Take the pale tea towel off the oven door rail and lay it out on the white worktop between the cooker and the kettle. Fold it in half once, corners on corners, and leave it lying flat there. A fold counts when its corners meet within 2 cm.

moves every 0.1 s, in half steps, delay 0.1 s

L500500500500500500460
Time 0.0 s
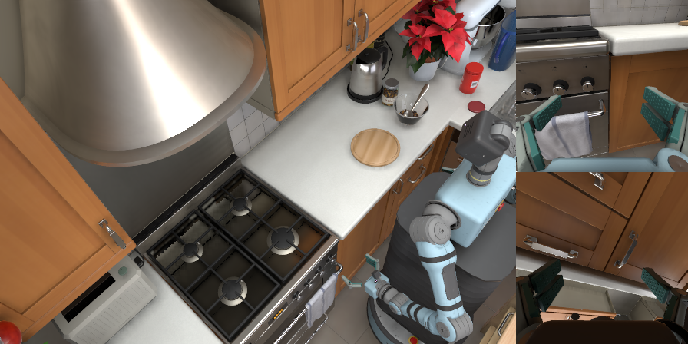C553 R651911527415507552454540421120e711853472 L545900425442529576580503559120e606840349

L490500494503496496460
L475498486506488490460
L453500475512476480460
L435502462519464472460
L425508454522456465472
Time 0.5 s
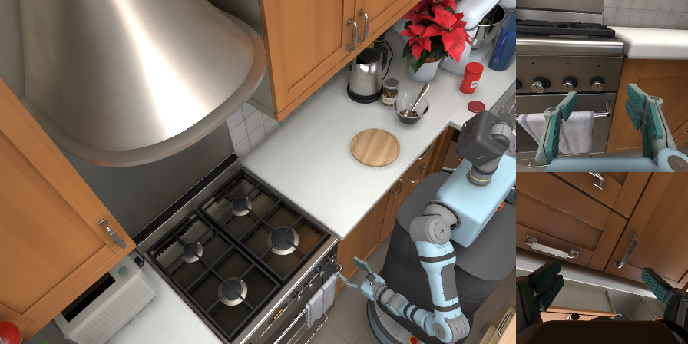C553 R651911527415507552454540421120e711853472 L536900420436531570571488570060e601839347

L425514449521452459500
L432522448521452455500
L444528450519454456500
L453532455519454454500
L462534459519456451500
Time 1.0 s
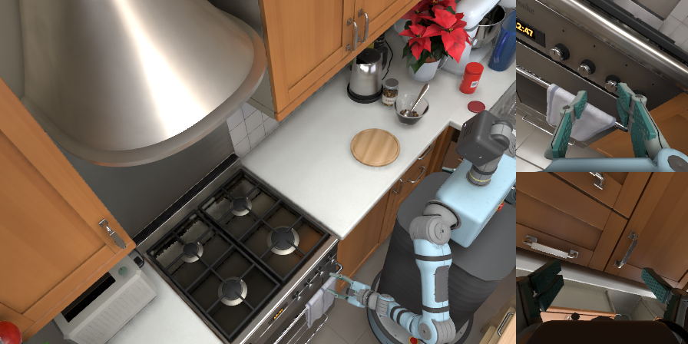C553 R651911527415507552454540421120e711853472 L520905408427546550528454584050e590837345

L475536466520458448500
L485534472519462447500
L492530481519464447500
L500526491521466446500
L507522501523468445500
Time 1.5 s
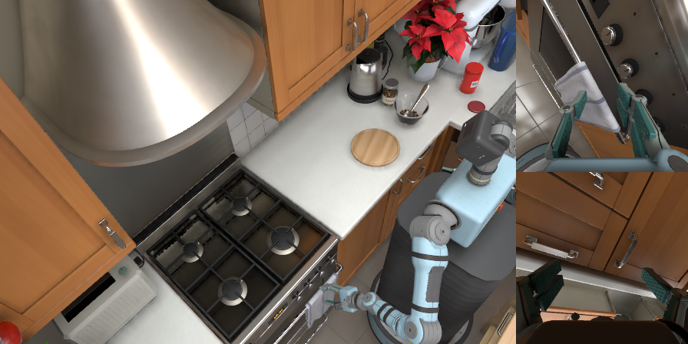C553 R651911527415507552454540421120e711853472 L516913402439569539476437574050e578833344

L513514507524472447500
L514508509519476456500
L512504510514482467500
L508502507509490479500
hold
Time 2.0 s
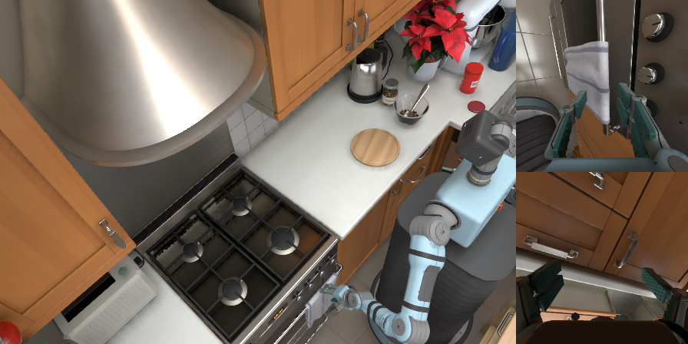C553 R651911527415507552454540421120e711853472 L519916404457581541443441557050e571830344

hold
hold
L497504504
L495510507501500502500
L490516515505500504500
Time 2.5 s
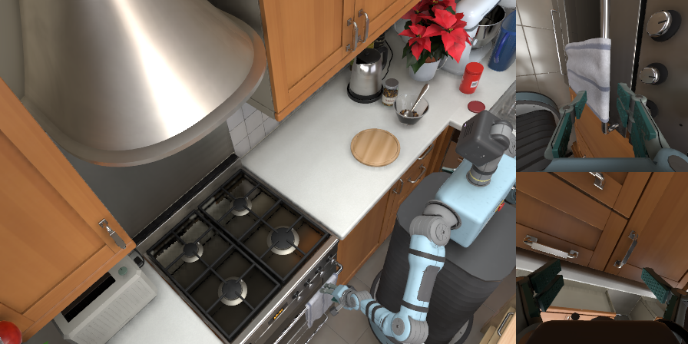C553 R651911527415507552454540421120e711853472 L518917404458581541443441557050e571831345

L488522520505500504500
L484528522505500504500
L483530523505500504500
L484528522
L487524518501500502500
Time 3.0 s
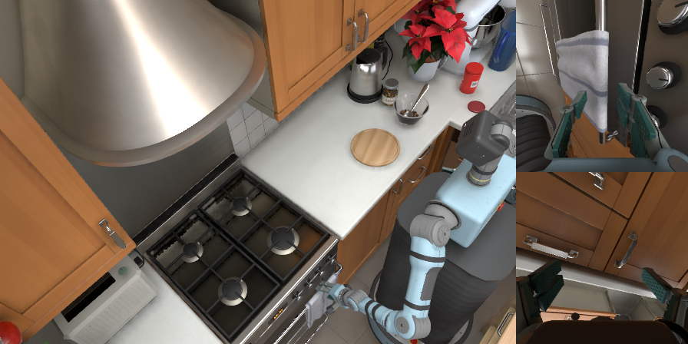C553 R651911527415507552454540421120e711853472 L514923410455577545445436554050e576843352

L489520513
L493514508
hold
L498502501
hold
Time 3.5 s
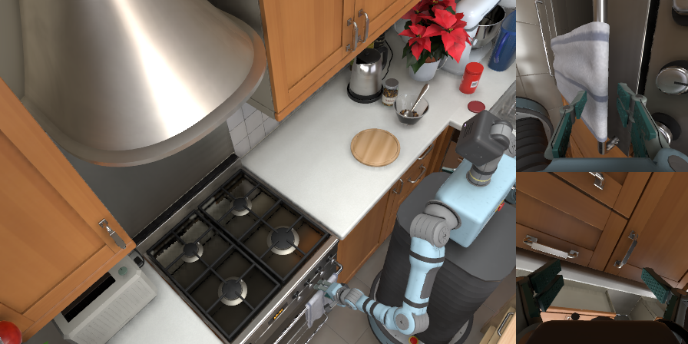C553 R651911527415507552454540421120e711853472 L513927412455577545445436554050e577847356

hold
R500500500500500500460 L500500500501498502460
R500500500500500500460 L499500498501498502460
R500500500500500500460 L499500498501498502460
R500500500500500500460 L500498500500500500462
R500500500500500500460 L502494499
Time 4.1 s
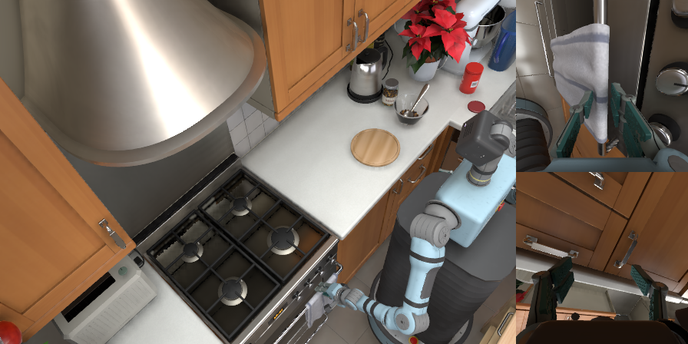C553 R651911527415507552454540421073e711853472 L513927412454577545445436553020e577847356

R500500500500500500477 L504486498
L506476494
L510466493
L511462494500500500500
L508466494495500498500
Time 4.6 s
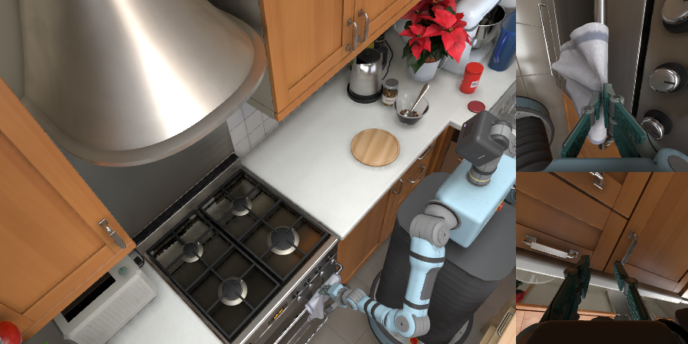C553 R651911526415507552454540421040e711853472 L514922410454577544445436554002e576841351

L510454490488500495500
L516440487485500492500
L518430495479504491500
L519428510473508492500
L520422530466514487500
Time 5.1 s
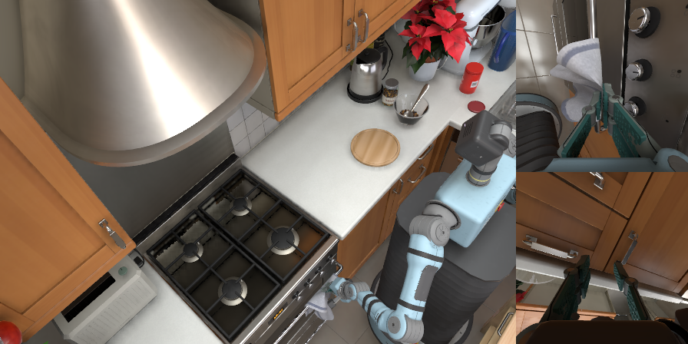C553 R651911527415507552454540421040e711853472 L518908409459585534442447562002e561823345

L523418544462520480500
L532408551464526471500
L541398551470530466500
L545390546479534466500
R500496500 L549386544489538467500
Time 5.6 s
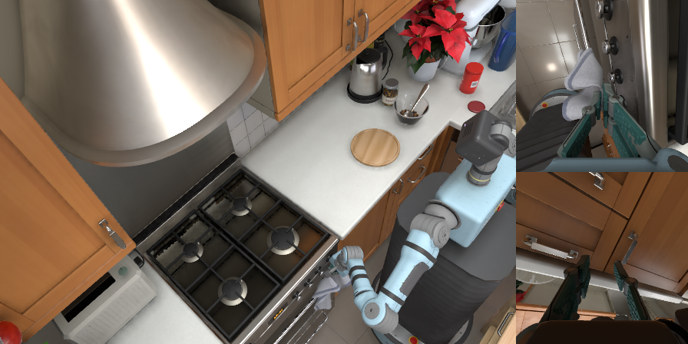C553 R651911527415507553454540421040e711853472 L525885420482597514449479584002e546820354

R497480504499502503500 L548386543499538469500
R493460508501506506500 L545386542507536471500
R489436513503510510500 L543386543514534475500
R483418516503512514500 L544386545519532476500
R483408518504512516500 L546388548526530477500
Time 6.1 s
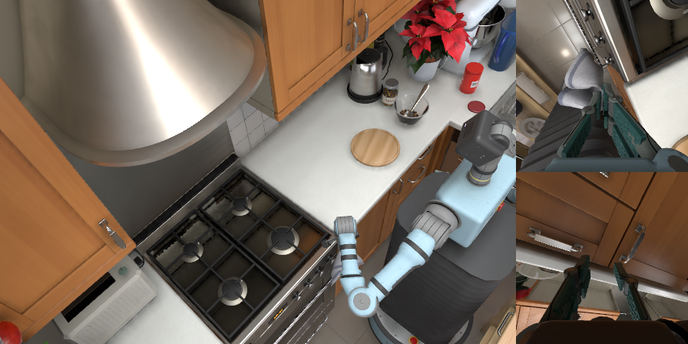C553 R649901529418503557449539423040e716848469 L536855431509598519473484595002e536819365

R483406518504512516500 L545388551532528479500
R483408518504514516500 L539388556537526480500
R480406522503516519500 L532386564543526484500
R479406525501520520500 L521388573548522488500
R477408526500520518500 L511392580550520492500
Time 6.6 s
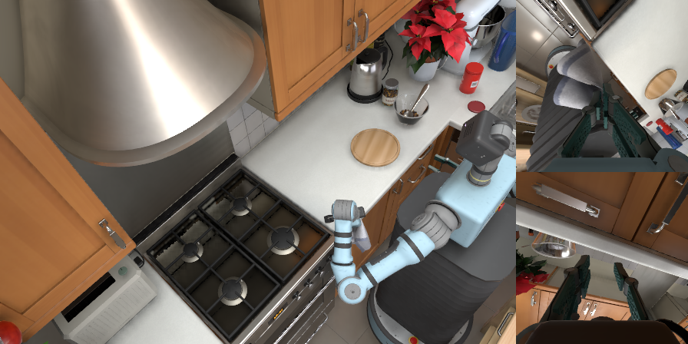C553 R644878534425492566435532431040e721842467 L545826444528586542491459591002e528818379

R473414530500518518500 L502394585551518493500
R468420533502516517500 L495398589553514497500
R459426542502516517500 L488398592554512499500
R450434547502512517500 L485400594552510500500
R444440552504510516500 L482400594550508501500
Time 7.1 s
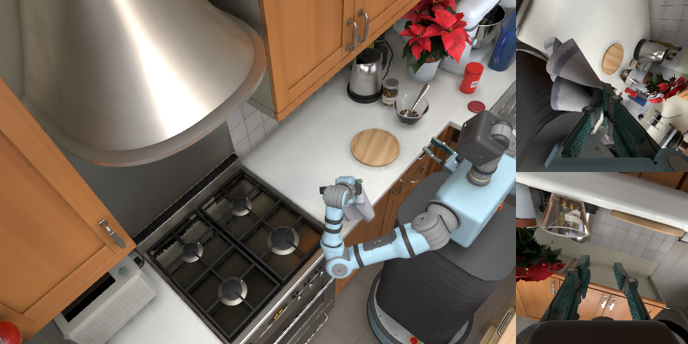C553 R635857542438482576422521441040e716848467 L544800465538562569501425566002e523819403

R442444553503510514500 L482402594550506501500
R442444553502510512500 L482402594547504500500
R441444552502508512500 L482404594546502501500
R443444551503508514500 L484408593544502502500
R445446550502508512500 L483412588544502502500
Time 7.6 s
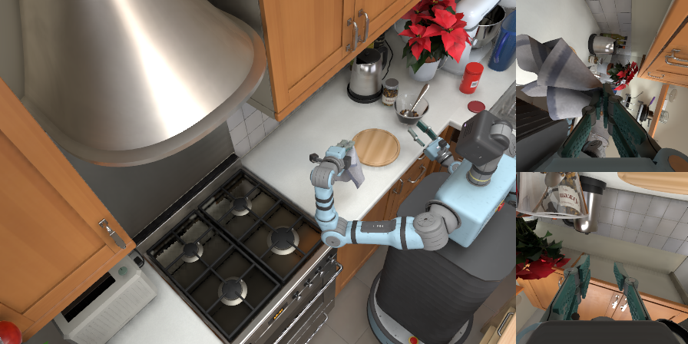C553 R620843556447473581415512449040e695862472 L539776489543532584505406534002e525814427

R455456540501506511500 L486430571535500502500
R468468529499504507500 L488450550526498502500
R483484516500502504500 L495472525
hold
R500498500
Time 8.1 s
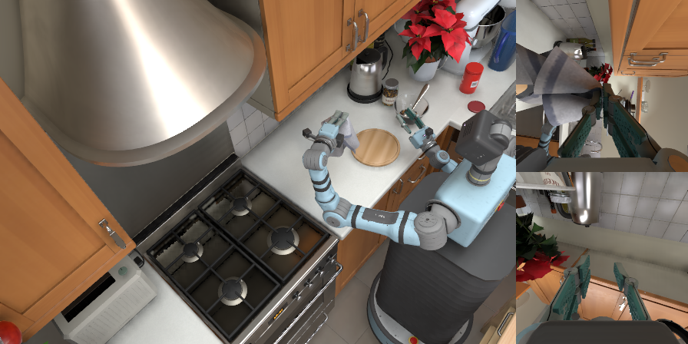C553 R611835563453469583412506453040e683866477 L536763502544515589507401513002e528811436

hold
R500500500 L500500500502500499500
hold
hold
hold
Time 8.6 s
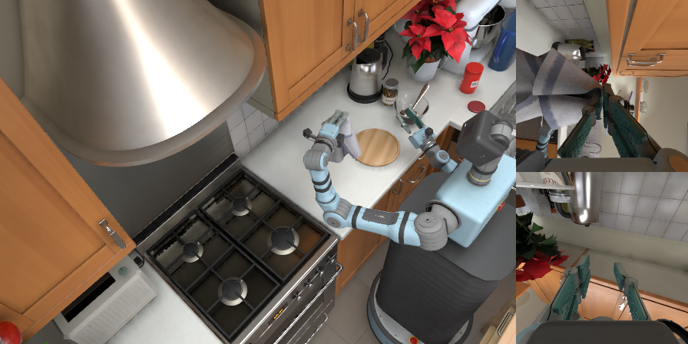C553 R611835563453469583412506453040e683866477 L536763502544514589506401512002e528811436

hold
hold
R488496499501494502500
R462490497504482503500
R432482491506466503500
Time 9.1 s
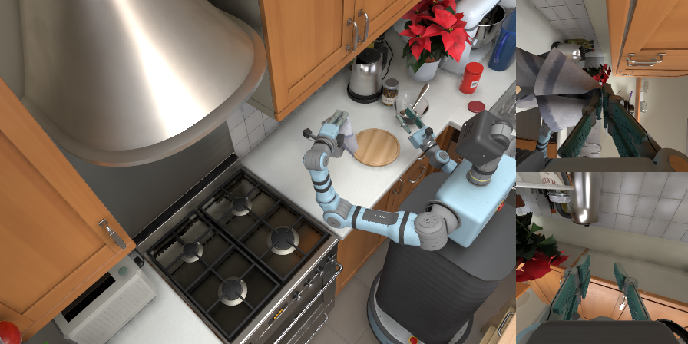C553 R610834563451468581414506450040e681867479 L536763502544514589506401512002e528811436

R404474481508450507500
R383470467508436507500
R371468453506422503500
R372470439506412499500
R384474426506404490500
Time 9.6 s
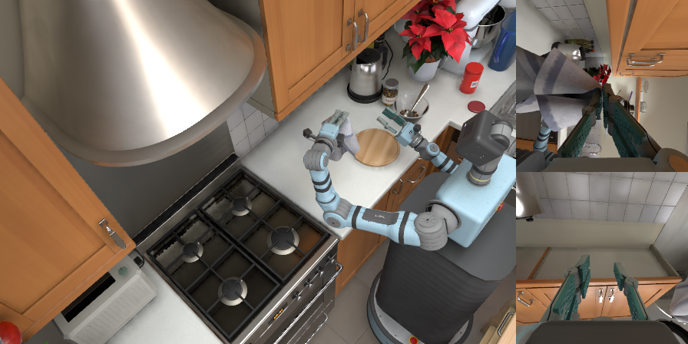C553 R582827555420461546448507415040e670867493 L536763502543514589506401512002e528811436

R408480420505402484500
R433488420502404474500
R461492426503410467500
R488498434503420462500
R509502448504430461500
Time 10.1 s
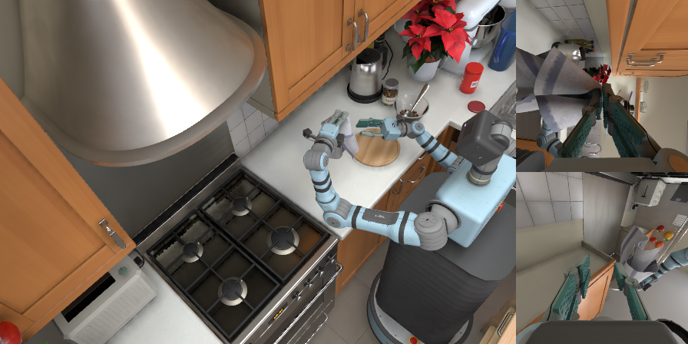C553 R564823536407476473525511404040e657859515 L536763502544514589506401512002e528811436

R521502464505442463500
R527502474504452466500
R526502484504466473500
R519500490504478482500
hold
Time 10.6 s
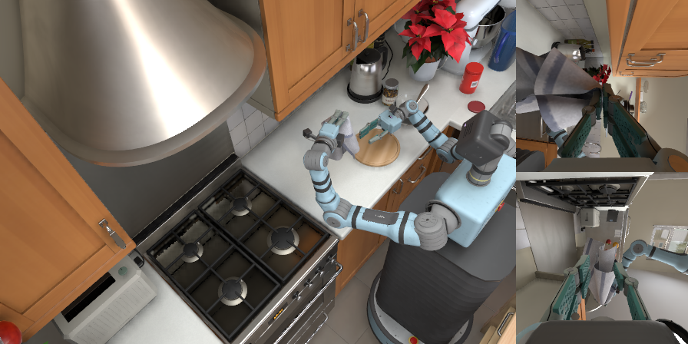C553 R569824529422501437563501422040e650850526 L536763502544514589506401512002e528811436

hold
hold
hold
hold
hold
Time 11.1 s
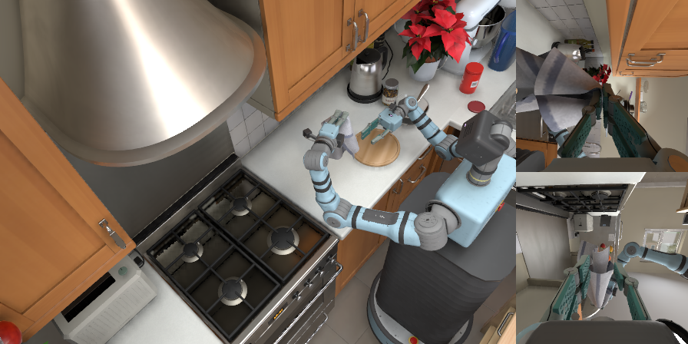C553 R569824528424503435565500424040e650849527 L536763502544514589506401512002e528811436

hold
hold
hold
R495500491499498498500
R486502482498494501500
R475502470498492501500 L500498500
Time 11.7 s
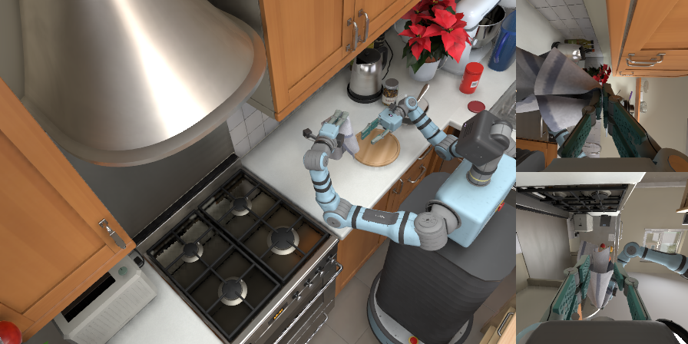C553 R569824527425503434566500425040e648850526 L536763502544514589506401512002e528811436

R467504459498488501500
R460504451498486501500
R456506447498486501500
R457504448498488501500
R459502452498490501500
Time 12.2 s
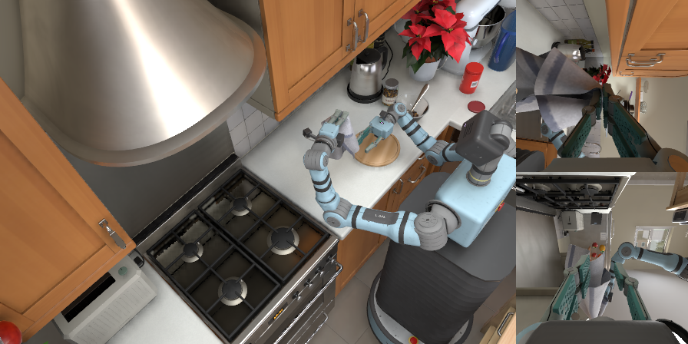C553 R559825516432501426574499432040e635849518 L536763502544514589506401512002e528811436

R463502456
R469500462500498500500
R474500468
R480500475
R485500481
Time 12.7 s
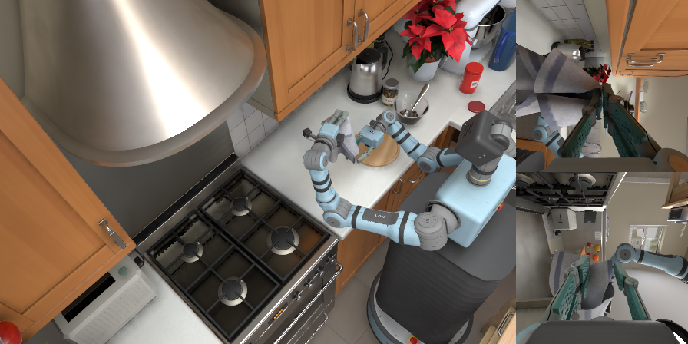C553 R551825506435500424576499435040e628849511 L536763502544514589506401512002e528811436

R491500487
hold
R499500498
hold
hold
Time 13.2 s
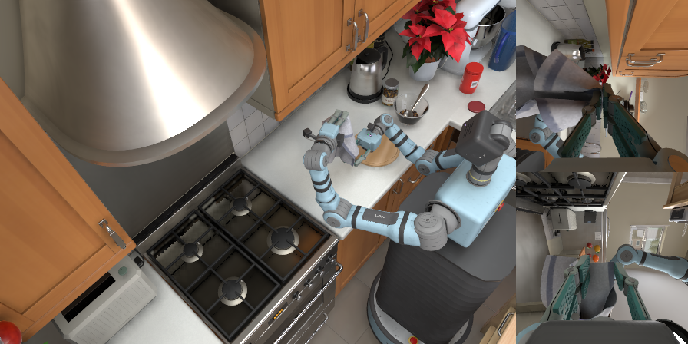C553 R549825503435500424576499435040e627849509 L536763502544514589506401512002e528811436

hold
hold
hold
hold
hold
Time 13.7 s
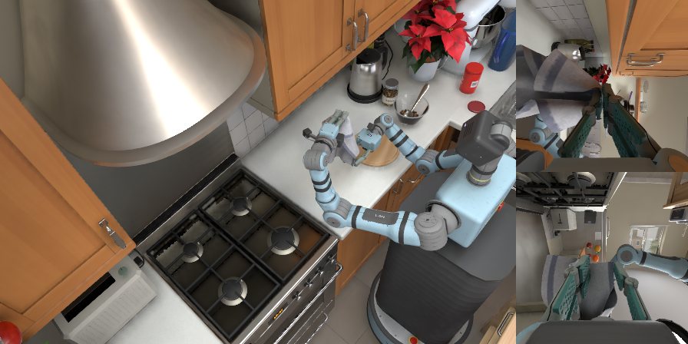C553 R549825503435500424576499435040e627849509 L536763502544514589506401512002e528811436

hold
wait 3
R502498499500500500520 L503500501
R506498499 L504500503
R508500498501502502500 L506500506
R511500499501504502500 L506500508
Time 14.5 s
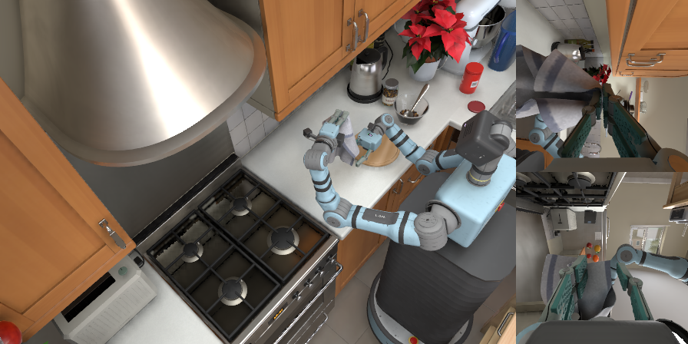C553 R550825503435500424576500435061e627850509 L537763503544514589506401512002e528811437

R513498502502508499500 L509498513
R515498510500514500500 L512498518
R516498517500522500500 L516500526
R518498522500528500500 L520500530
R518498525500530500500 L522500533
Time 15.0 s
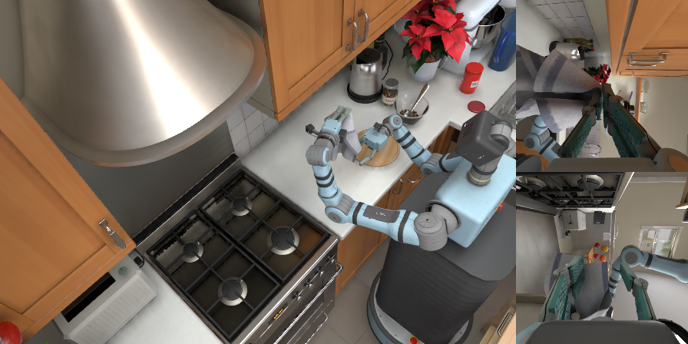C553 R553825506424501435565500424060e634855507 L540763508544514589506401512002e531811442

R515498524499530503500 L521498532
R512498523499532503500 L520498530
R511498521498532501500 L519500526
R510498519500534500500 L518500525
R510498519500534500500 L516500526
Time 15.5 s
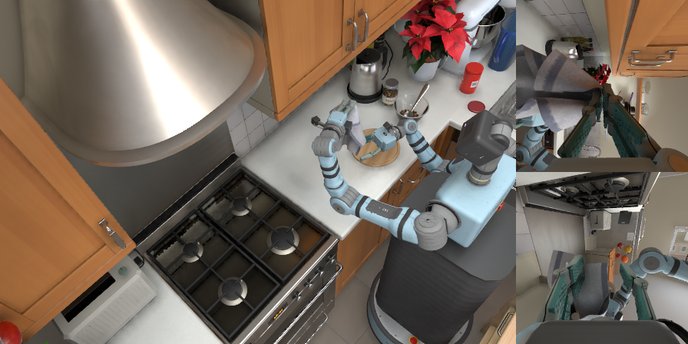C553 R557825512408501460540500408060e643861502 L545763516544514589506401512002e536811449

R509498518501534502500 L516498526
R508498519499532503500 L517498523
R506498515498526501500 L514500518
R505498509500518500500 L508500511
R502500504 L503500505
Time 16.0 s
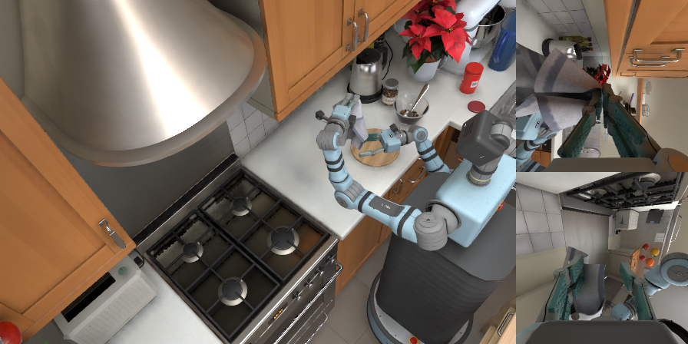C553 R559824517401500484516500401060e646864493 L548763522544514589506401512002e540811454

hold
R500500500500500500500
L500500500
hold
hold
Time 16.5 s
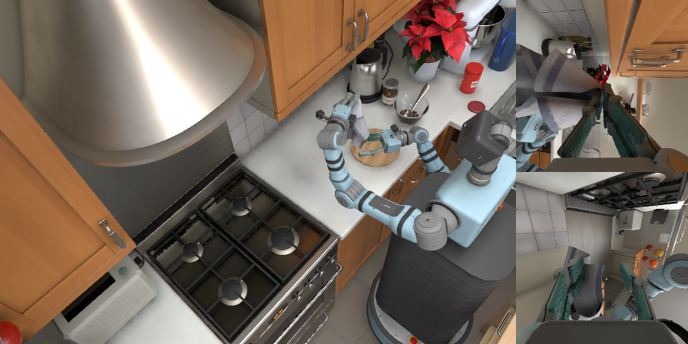C553 R559824517401500485515500401060e646864492 L548763522544514589506401512002e540811454

hold
hold
hold
hold
R500500500
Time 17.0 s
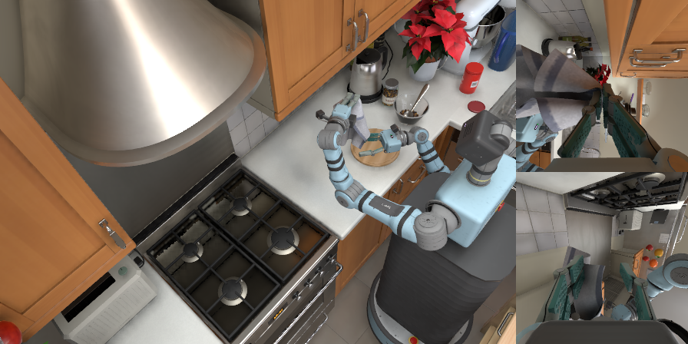C553 R559824517401500485515500401060e646864492 L548763522544514589506401512002e540811454

hold
hold
hold
hold
hold
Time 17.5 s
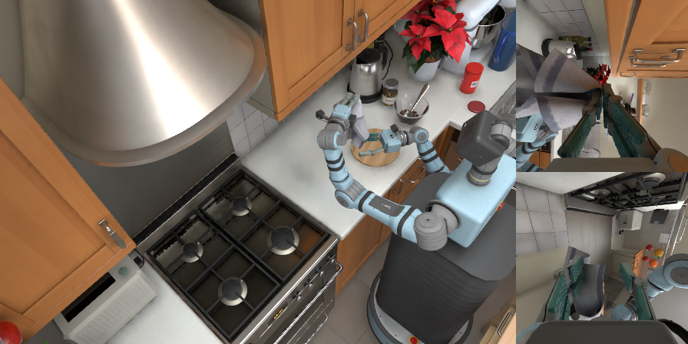C553 R559824517401500485515500401060e646864492 L548763522544514589506401512002e540811454

hold
hold
hold
R501500502500502500500 L504500503500494500500
R503500505500506500500 L507500505500488500500
R505500509500508500500 L510498506500484500500
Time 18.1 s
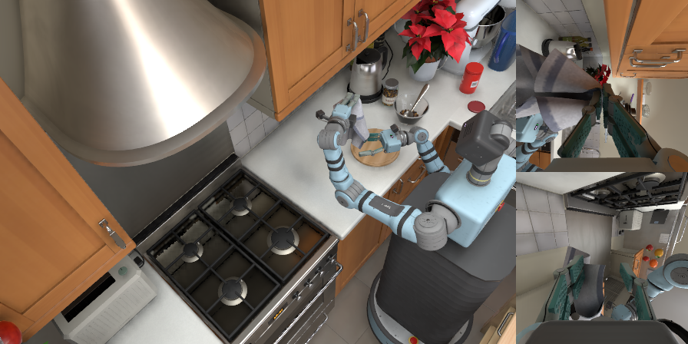C553 R559824517401500486514500401060e646864492 L549763522541514590506401513002e541811455

R504498512500510500500 L511498508500484500500
R504498512498510501500 L511498508500482500500
R503500510498510501500 L511500508500480500500
R503500510500510500500 L511500508500480500500
R503500510500510500500 L509500509500482500500
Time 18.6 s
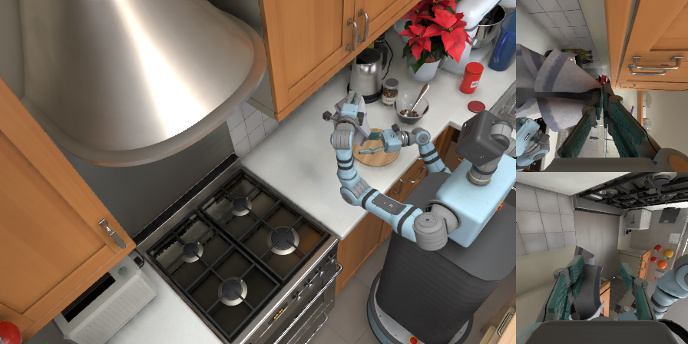C553 R560824520400500494506500400060e646865489 L551763524526514596504401513002e548814460

R503500510500508500500 L508500507500484500500
R504500507500506500500 L507500505500488500500
hold
hold
hold
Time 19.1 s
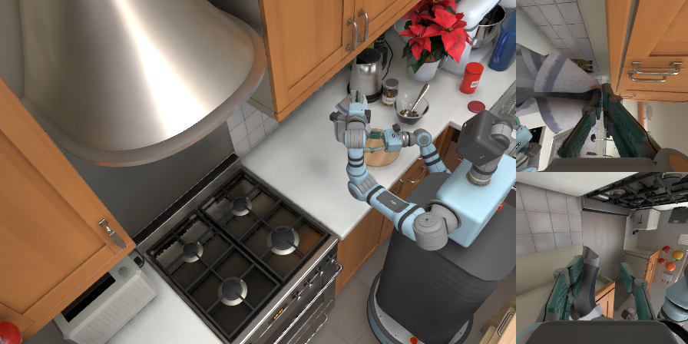C553 R560824522400500499501500400060e647865488 L553763526516514598502401514002e552814463

L499500498500498500500
hold
hold
hold
hold
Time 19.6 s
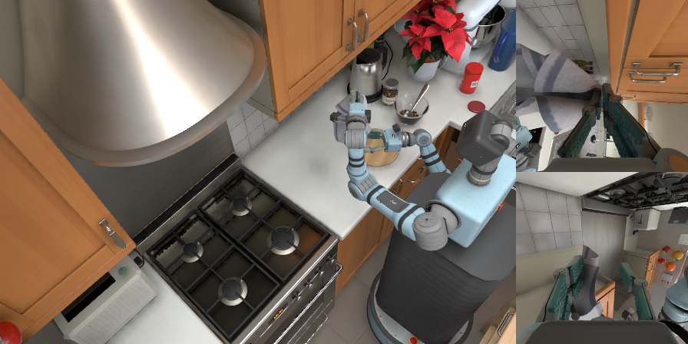C553 R560824521400500499501500400060e647865488 L553763525515514598502401514002e553814464

L500498500
hold
hold
hold
hold
hold
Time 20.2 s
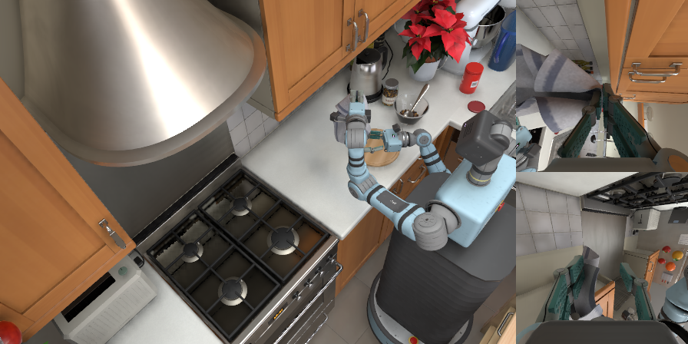C553 R560824521400500499501500400060e647865488 L553763526515514598502401514002e553814464

hold
hold
hold
hold
hold
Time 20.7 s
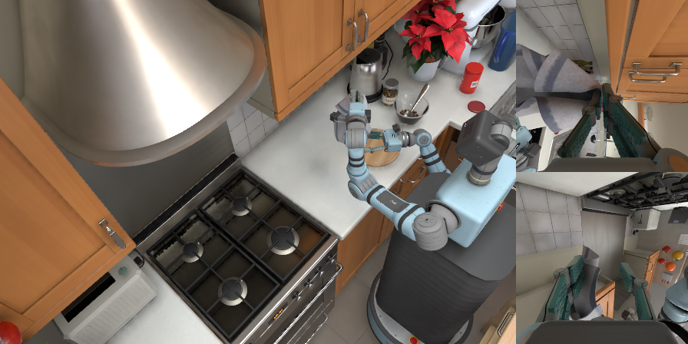C553 R560824521400500499501500400060e647865488 L553763526515514598502401514002e553814464

hold
R497500504500500500460
R496500505500500500460
R497500504500500500460
R499498503500500500460
R500498500500500500470
R503498501 L501502497
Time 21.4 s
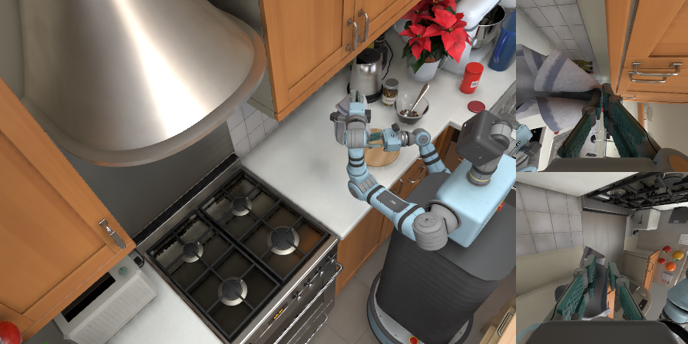C553 R559824522400500499501500400002e646865489 L553763526515514598502401514002e553814464

R511486508498494496500 L497514486500504500500
R521470518494486494500 L489528472500510500500
R532450535492476489500 L480546454500516500500
R537432548492470486500 L475562441500520500500
R534416547498472488500 L474566439498520501500
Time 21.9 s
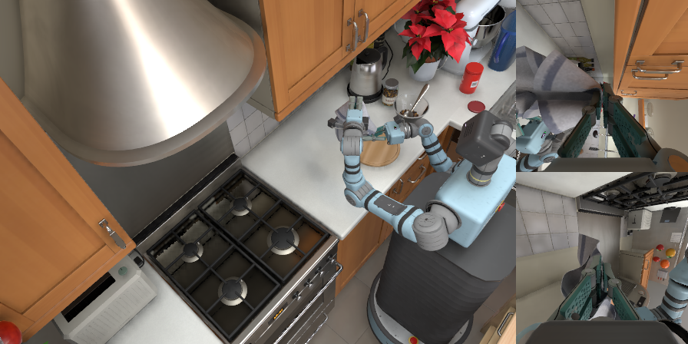C553 R565817527401506487513495401002e653857517 L550770518522513597503401513002e544823453

R528404535504478491500 L475562441498520501500
R516394517514486497500 L478554446497518499500
R507386505522492499500 L480548450497514499500
R501386497529496503500 L481544456498512501500
R500390496531496504500 L481538460498510501500
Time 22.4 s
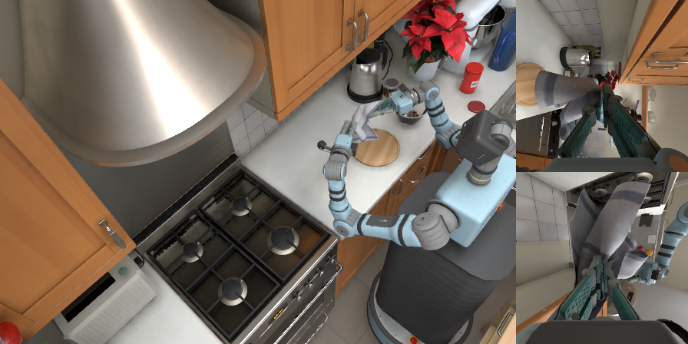C553 R570791534405515473528504404002e646834539 L545784505535515593505401513002e535833431

R497406495538496507500 L485528472498508501500
R496420493546498510500 L489516483499506503500
R495436491554498512500 L494504494500504504500
R494448489559498514500 L498494501500502504500
R493454488562498515500 L500490504500500504500
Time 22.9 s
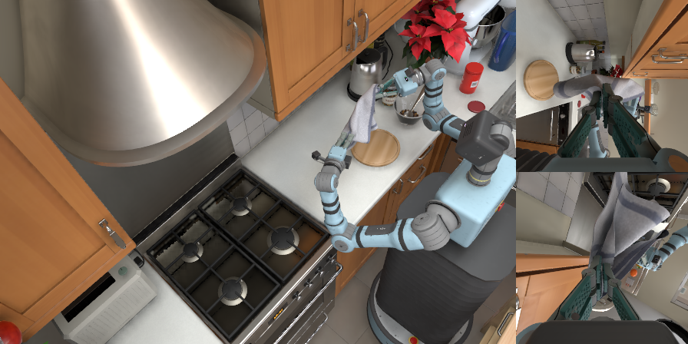C553 R569770532404519477529543414002e633817542 L542789499540516590508401513002e533833425

R493452488565498515500 L500490504500500504500
R493452488562498515500 L499490503502500504500
R493452488562498515500 L497490504502500504500
R492452486562498515500 L497490504502500504500
R493452488563498516500 L499488503500502504500
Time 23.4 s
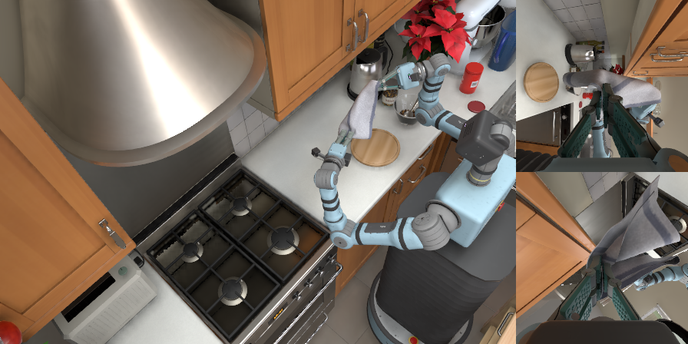C553 R567758529403517485522585452002e624807540 L541787501540516590512402513002e533831427

R493456488560498515500 L499488503500502504500
R494458489555498514500 L500490504502500504500
R495466491544498511500 L500492504
R497476495532500508500 L501494502501500502500
R500488496518500504500
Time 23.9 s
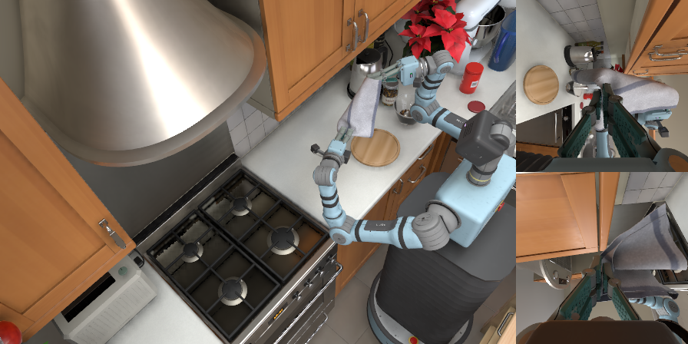C553 R565747526401512490512599496002e619800537 L541784502540517590514402512002e532829430

hold
R500498500501500502500
hold
hold
R502500499
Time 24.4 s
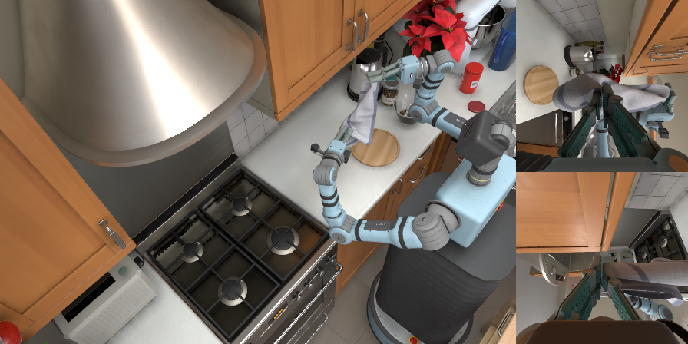C553 R565746526401510490510599501002e619800537 L541784502540517590515402512002e532829430

hold
hold
hold
R500500500
hold
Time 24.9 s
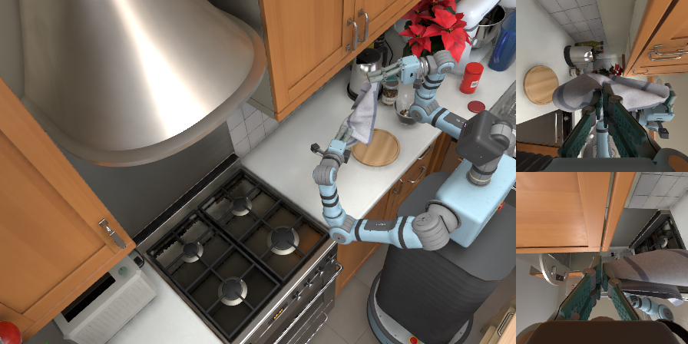C553 R565746526401510490510599501002e619800537 L541784502540517590515402512002e532829430

hold
hold
hold
hold
hold
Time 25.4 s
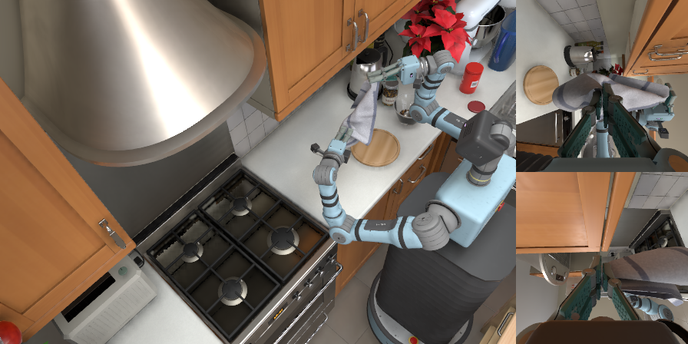C553 R565746526401510490510599501002e619800537 L541784502540517590515402512002e532829430

hold
hold
hold
hold
hold
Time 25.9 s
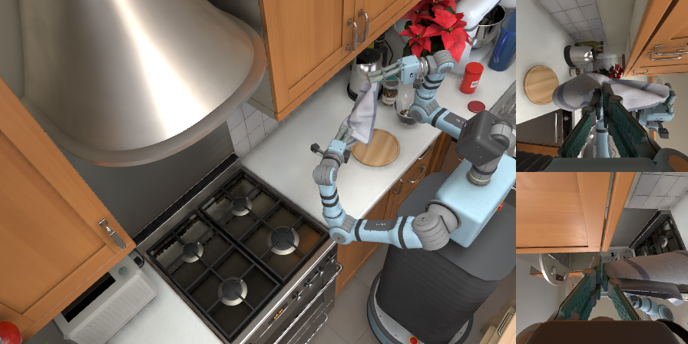C553 R565746526401510490510599501002e619800537 L541784502540517590515402512002e532829430

hold
hold
hold
hold
hold
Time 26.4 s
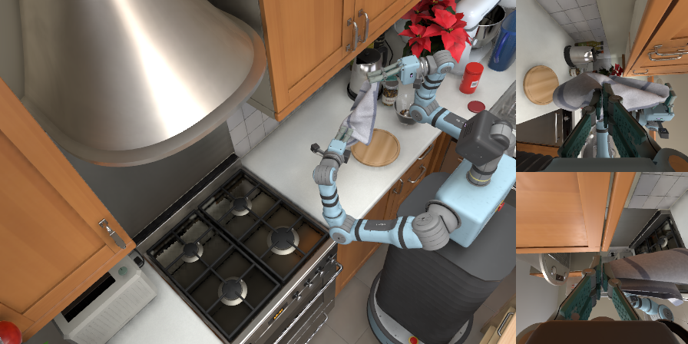C553 R565746526401510490510599501002e619800537 L541784502540517590515402512002e532829430

hold
hold
hold
hold
L500500500500500500540
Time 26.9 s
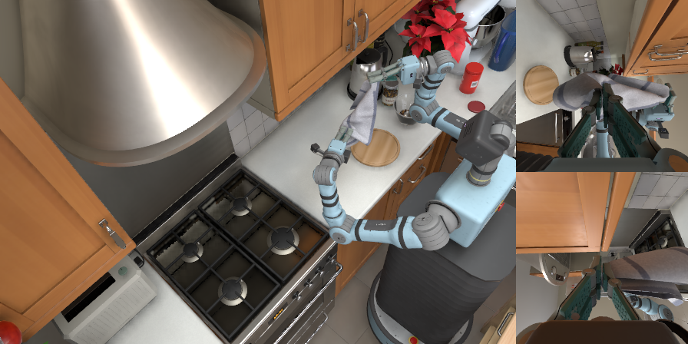C553 R565746526401510490510599501002e619800537 L541784502540517590515402512002e532829430

R499494498 L500500500500500500540
R498488496501502502500 L499500498500500500540
R496480493502504504500 L494506485497498490500
R494472492501504506500 L487514466494496480500
R490464490499506507500 L476524442488492465500
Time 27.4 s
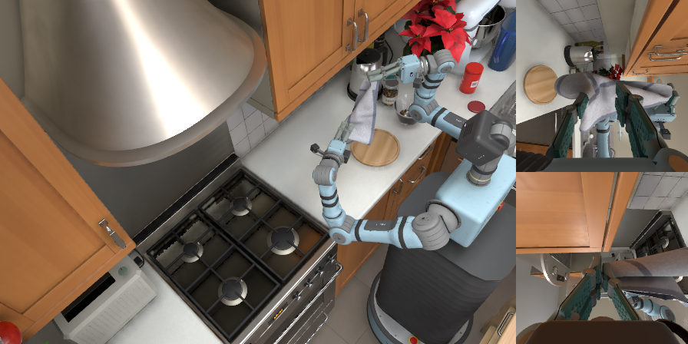C553 R565744526401509492509600501002e617798535 L540785500540517590511402514045e531830425

R488456486499506507500 L470534427485490454500
R487452484500508509500 L473544428481490447500
R489448483501508511500 L480552441479492443500
R490452485501508511500 L489560463481492442500
R491456491500508509500 L498568479480494441500
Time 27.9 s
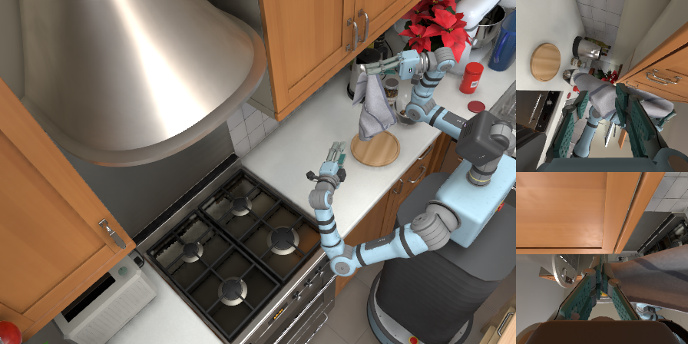C553 R561732522400503497503600501002e612789529 L534795484538513591468409526045e531834395

R493462495499508507500 L504572486480496441500
R494468494499506507500 L502570487479496443500
R496476493 L502570487479496443500
R497484495500502504500 L502572487479496443500
R499492498 L504572486479496443500
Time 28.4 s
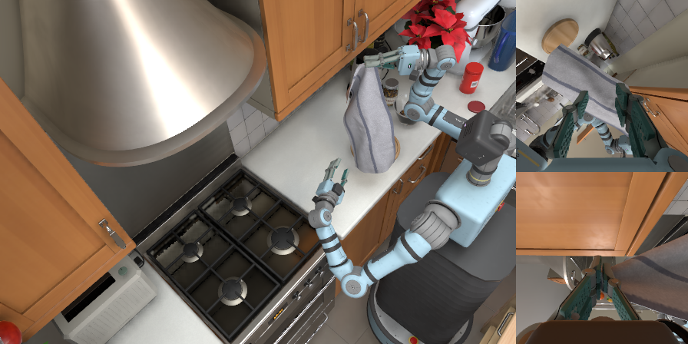C553 R559724520400498502498600500002e609784525 L535813480540508592426443537045e540840383

L505570488477496444500
L503568489478496446500
L503562489481496451500
L502550492486496460500
L502534495489498472500
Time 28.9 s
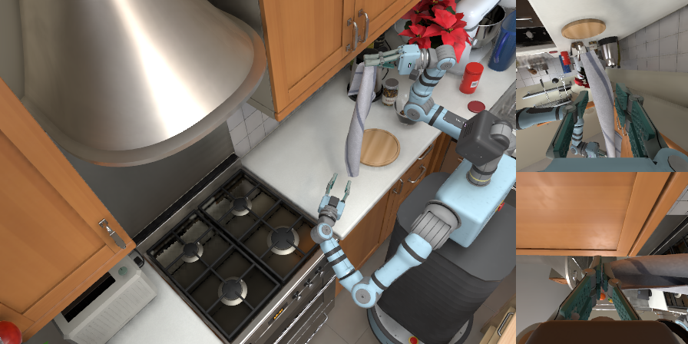C553 R559723520400497502497600500002e609784525 L535830477539504592408490539045e548846377

L501518497492498486500
hold
hold
hold
hold
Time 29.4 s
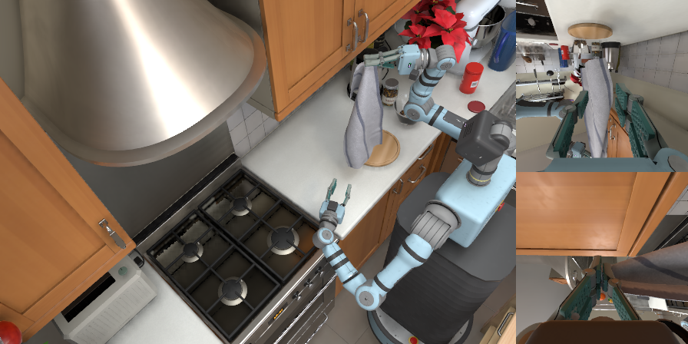C553 R559723520400497502497600500002e609784525 L536834477538504593407500538045e549846377

hold
hold
hold
hold
hold
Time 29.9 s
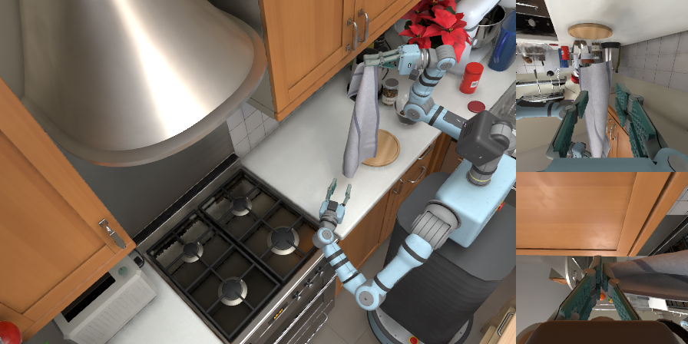C553 R559723520400497502497600500002e609784525 L536834477538504592407500538045e549846377

hold
hold
hold
hold
hold
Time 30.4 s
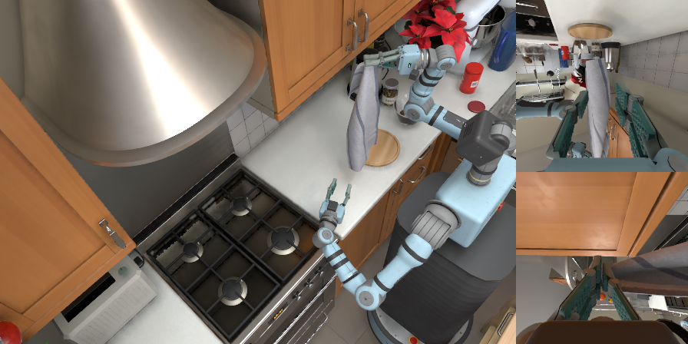C553 R559723520400497502497600500002e609784525 L536834477538504592407500538045e549846377

hold
hold
hold
hold
hold
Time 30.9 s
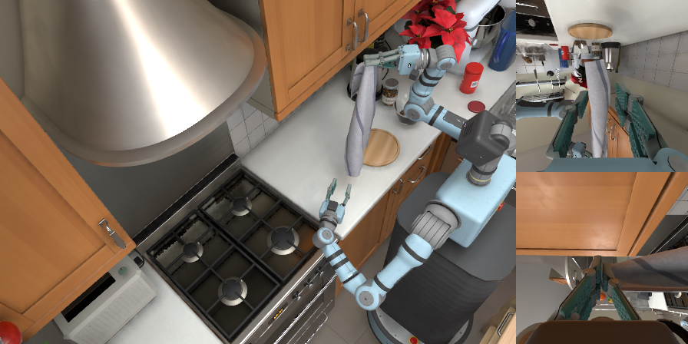C553 R559723520400497502497600500002e609784525 L536834477538504592407500538045e549846377

hold
hold
hold
hold
hold
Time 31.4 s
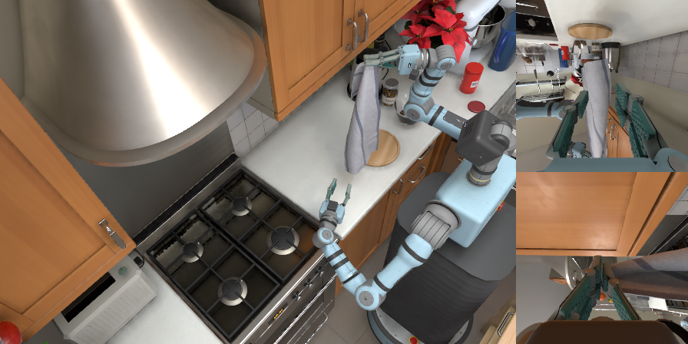C553 R559723520400497502497600500002e609784525 L536834477538504592407500538045e549846377

hold
hold
hold
hold
hold
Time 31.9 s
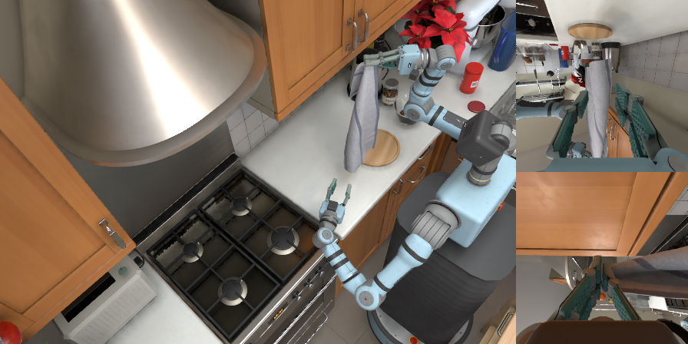C553 R559723520400497502497600500002e609784525 L536834477538504592407500538045e549846377

hold
hold
hold
hold
hold
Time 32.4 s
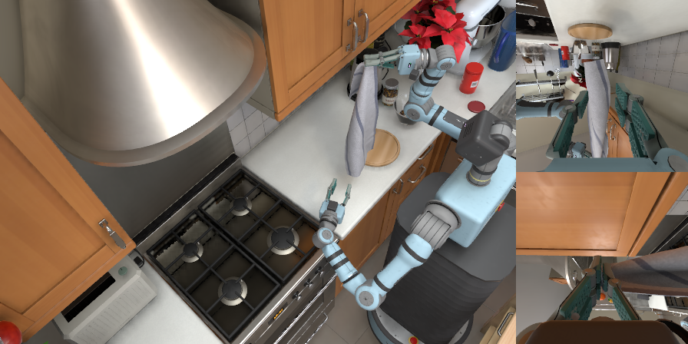C553 R559723520400497502497600500002e609784525 L536834477538504592407500538045e549846377

hold
hold
hold
hold
hold
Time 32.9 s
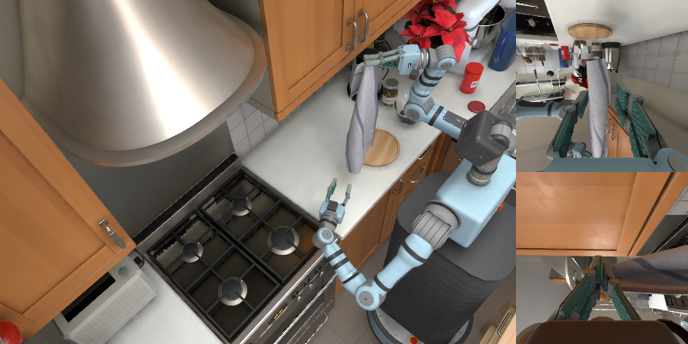C553 R559723520400497502497600500002e609784525 L536834477538504592407500538045e549846377

hold
hold
hold
hold
hold
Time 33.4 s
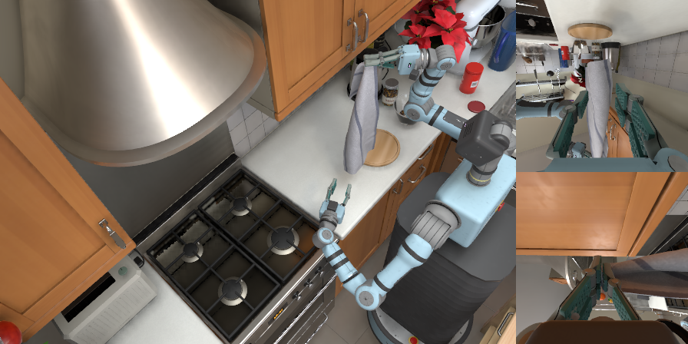C553 R559723520400497502497600500002e609784525 L536834477538504592407500538045e549846377

hold
hold
hold
hold
hold
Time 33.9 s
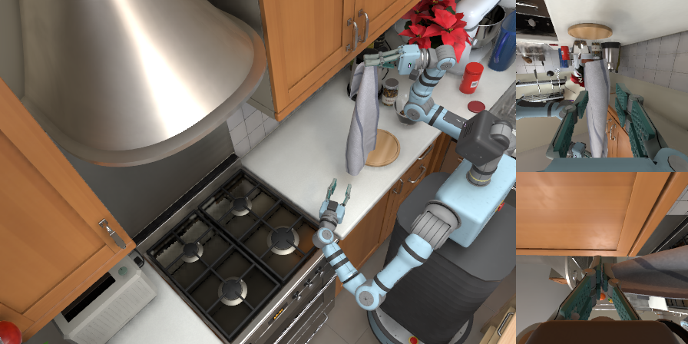C553 R559723520400497502497600500002e609784525 L536834477538504592407500538045e549846377

hold
hold
hold
hold
hold
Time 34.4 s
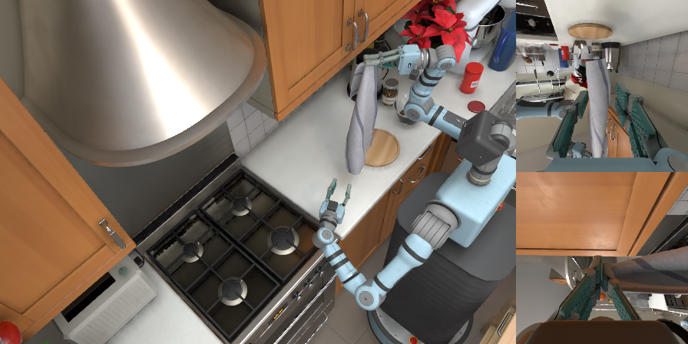C553 R559723520400497502497600500002e609784525 L536834477538504592407500538045e549846377

hold
hold
hold
hold
hold
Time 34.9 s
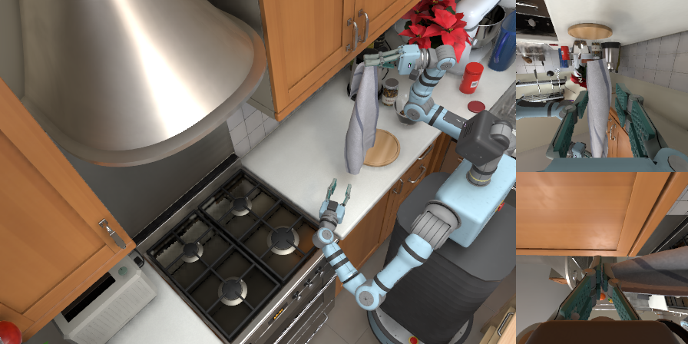C553 R559723520400497502497600500002e609784525 L536834477538504592407500538045e549846377

hold
hold
hold
hold
hold
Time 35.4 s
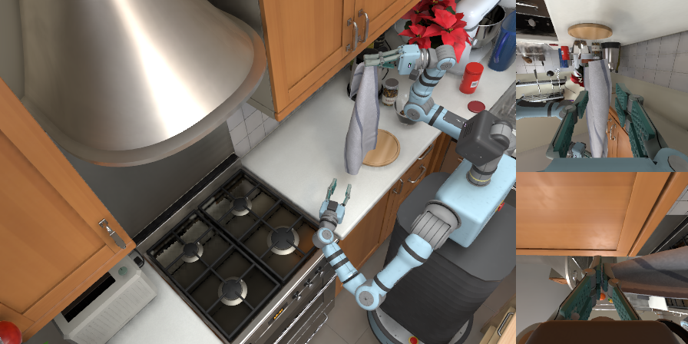C553 R559723520400497502497600500002e609784525 L536834477538504592407500538045e549846377

hold
hold
hold
hold
hold
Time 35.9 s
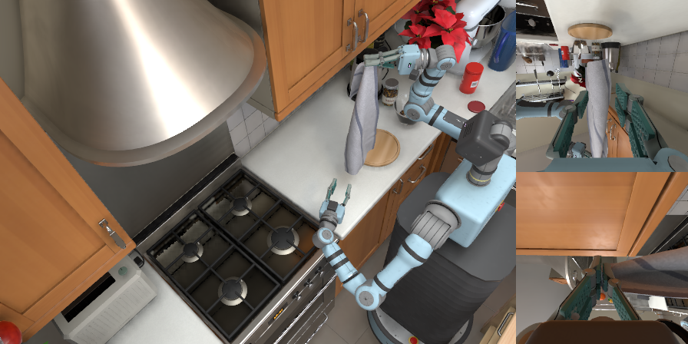C553 R559723520400497502497600500002e609784525 L536834477538504592407500538045e549846377

hold
hold
hold
hold
R501496493500496500500 L499498498505502504500
R501494486500490500500 L499496498511502508500
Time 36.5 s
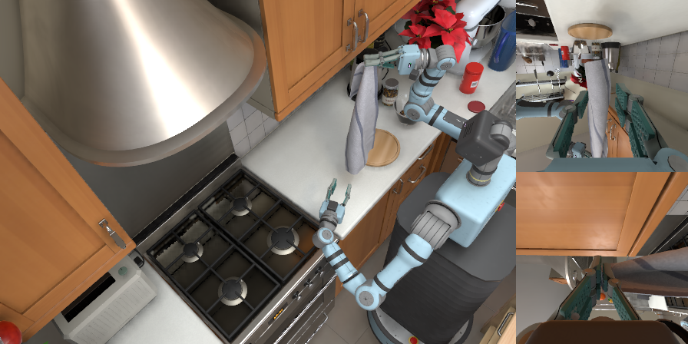C553 R559723520400497502497600500002e609784525 L536834477538503592408498538045e549846377

R503490476499480503500 L500494496518502513500
R504486469499474503500 L499492494523504517500
R504484461499468503500 L499490494527504522500
R505484459499466503500 L499488494531504524500
R505482459499466503500 L499488494531504524500
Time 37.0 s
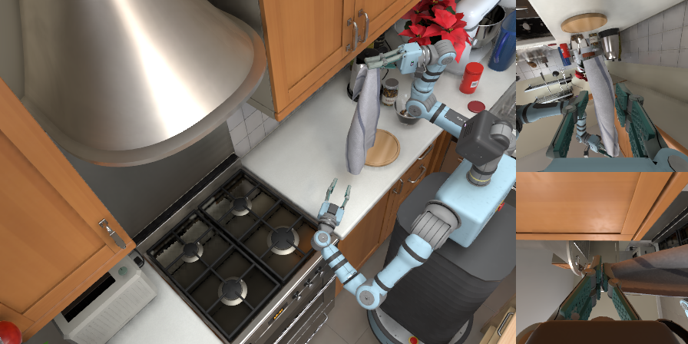C553 R560720511402496479496600499002e611782528 L535832475541491591411475538045e550848378

R506482456499464503500 L497488495531506524500
R506482456499464503500 L499490494531506524500
R506482456499464503500 L498490492532506526500
R504482457497464504500 L498488492532504526500
R505482459497466504500 L498488492531504524500
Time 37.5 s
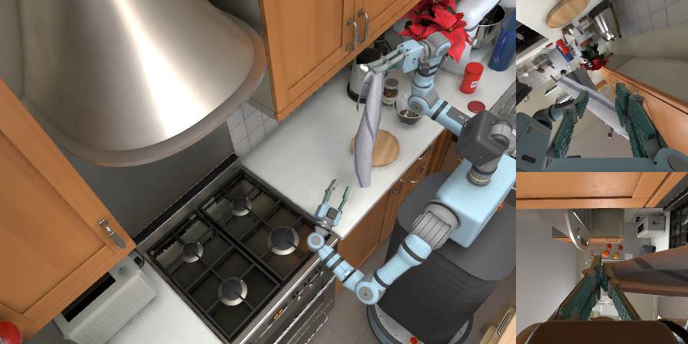C553 R561715500413494451495600496002e613779528 L534829474549477584422446531045e549850385

R507482458499466503500 L499490494531504524500
R507482458499466503500 L499490494531506524500
R507482458499466503500 L499490494531506524500
R507482458497466504500 L498488492532506526500
R507482458496466502500 L498488492531504524500
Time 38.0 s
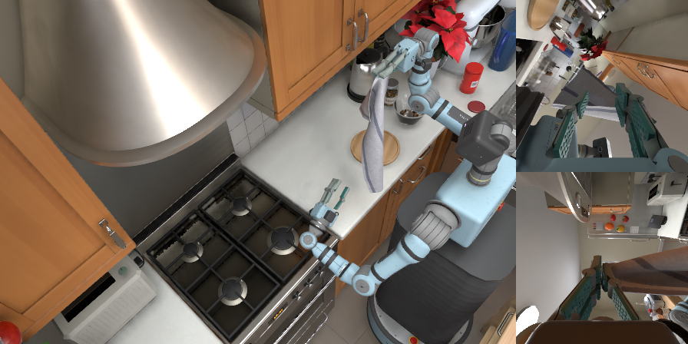C553 R563711490432492427495600494002e612774525 L534826472559467573437424516045e547851393

R507482458498466501500 L498488492529504525500
R505482459499466503500 L499490494529504525500
R506482460499468503500 L499490494531506524500
R507484462499470503500 L499490494528506523500
R505486468498474501500 L499492494525504521500
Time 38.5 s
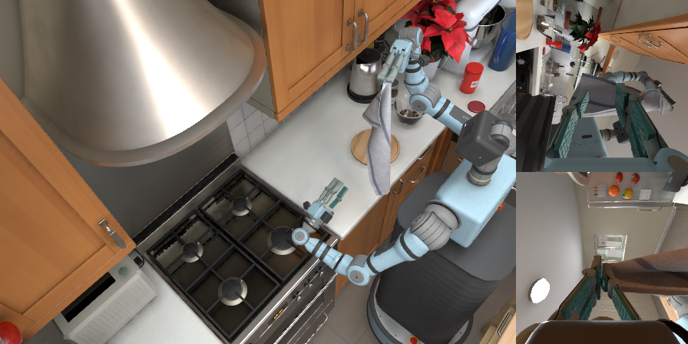C553 R564706479457491410496600492002e610767519 L533824470570463561456410496045e544849402

R505490475498480501500 L500494496519502515500
R504492482498486501500 L501496497512502510500
L502496499506502506500
hold
hold
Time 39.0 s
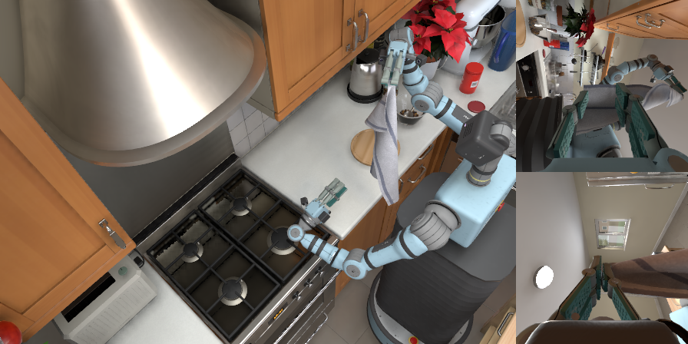C553 R565705475467489406496599490002e610763516 L533823469574463556464408487045e542848405

hold
hold
hold
hold
hold
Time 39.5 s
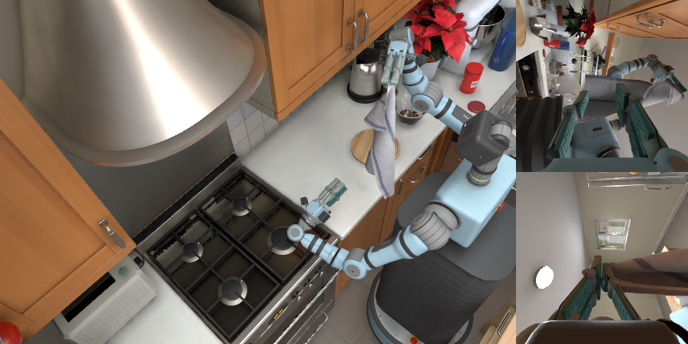C553 R565705475467489406496599490002e610763516 L533823469574463556464408487045e542848405

hold
hold
hold
hold
hold
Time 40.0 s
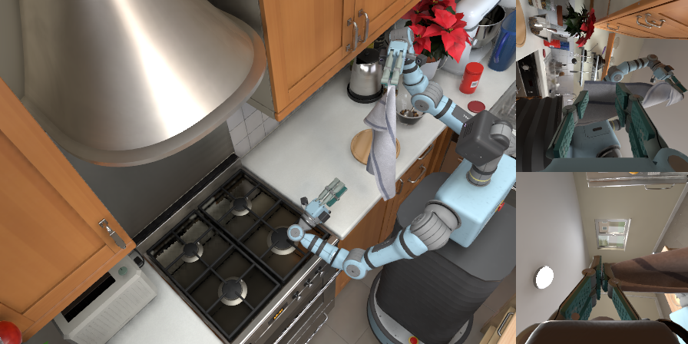C553 R565705475467489406496599490002e610763516 L533823469574463556464408487045e542848405

hold
hold
hold
hold
hold
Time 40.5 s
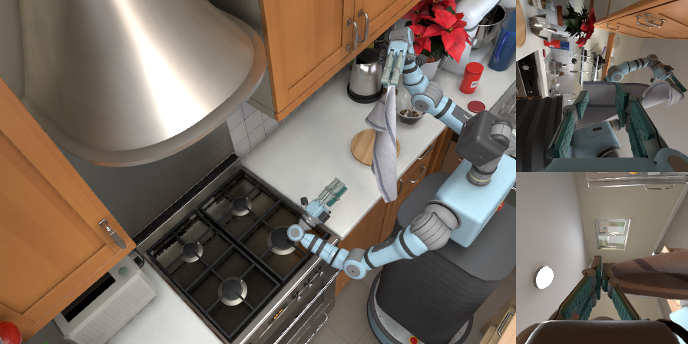C553 R565705475467489406496599490002e610763516 L533823469574463556464408487045e542848405

hold
hold
hold
hold
hold
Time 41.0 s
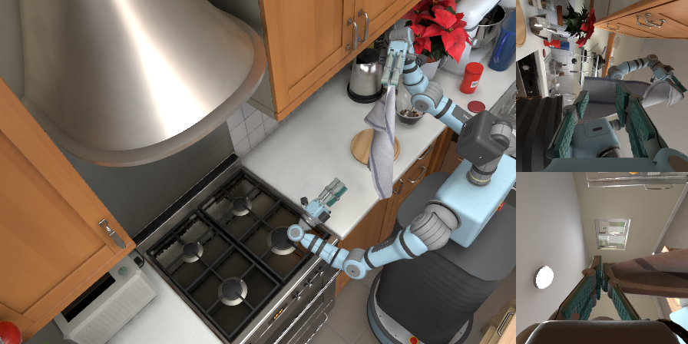C553 R565705475467489406496599490002e610763516 L533823469574463556464408487045e542848405

hold
hold
hold
hold
hold
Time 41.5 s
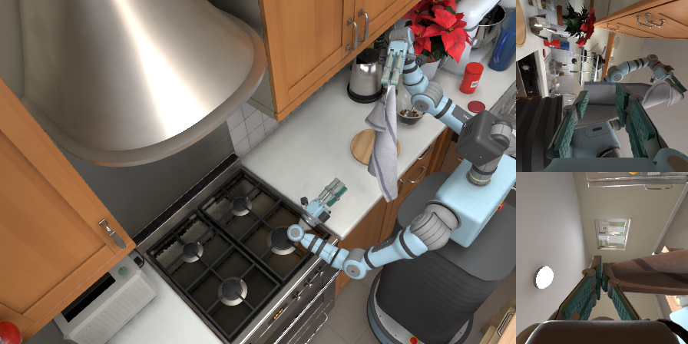C553 R565705475467489406496599490002e610763516 L533823469574463556464408487045e542848405

hold
hold
hold
hold
hold
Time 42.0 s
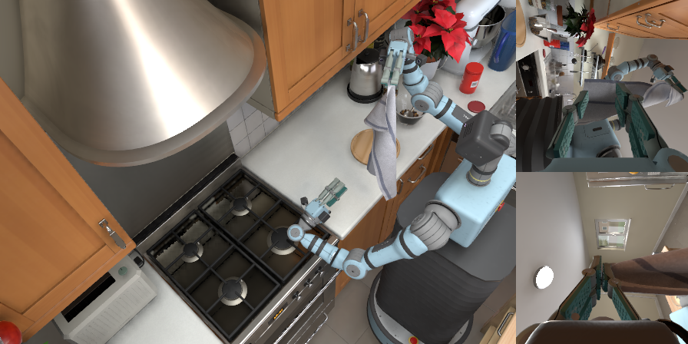C553 R565705475467489406496599490002e610763516 L533823469574463556464408487045e542848405

hold
hold
hold
hold
hold
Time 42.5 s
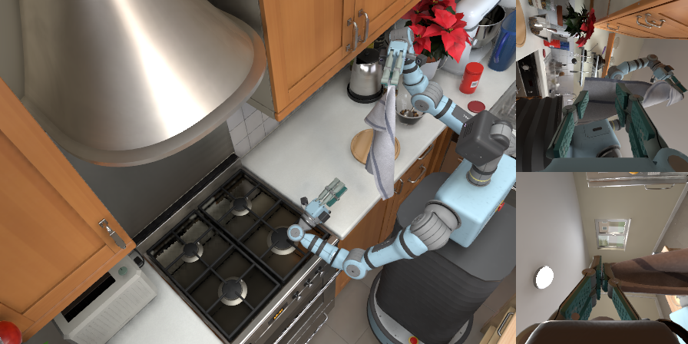C553 R565705475467489406496599490002e610763516 L533823469574463556464408487045e542848405

hold
hold
hold
hold
hold
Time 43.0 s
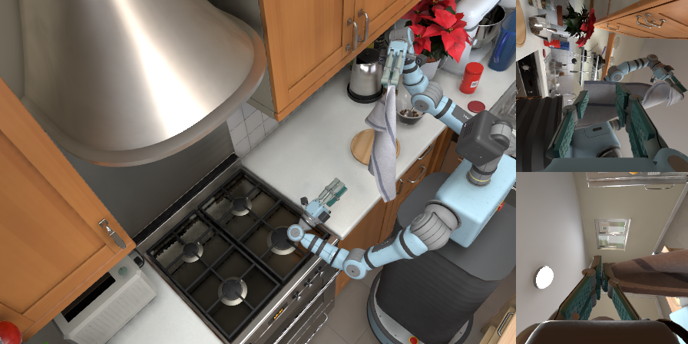C553 R565705475467489406496599490002e610763516 L533823469574463556464408487045e542848405

hold
hold
hold
hold
hold
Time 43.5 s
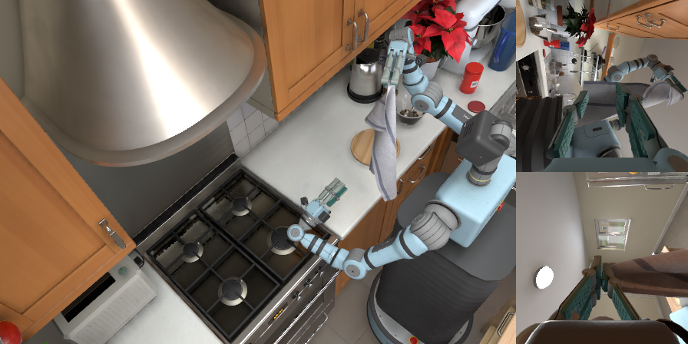C553 R565705475467489406496599490002e610763516 L533823469574463556464408487045e542848405

hold
hold
hold
hold
hold
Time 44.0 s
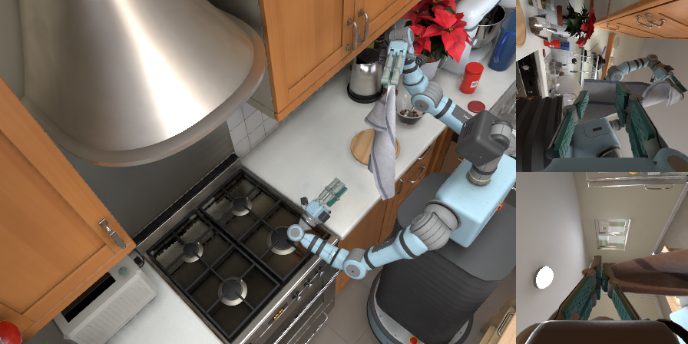C553 R565705475467489406496599490002e610763516 L533823469574463556464408487045e542848405

hold
hold
hold
hold
hold
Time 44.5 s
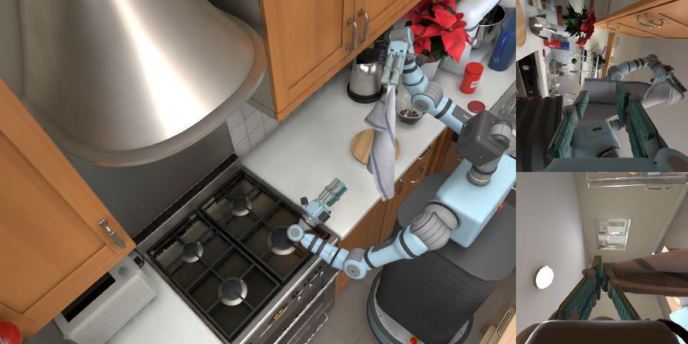C553 R565705475467489406496599490002e610763516 L533823469574463556464408487045e542848405

hold
hold
hold
hold
hold
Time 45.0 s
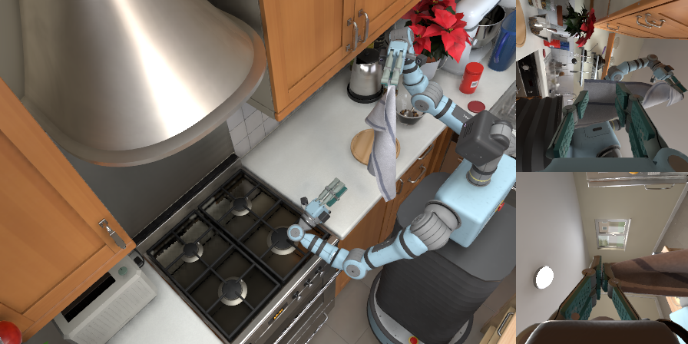C553 R565705475467489406496599490002e610763516 L533823469574463556464408487045e542848405

hold
hold
hold
hold
hold
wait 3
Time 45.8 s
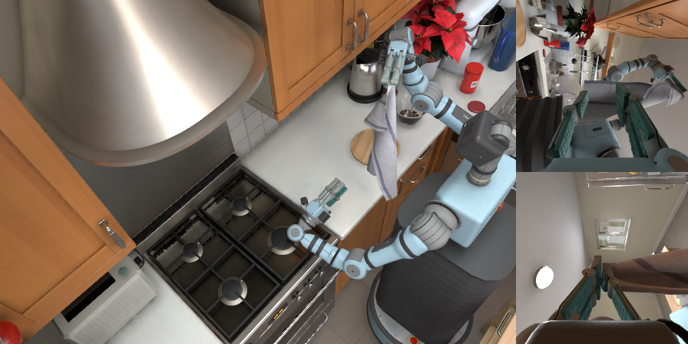C553 R565705475467489406496599490002e610763516 L533823469574463556464408487045e542848405

hold
hold
hold
hold
hold
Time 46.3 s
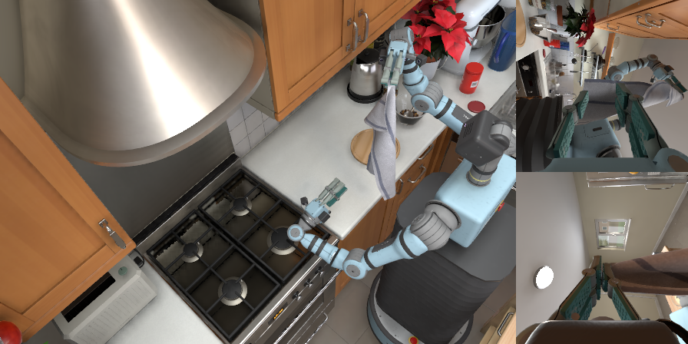C553 R565705475467489406496599490002e610763516 L533823469574463556464408487045e542848405

hold
hold
hold
L518500508508498494500
L539502518514496488500
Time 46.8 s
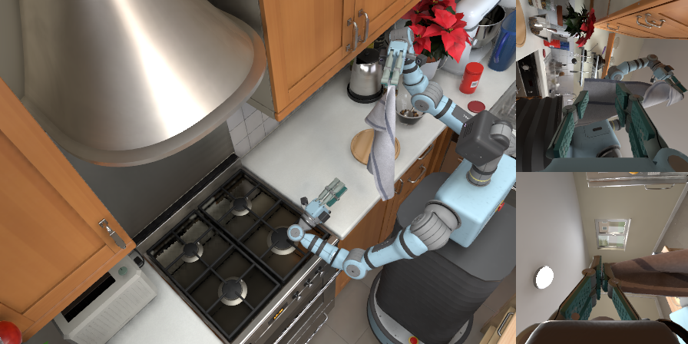C553 R565705475467489406496599490002e610763516 L533823469574463556463408487045e543849405

L558502528518492483500
L567502532522492482500
L568502534525492480500
L565502533524492481500
L560502532518494486500
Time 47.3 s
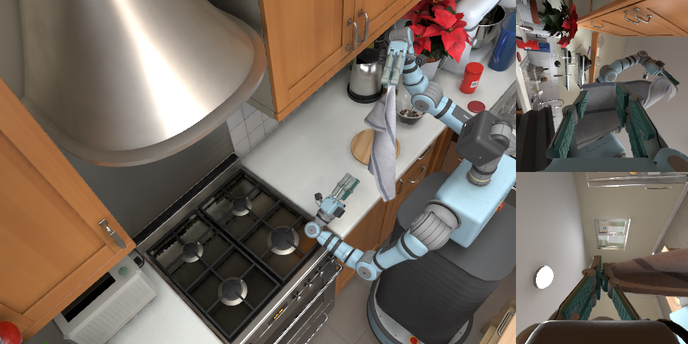C553 R565705475467489406496599490002e610763516 L548823477563442551451419468045e560860410

L549502528510496493500
L542502528
L538502525
L535498522
L529496521
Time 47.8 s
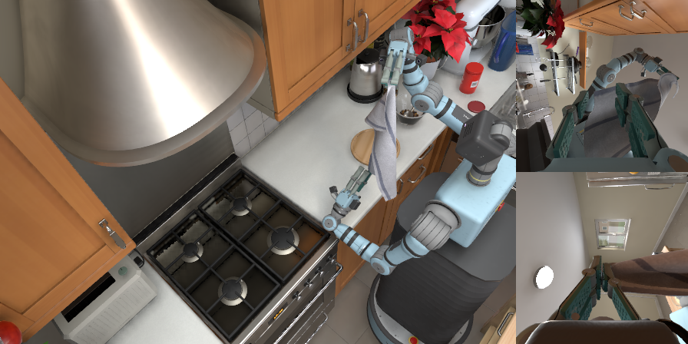C553 R565705475467489406496599490002e610763516 L560823484559435548448424461045e571864415

L519490515
L511484508
L504482503
L503486501
hold
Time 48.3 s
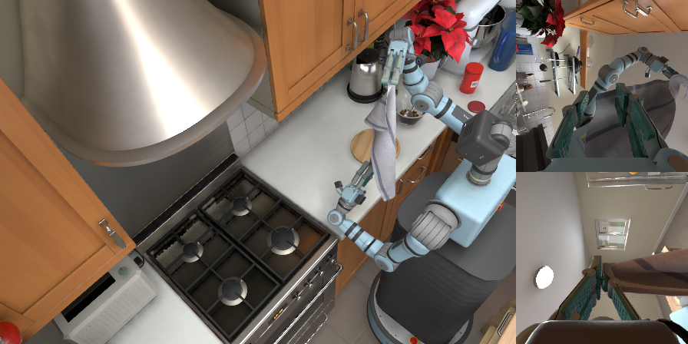C553 R565705475467489406496599490002e610764516 L564820487559436549448424462045e573864417

hold
L501500502
hold
hold
hold
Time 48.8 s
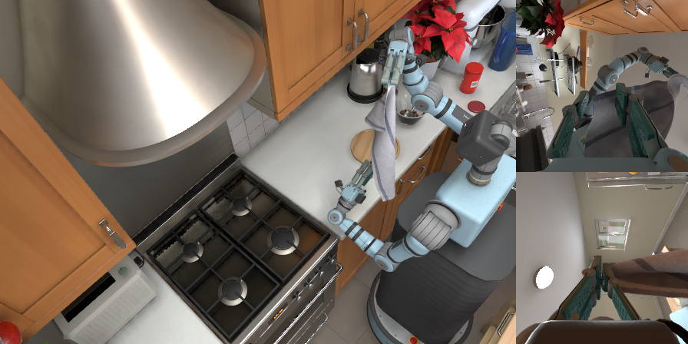C553 R565705475467489406496599490002e610763516 L564819487559436549448424462045e573864418

hold
hold
hold
hold
hold
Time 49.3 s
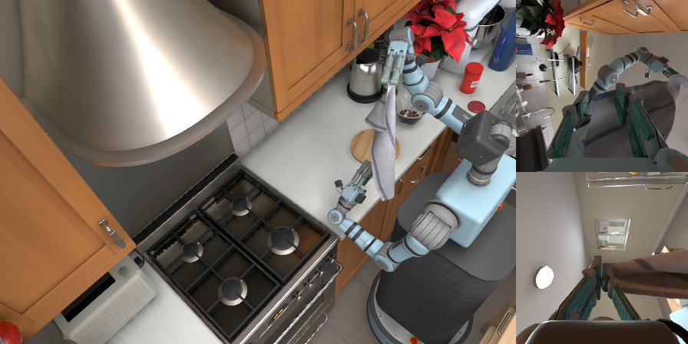C553 R565705475467489406496599490002e610763516 L564819487559436549448424462045e573864418

hold
hold
hold
L500498500500500500460
L500496500500500500460
L500492500500500500460
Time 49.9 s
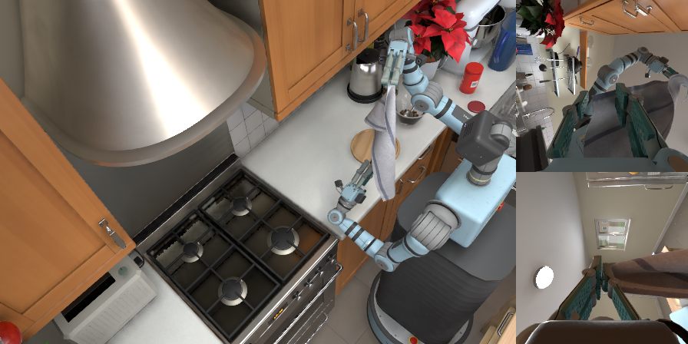C553 R565705475467489406496599490002e610763516 L564819487559436549448424462034e573864418

L500494500500500500466
R498500501500502500500 L502498499499502498500
R495500512500512500500 L503500501494510492500
R490502528500526500500 L504498503483520484500
R483504550502544499500 L508498507472532474500
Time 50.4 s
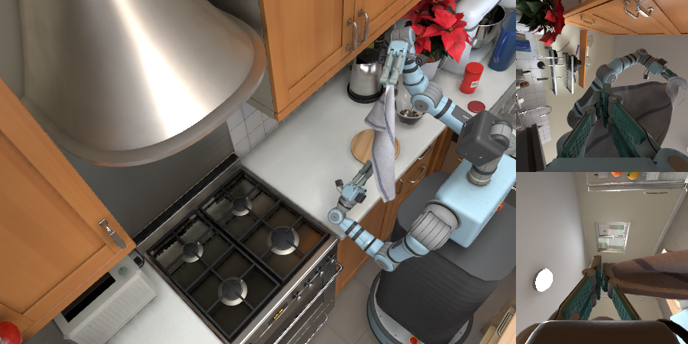C553 R564705478459490409496599491002e610765518 L564818487559435548442425469001e573864418

R477506564502556499500 L511498508464544467500
R475506572502562499500 L512498510460550463500
R473506573502566499500 L512498510457552462500
R472506571504566498500 L511498508458550463500
R475506572503566496500 L507498505457552462500
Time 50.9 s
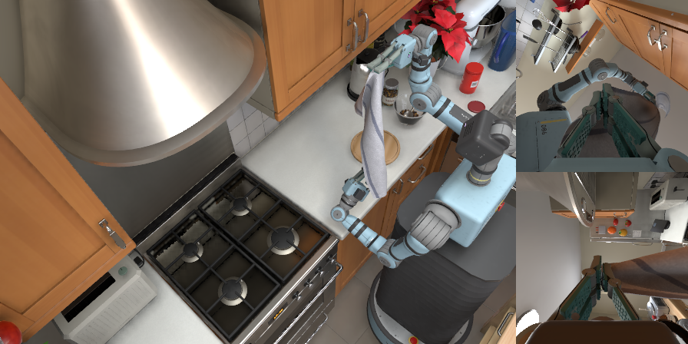C553 R557707495418492443493600495002e612771524 L567818490557432546419447523001e577864421

R482506568501562497500 L505496504455550463500
R490508566501558497500 L500496504453550464500
R498508564501554497500 L497496504453550464500
R503508562501552497500 L495496503453550464500
R504508559501548497500 L495496503454550465500
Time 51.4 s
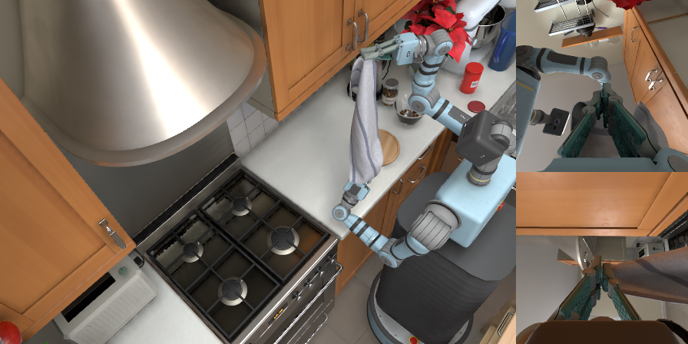C553 R555708513401493489493600499002e610772522 L567817491556433549430492571001e577865421

R504508559500548496500 L494496501453550464500
R505510561500550496500 L494496501453550464500
R506510558501550497500 L494496501453548464500
R513518559501546497500 L484492500451546463500
R520526559501540497500 L473492496449540464500
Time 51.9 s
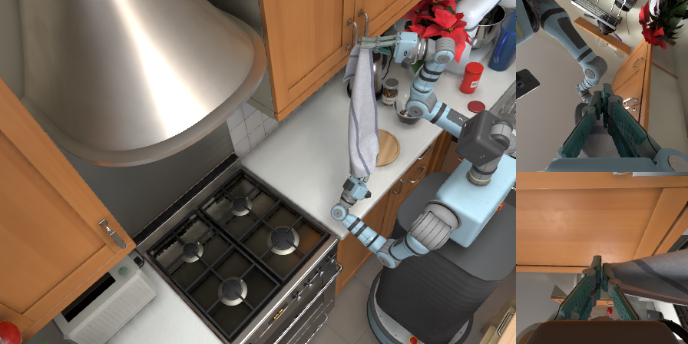C553 R557711528405495530495600501002e607773518 L565816491556436552471543585001e575864420

R532542560501532497500 L458488493444534462500
R540552563501526497500 L445486491439528462500
R545560564499522498500 L437484488436526461500
R548560565499520498500 L434484487436524461500
R547560563499520498500 L435486489437524463500
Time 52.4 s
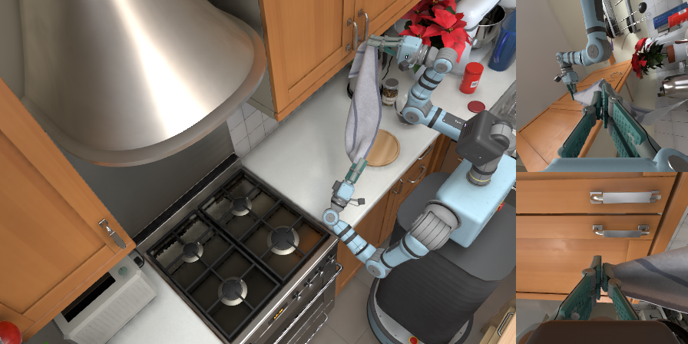C553 R568723544414494550495600502002e607786523 L551812488553450569511584553001e560860408

R547562563501520497500 L435486489436524461500
R546566561501518497500 L438486490439520462500
R543572559498518496500 L439486492439516462500
R536590555495516496500 L444488496439510462500
R528606548494512492500 L449492502444504462500
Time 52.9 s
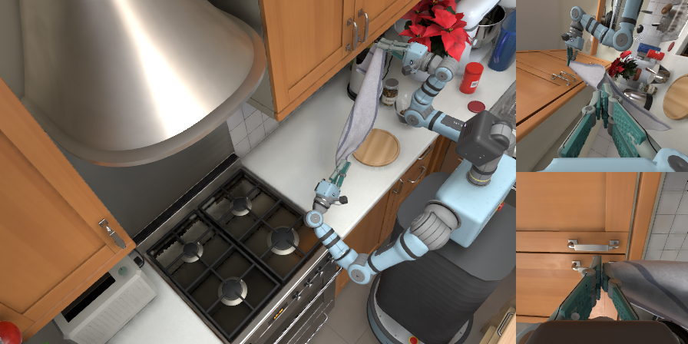C553 R579741560423495563496600502002e614803532 L535809486553474581546589498001e543849401

R523622544493508490500 L454496507444498462500
R520628542492506489500 L455496508444496462500
R518630542492506489500 L455494508444494462500
R518630542492506489500 L455496508444492464500
R510624544488506486500 L457498509447490465500
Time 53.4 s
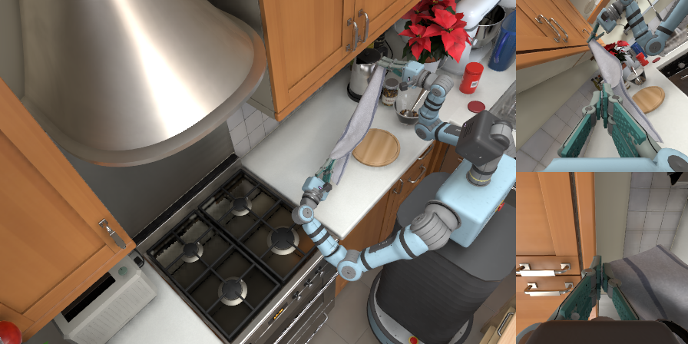C553 R584773570427504568503600497002e632830535 L523808488547499588571559463001e535840402

R498624551484504483500 L456498512448488466500
R480616560477504478500 L458498515449484468500
R465610566472504474500 L459500517453480471500
R449590570471504470500 L462502518456478473500
R440574570471504470500 L463500520459478474500
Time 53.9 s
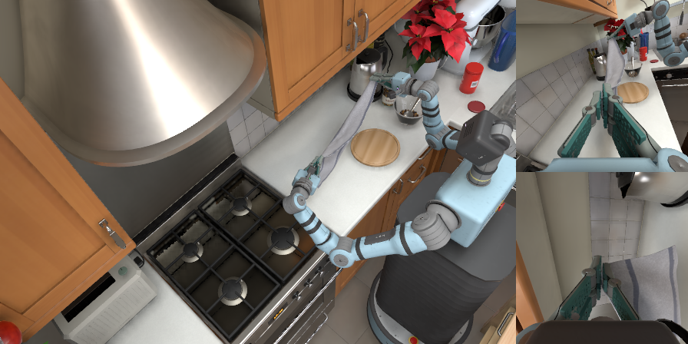C553 R578802587433531567522595477002e638838533 L513808491538525589588518457001e529831411

R446548556475504475500 L468500517466480479500
R455528540481502481500 L478498514475484484500
R474508519490500490500 L490498507486490491500
L498498501
R501494497500500500500 L501500497500500500500
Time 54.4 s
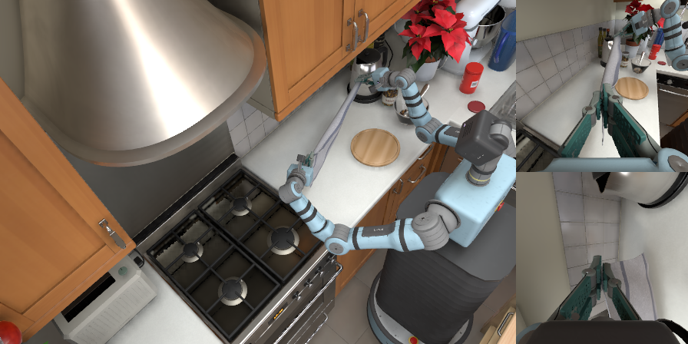C553 R569809596440550563534587464002e629829534 L508808494532537587594500466001e527825418

hold
hold
hold
hold
hold
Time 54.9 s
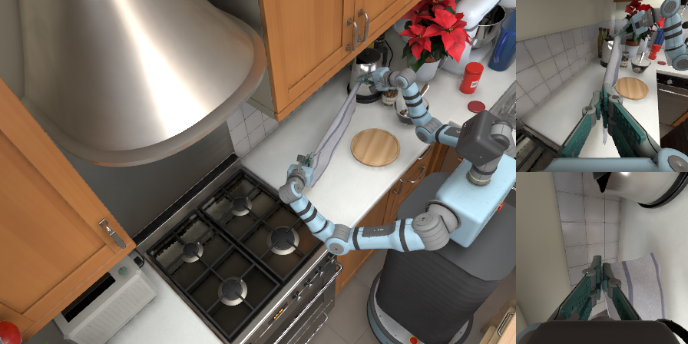C553 R569809596440550563534587464002e629828534 L508808494532537587594500465001e527825418

R500498500 L502498499
hold
hold
hold
hold
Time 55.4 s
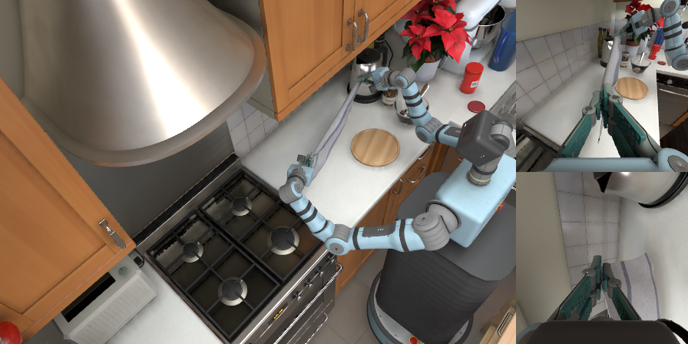C553 R569808596440550563534587464002e629828534 L508808494532537587594500465001e527825418

R500500500
hold
hold
hold
hold
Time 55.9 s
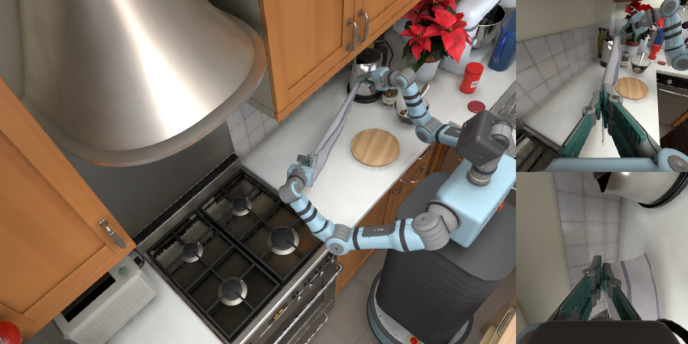C553 R569808596440550563534587464002e629828534 L508808494532537587594500465001e527825418

hold
hold
hold
hold
hold
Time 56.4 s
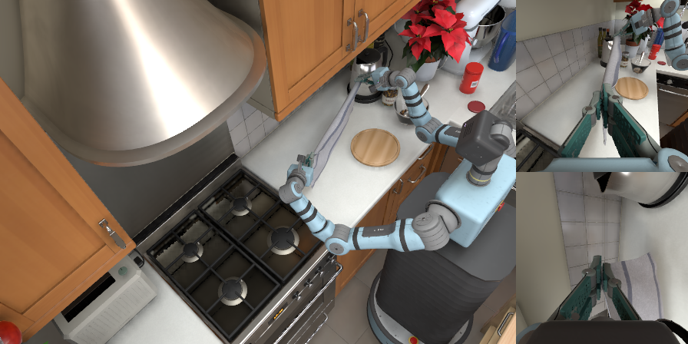C553 R569808596440550563534587464002e629828534 L508808494532537587594500465001e527825418

hold
hold
hold
hold
hold
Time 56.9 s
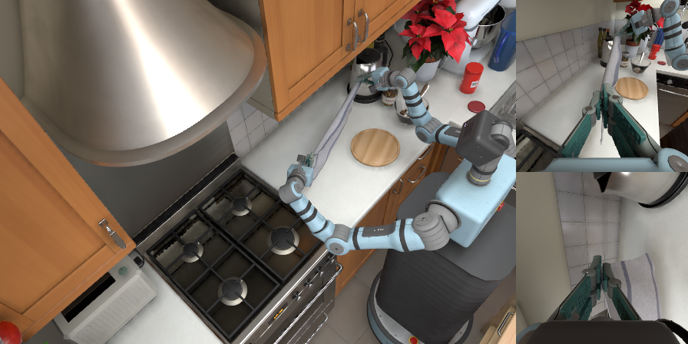C553 R569808596440550563534587464002e629828534 L508808494532537587594500465001e527825418

hold
hold
hold
hold
hold
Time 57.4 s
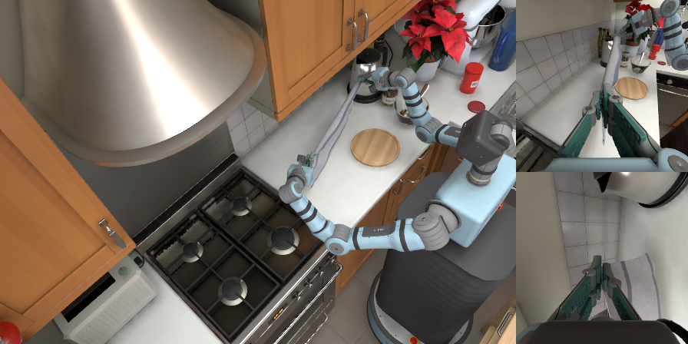C553 R569808596440550563534587464002e629828534 L508808494532537587594500465001e527825418

hold
hold
hold
R502500499499500498500
R507496496496500497500 L498496501
R513494491494502494500 L496494502498498501500
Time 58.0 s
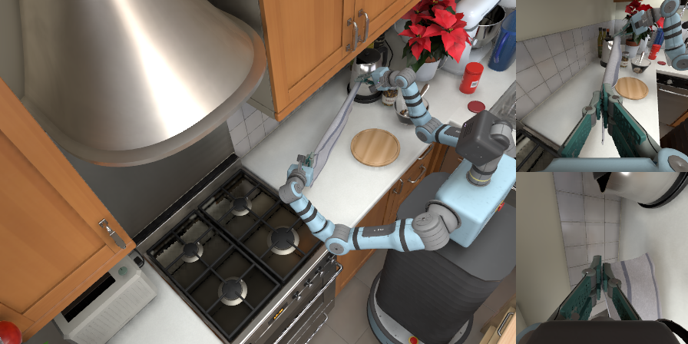C553 R569808595440551562535586463002e629828534 L508808494532537587594500465001e527825418

R520492487492502493500 L495492503496498502500
R524490485491500491500 L496490502495498503500
R522490486491500491500 L496490502
R519492490494500492500 L496490502496498502500
R511496494495500496500
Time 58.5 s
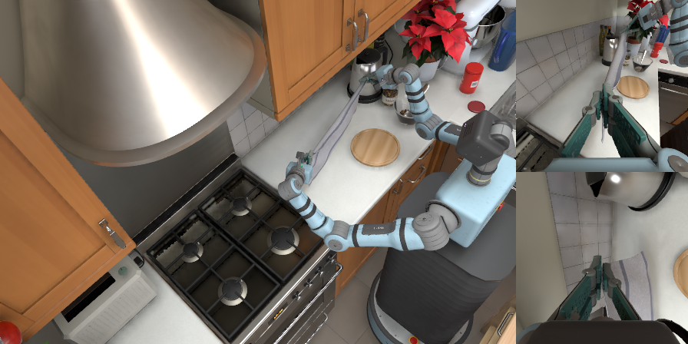C553 R574806592444558559540581458002e628824536 L506805495531540586594501466001e526822421

hold
hold
hold
R502502499 L500500500
R502508499e500508500 L500508500e500508500
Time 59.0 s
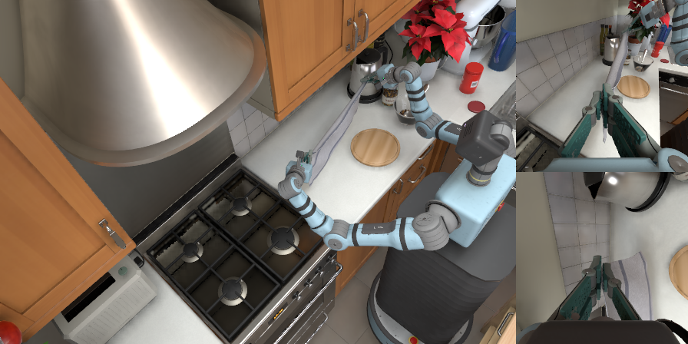C553 R575806592444559558541581457002e629824536 L506805495530541586594501467001e526822421

R503522501e500522500 L500522500e500522500
R500538500e500536500 L500538500e500538500
R500550500e501548497 L500550500e501548497
R498552501e501550497 L500552500e503550496
R500546500e500546500 L499546498e501546497
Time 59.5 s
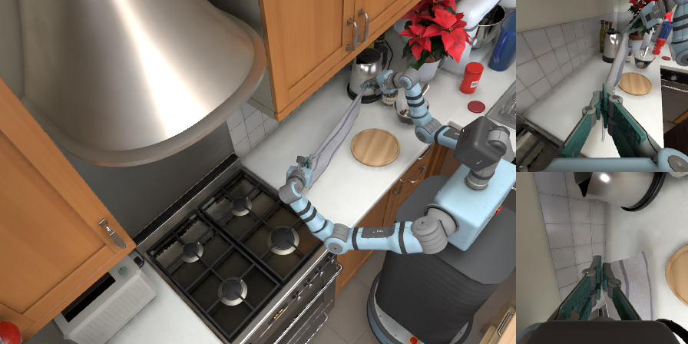C553 R575816592444559559541581457002e629834536 L506815495530541586594500467001e527832420

R502544499e500544500 L501544497e500544500
R502542499e498542501 L502542499e500544500
R500542500e498542501 L502542499e500544500
R500540500e498540501 L500540500e498542501
R500544500e500544500 L500544500e500544500
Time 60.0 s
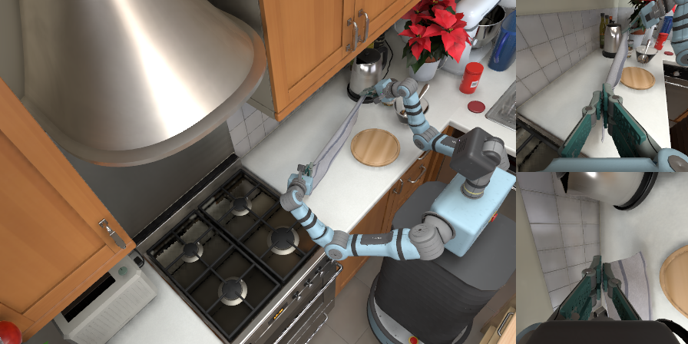C553 R575828592444559558541581457002e629845536 L506827495530541586594501467001e527843420

R500542500e500542500 L500540500e500542500
R500534500e496534502 L500532500e499536503
R502518499e495522503 L500518500e497524504
hold
hold
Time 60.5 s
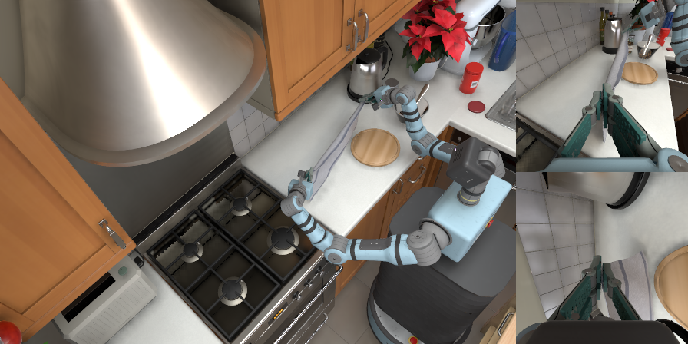C553 R575834592444559559541581457002e628852536 L506833495530541586594501467001e526850421

L501500497
hold
hold
R499502503
R494506506 L495506503499498498500
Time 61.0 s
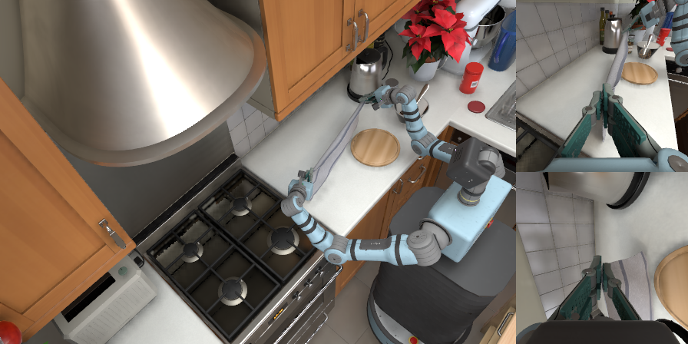C553 R575834592444559558541581457002e629852536 L506833495530541586594501467001e526850421

R489510508 L489510506497496499500
R480518513 L483518511497494499500
R471526518 L478526514496490502500
R463532524503500501500 L470534516496488502500
R456536528504500503500 L465538519496486500500
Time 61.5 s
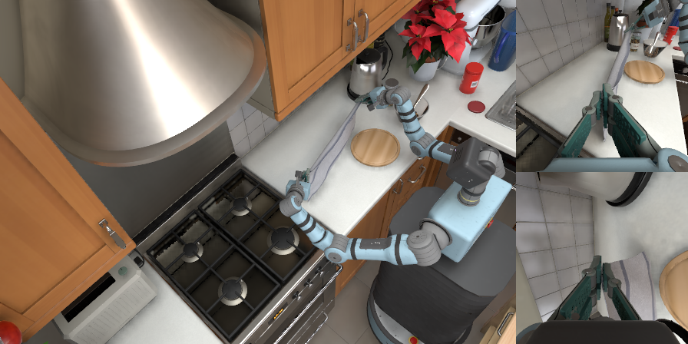C553 R568839596444559558541581457002e626852535 L502839498525543587596500472001e527851422

R454540529505500504500 L464542522496484500500
R453542527506500506500 L462546522496484502500
R455544526508500507500 L461550521496484502500
R458546527509500509500 L461550521496482502500
R460548526510500510500 L462552522496482502500
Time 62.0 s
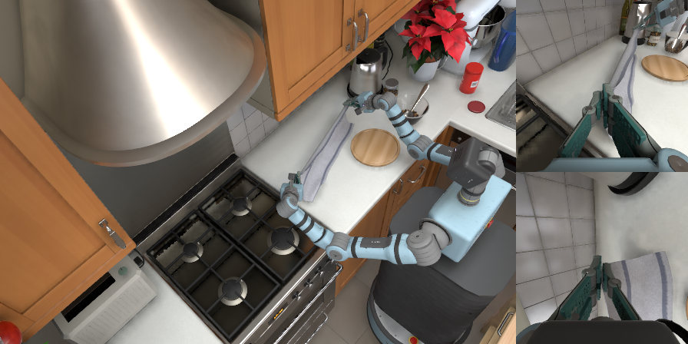C553 R557850603442554561537584461002e624853532 L492850503515545588599499484001e529853425

R461550525510500510500 L462554522498482501500
R463552524512500510500 L463554520498482501500
R464552522513500511500 L463554520498482501500
R466552521513500511500 L465554519498482501500
R467552520510500510500 L466554518498482501500
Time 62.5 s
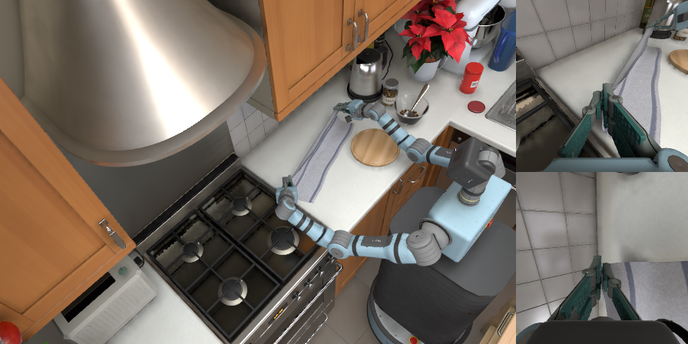C553 R547863609438543565530590469002e622855530 L483864509502546589600499498001e531855429

R473546517509500509500 L472546515501484502500
R476540515509502509500 L477540512501486502500
R483530511 L481530508501490502500
R490518507505500504500 L487520505
R496508502 L494508501500496500500
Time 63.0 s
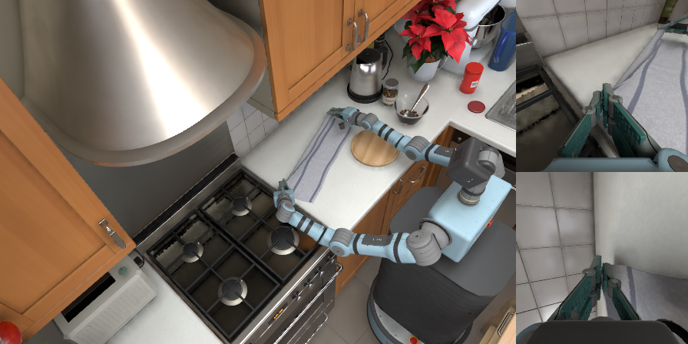C553 R541873613436535568524594475002e620850530 L477874512494546589600499507001e532856431

hold
R500500500
hold
hold
R502494499498500496500 L503492496498504505500
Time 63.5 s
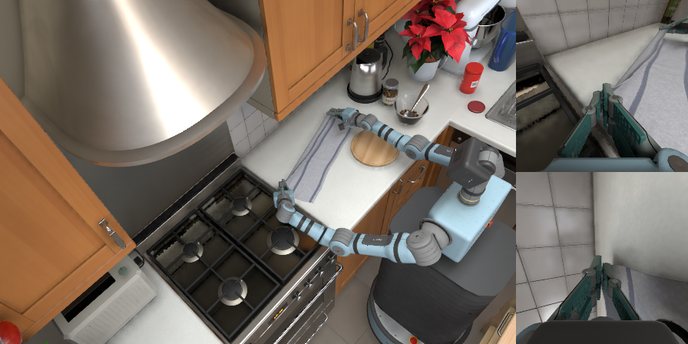C553 R541873613435535568524594475002e620850530 L477874512493546589600499508001e532856431

R504486498495500496500 L510484493498508508500
R506476494492498493500 L518474488496514514500
R508470494490496490500 L524468485494522519500
R510466493486496487500 L529466482495530525500
R513470491486496487500 L533468480496534531500
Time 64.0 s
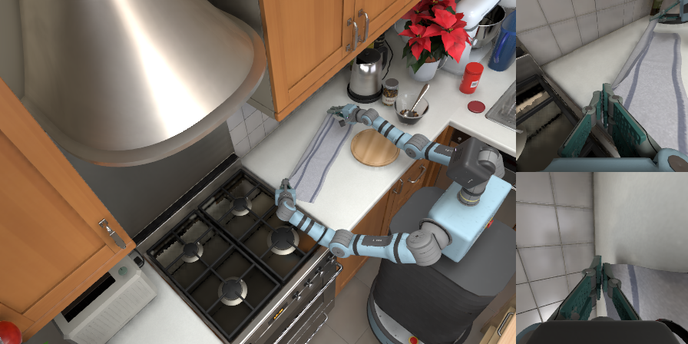C553 R542867612437544564531590469002e620848531 L482868509499549587599513493001e532856429

R518476491486494487500 L533474478499538537500
R521482489486494487500 L533482478502540538500
R525490487488492486500 L532490479505540538500
R526496484489492488500 L532496479505540540500
R527506483490492490500 L529504478508540541500
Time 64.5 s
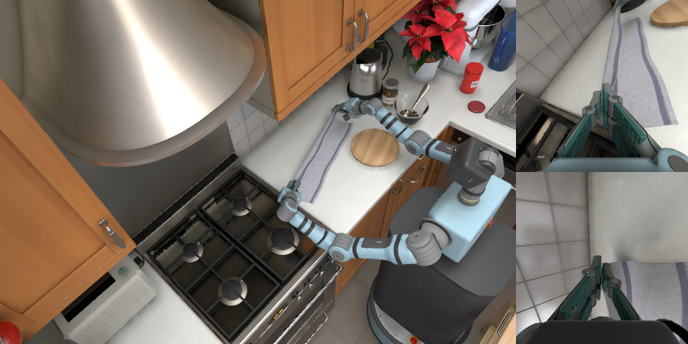C553 R547863608439557555543582462002e621846533 L490864504511549586582545464001e531858425

R527510483490494490500 L530510480508540541500
R527518483493494490500 L530514480510540540500
R527520483493492490500 L530516480509538538500
R526522484494494492500 L526520481509534534500
R523522488494494494500 L523518483507530530500
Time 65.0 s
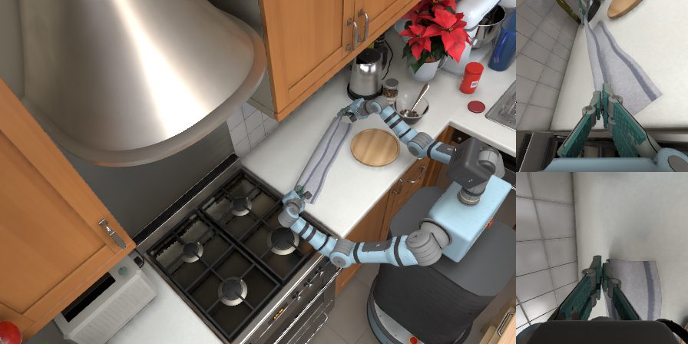C553 R554867604441565547551576459002e625851534 L497867499522548585547571447001e532861421

R518518491 L517514489506522524500
R512512493 L510510493504514516500
R507506496499498498500 L507506496502508508500
hold
hold
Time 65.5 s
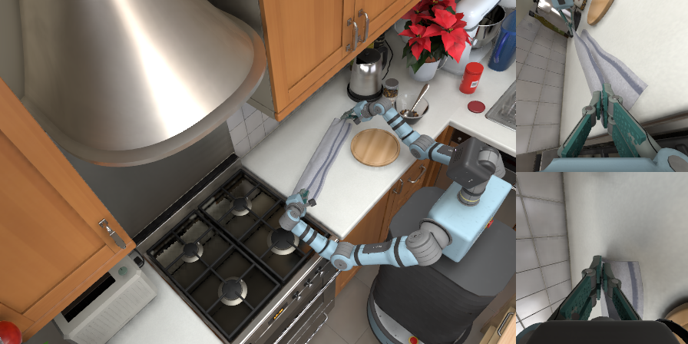C553 R557870602441567545553574460002e627854534 L499870497526549583532577445001e533863420

hold
hold
hold
R502500499
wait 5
R502506499 L503504496503504505500
R504510498 L508510494505510513500
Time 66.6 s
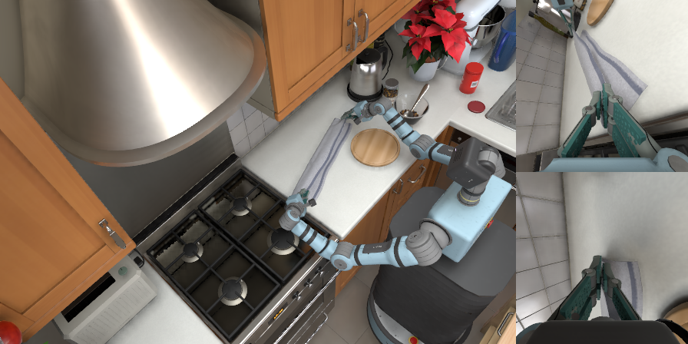C553 R557870602441567545553574460002e627855534 L499870497526549583531577445001e533863419

R507514496501500502500 L513516491509514520500
R506516494 L517518489510516524500
R508516494501498502500 L519518485510516524500
R508514494 L521514484510516522500
R507510496 L519512485508514519500
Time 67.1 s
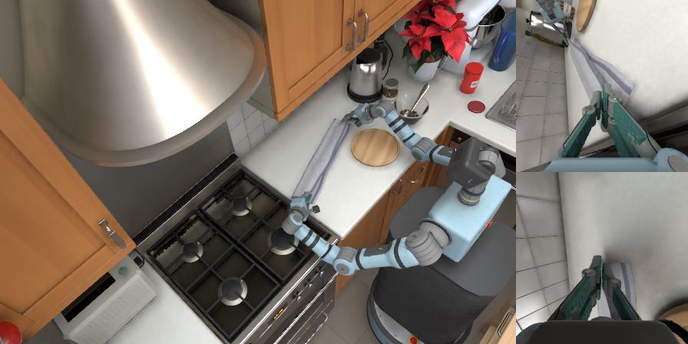C553 R558874601440566545553575460002e629859533 L503874495527547584510585449001e535868415

R505508497 L518510488506512515500
R504506498
L504502498502502504500
hold
hold
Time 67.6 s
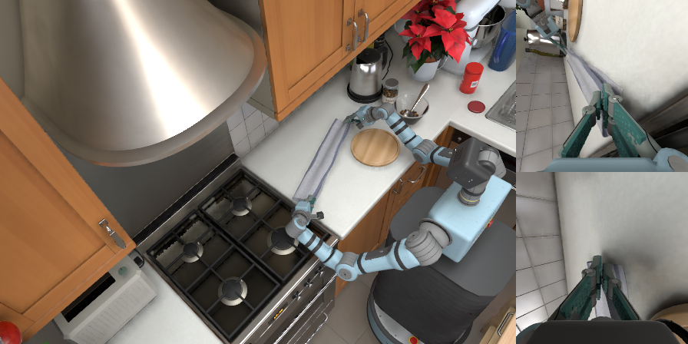C553 R559876601440566545553575461002e630860532 L506876493528547584499588452001e536870412

hold
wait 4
R500496500500498500514 L502494499500500500514
R500494500 L504492498
R502494499 L504492498
L501496497
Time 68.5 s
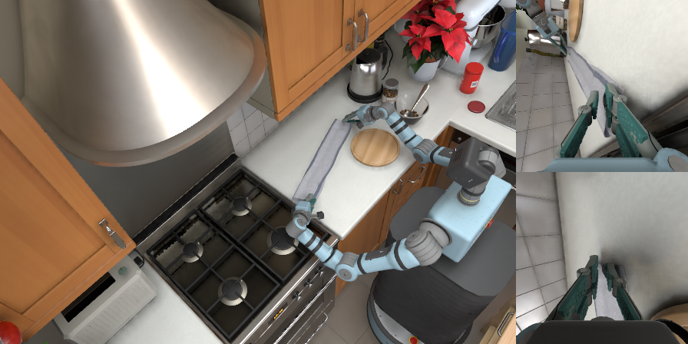C553 R559875601439566545553575461016e630860533 L507875493528547584499588452015e536869412

R506498494499502498500 L498498492
R511498492496504497500 L495498487
R519496485494506494500 L492496477
R525494482493506490500 L490494469
R525490480492506489500 L490488464
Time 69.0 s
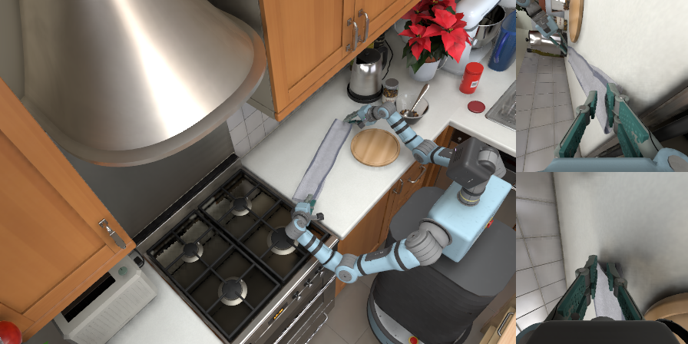C553 R562874599443569545554573457016e631861532 L505874489528547584499588452015e535869408

R524482481492506489500 L488482465497500499500
R518466486494506492500 L487466466495498498500
R509450495495506496500 L488448468492496498500
R502432499496506497500 L488430468491494496500
R498424501499506498500 L487422471490494494500
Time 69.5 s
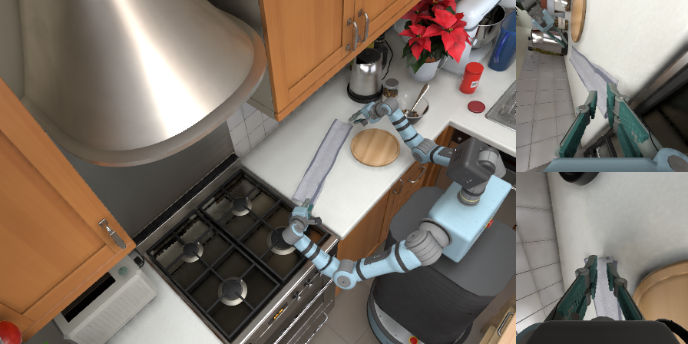C553 R567866595450574544556567451016e628856534 L502865480526550583501585448015e531862402

R497424504500506500500 L488420473488492495500
R496430505501506502500 L489426474489492497500
R496444505 L492442481492496498500
R498462501500504500500 L493460488496498497500
R498482501 L497480495
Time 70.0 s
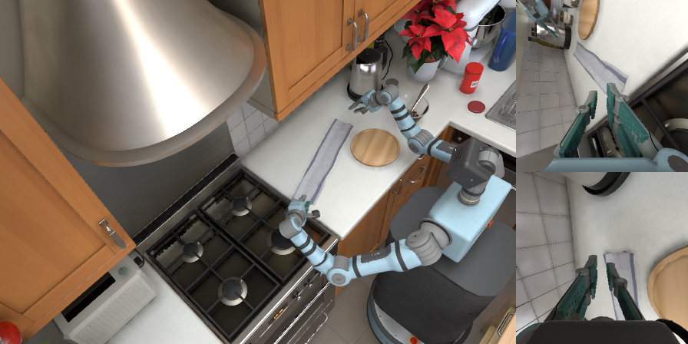C553 R566849596451574546554567448016e623845536 L499848474524556579507581441015e525852403

R500494500
R500500500
hold
R502500499503500501540 L500500500500500500540
R505496497504500503540 L501496497501498497540
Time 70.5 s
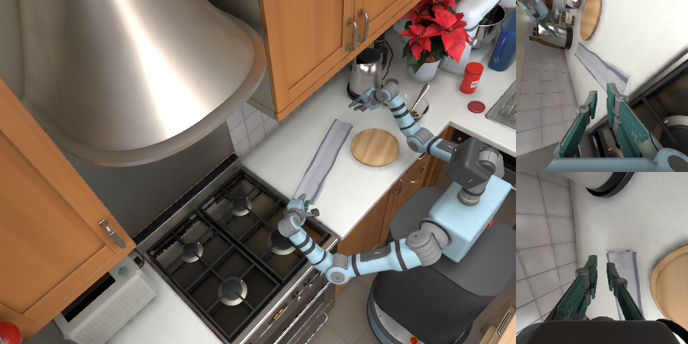C553 R566847596452574547553567448017e623845536 L499846473524556579508580441019e525852403

R511490492505500504540 L503490494501496497540
R519482485506500506540 L507484487503494496540
R524476481509500509532 L510478481505492493526
R531472477510500510500 L510472476506492490500
R534468475511500512500 L511470474506490490500
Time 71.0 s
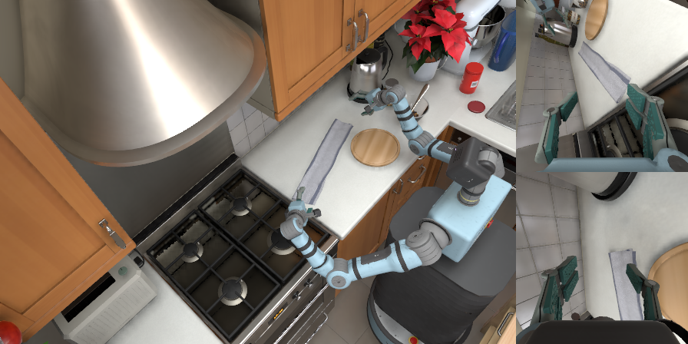C553 R571843592447567552548574453080e627851535 L501842470522552582515581444080e525851396

R532470476511500512500 L510472476507490492500
R527474479510500510500 L509476479507492492500
R521482484507500505500 L506482486505496493500
R514488488504500503500 L503488489504496495500
L502494495
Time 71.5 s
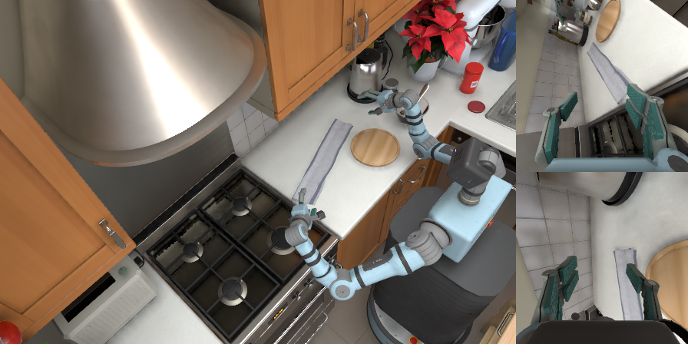C553 R577837587442559557542581459080e631856536 L503836465519547586524583449079e526849387

R502498499 L502498499
hold
hold
hold
R500498500501500502500
hold
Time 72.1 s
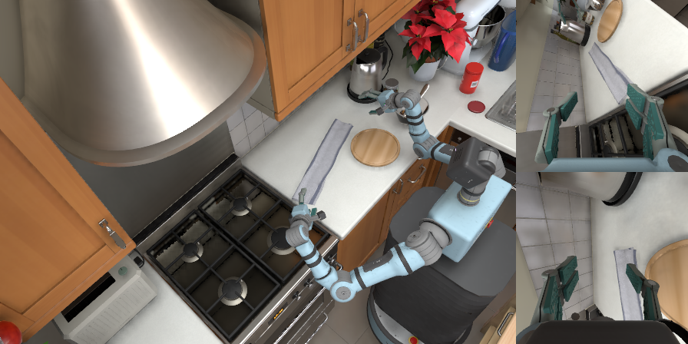C553 R577837587442559557542581459080e631856536 L503836465519547586524583450080e526849386

hold
hold
hold
hold
hold
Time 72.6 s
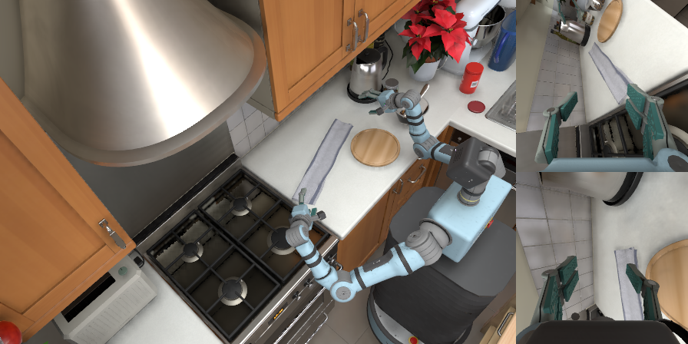C553 R577836587442558557541581459080e631856536 L503836465519547586524583450080e526849386

hold
hold
hold
hold
hold
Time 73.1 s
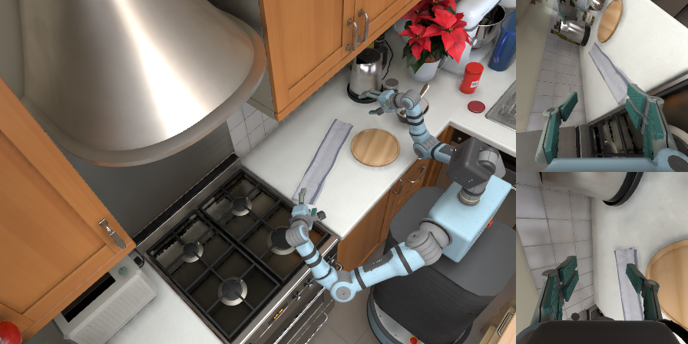C553 R577836587442558557541581459080e631856536 L503836465519547586524583450080e526849386

done
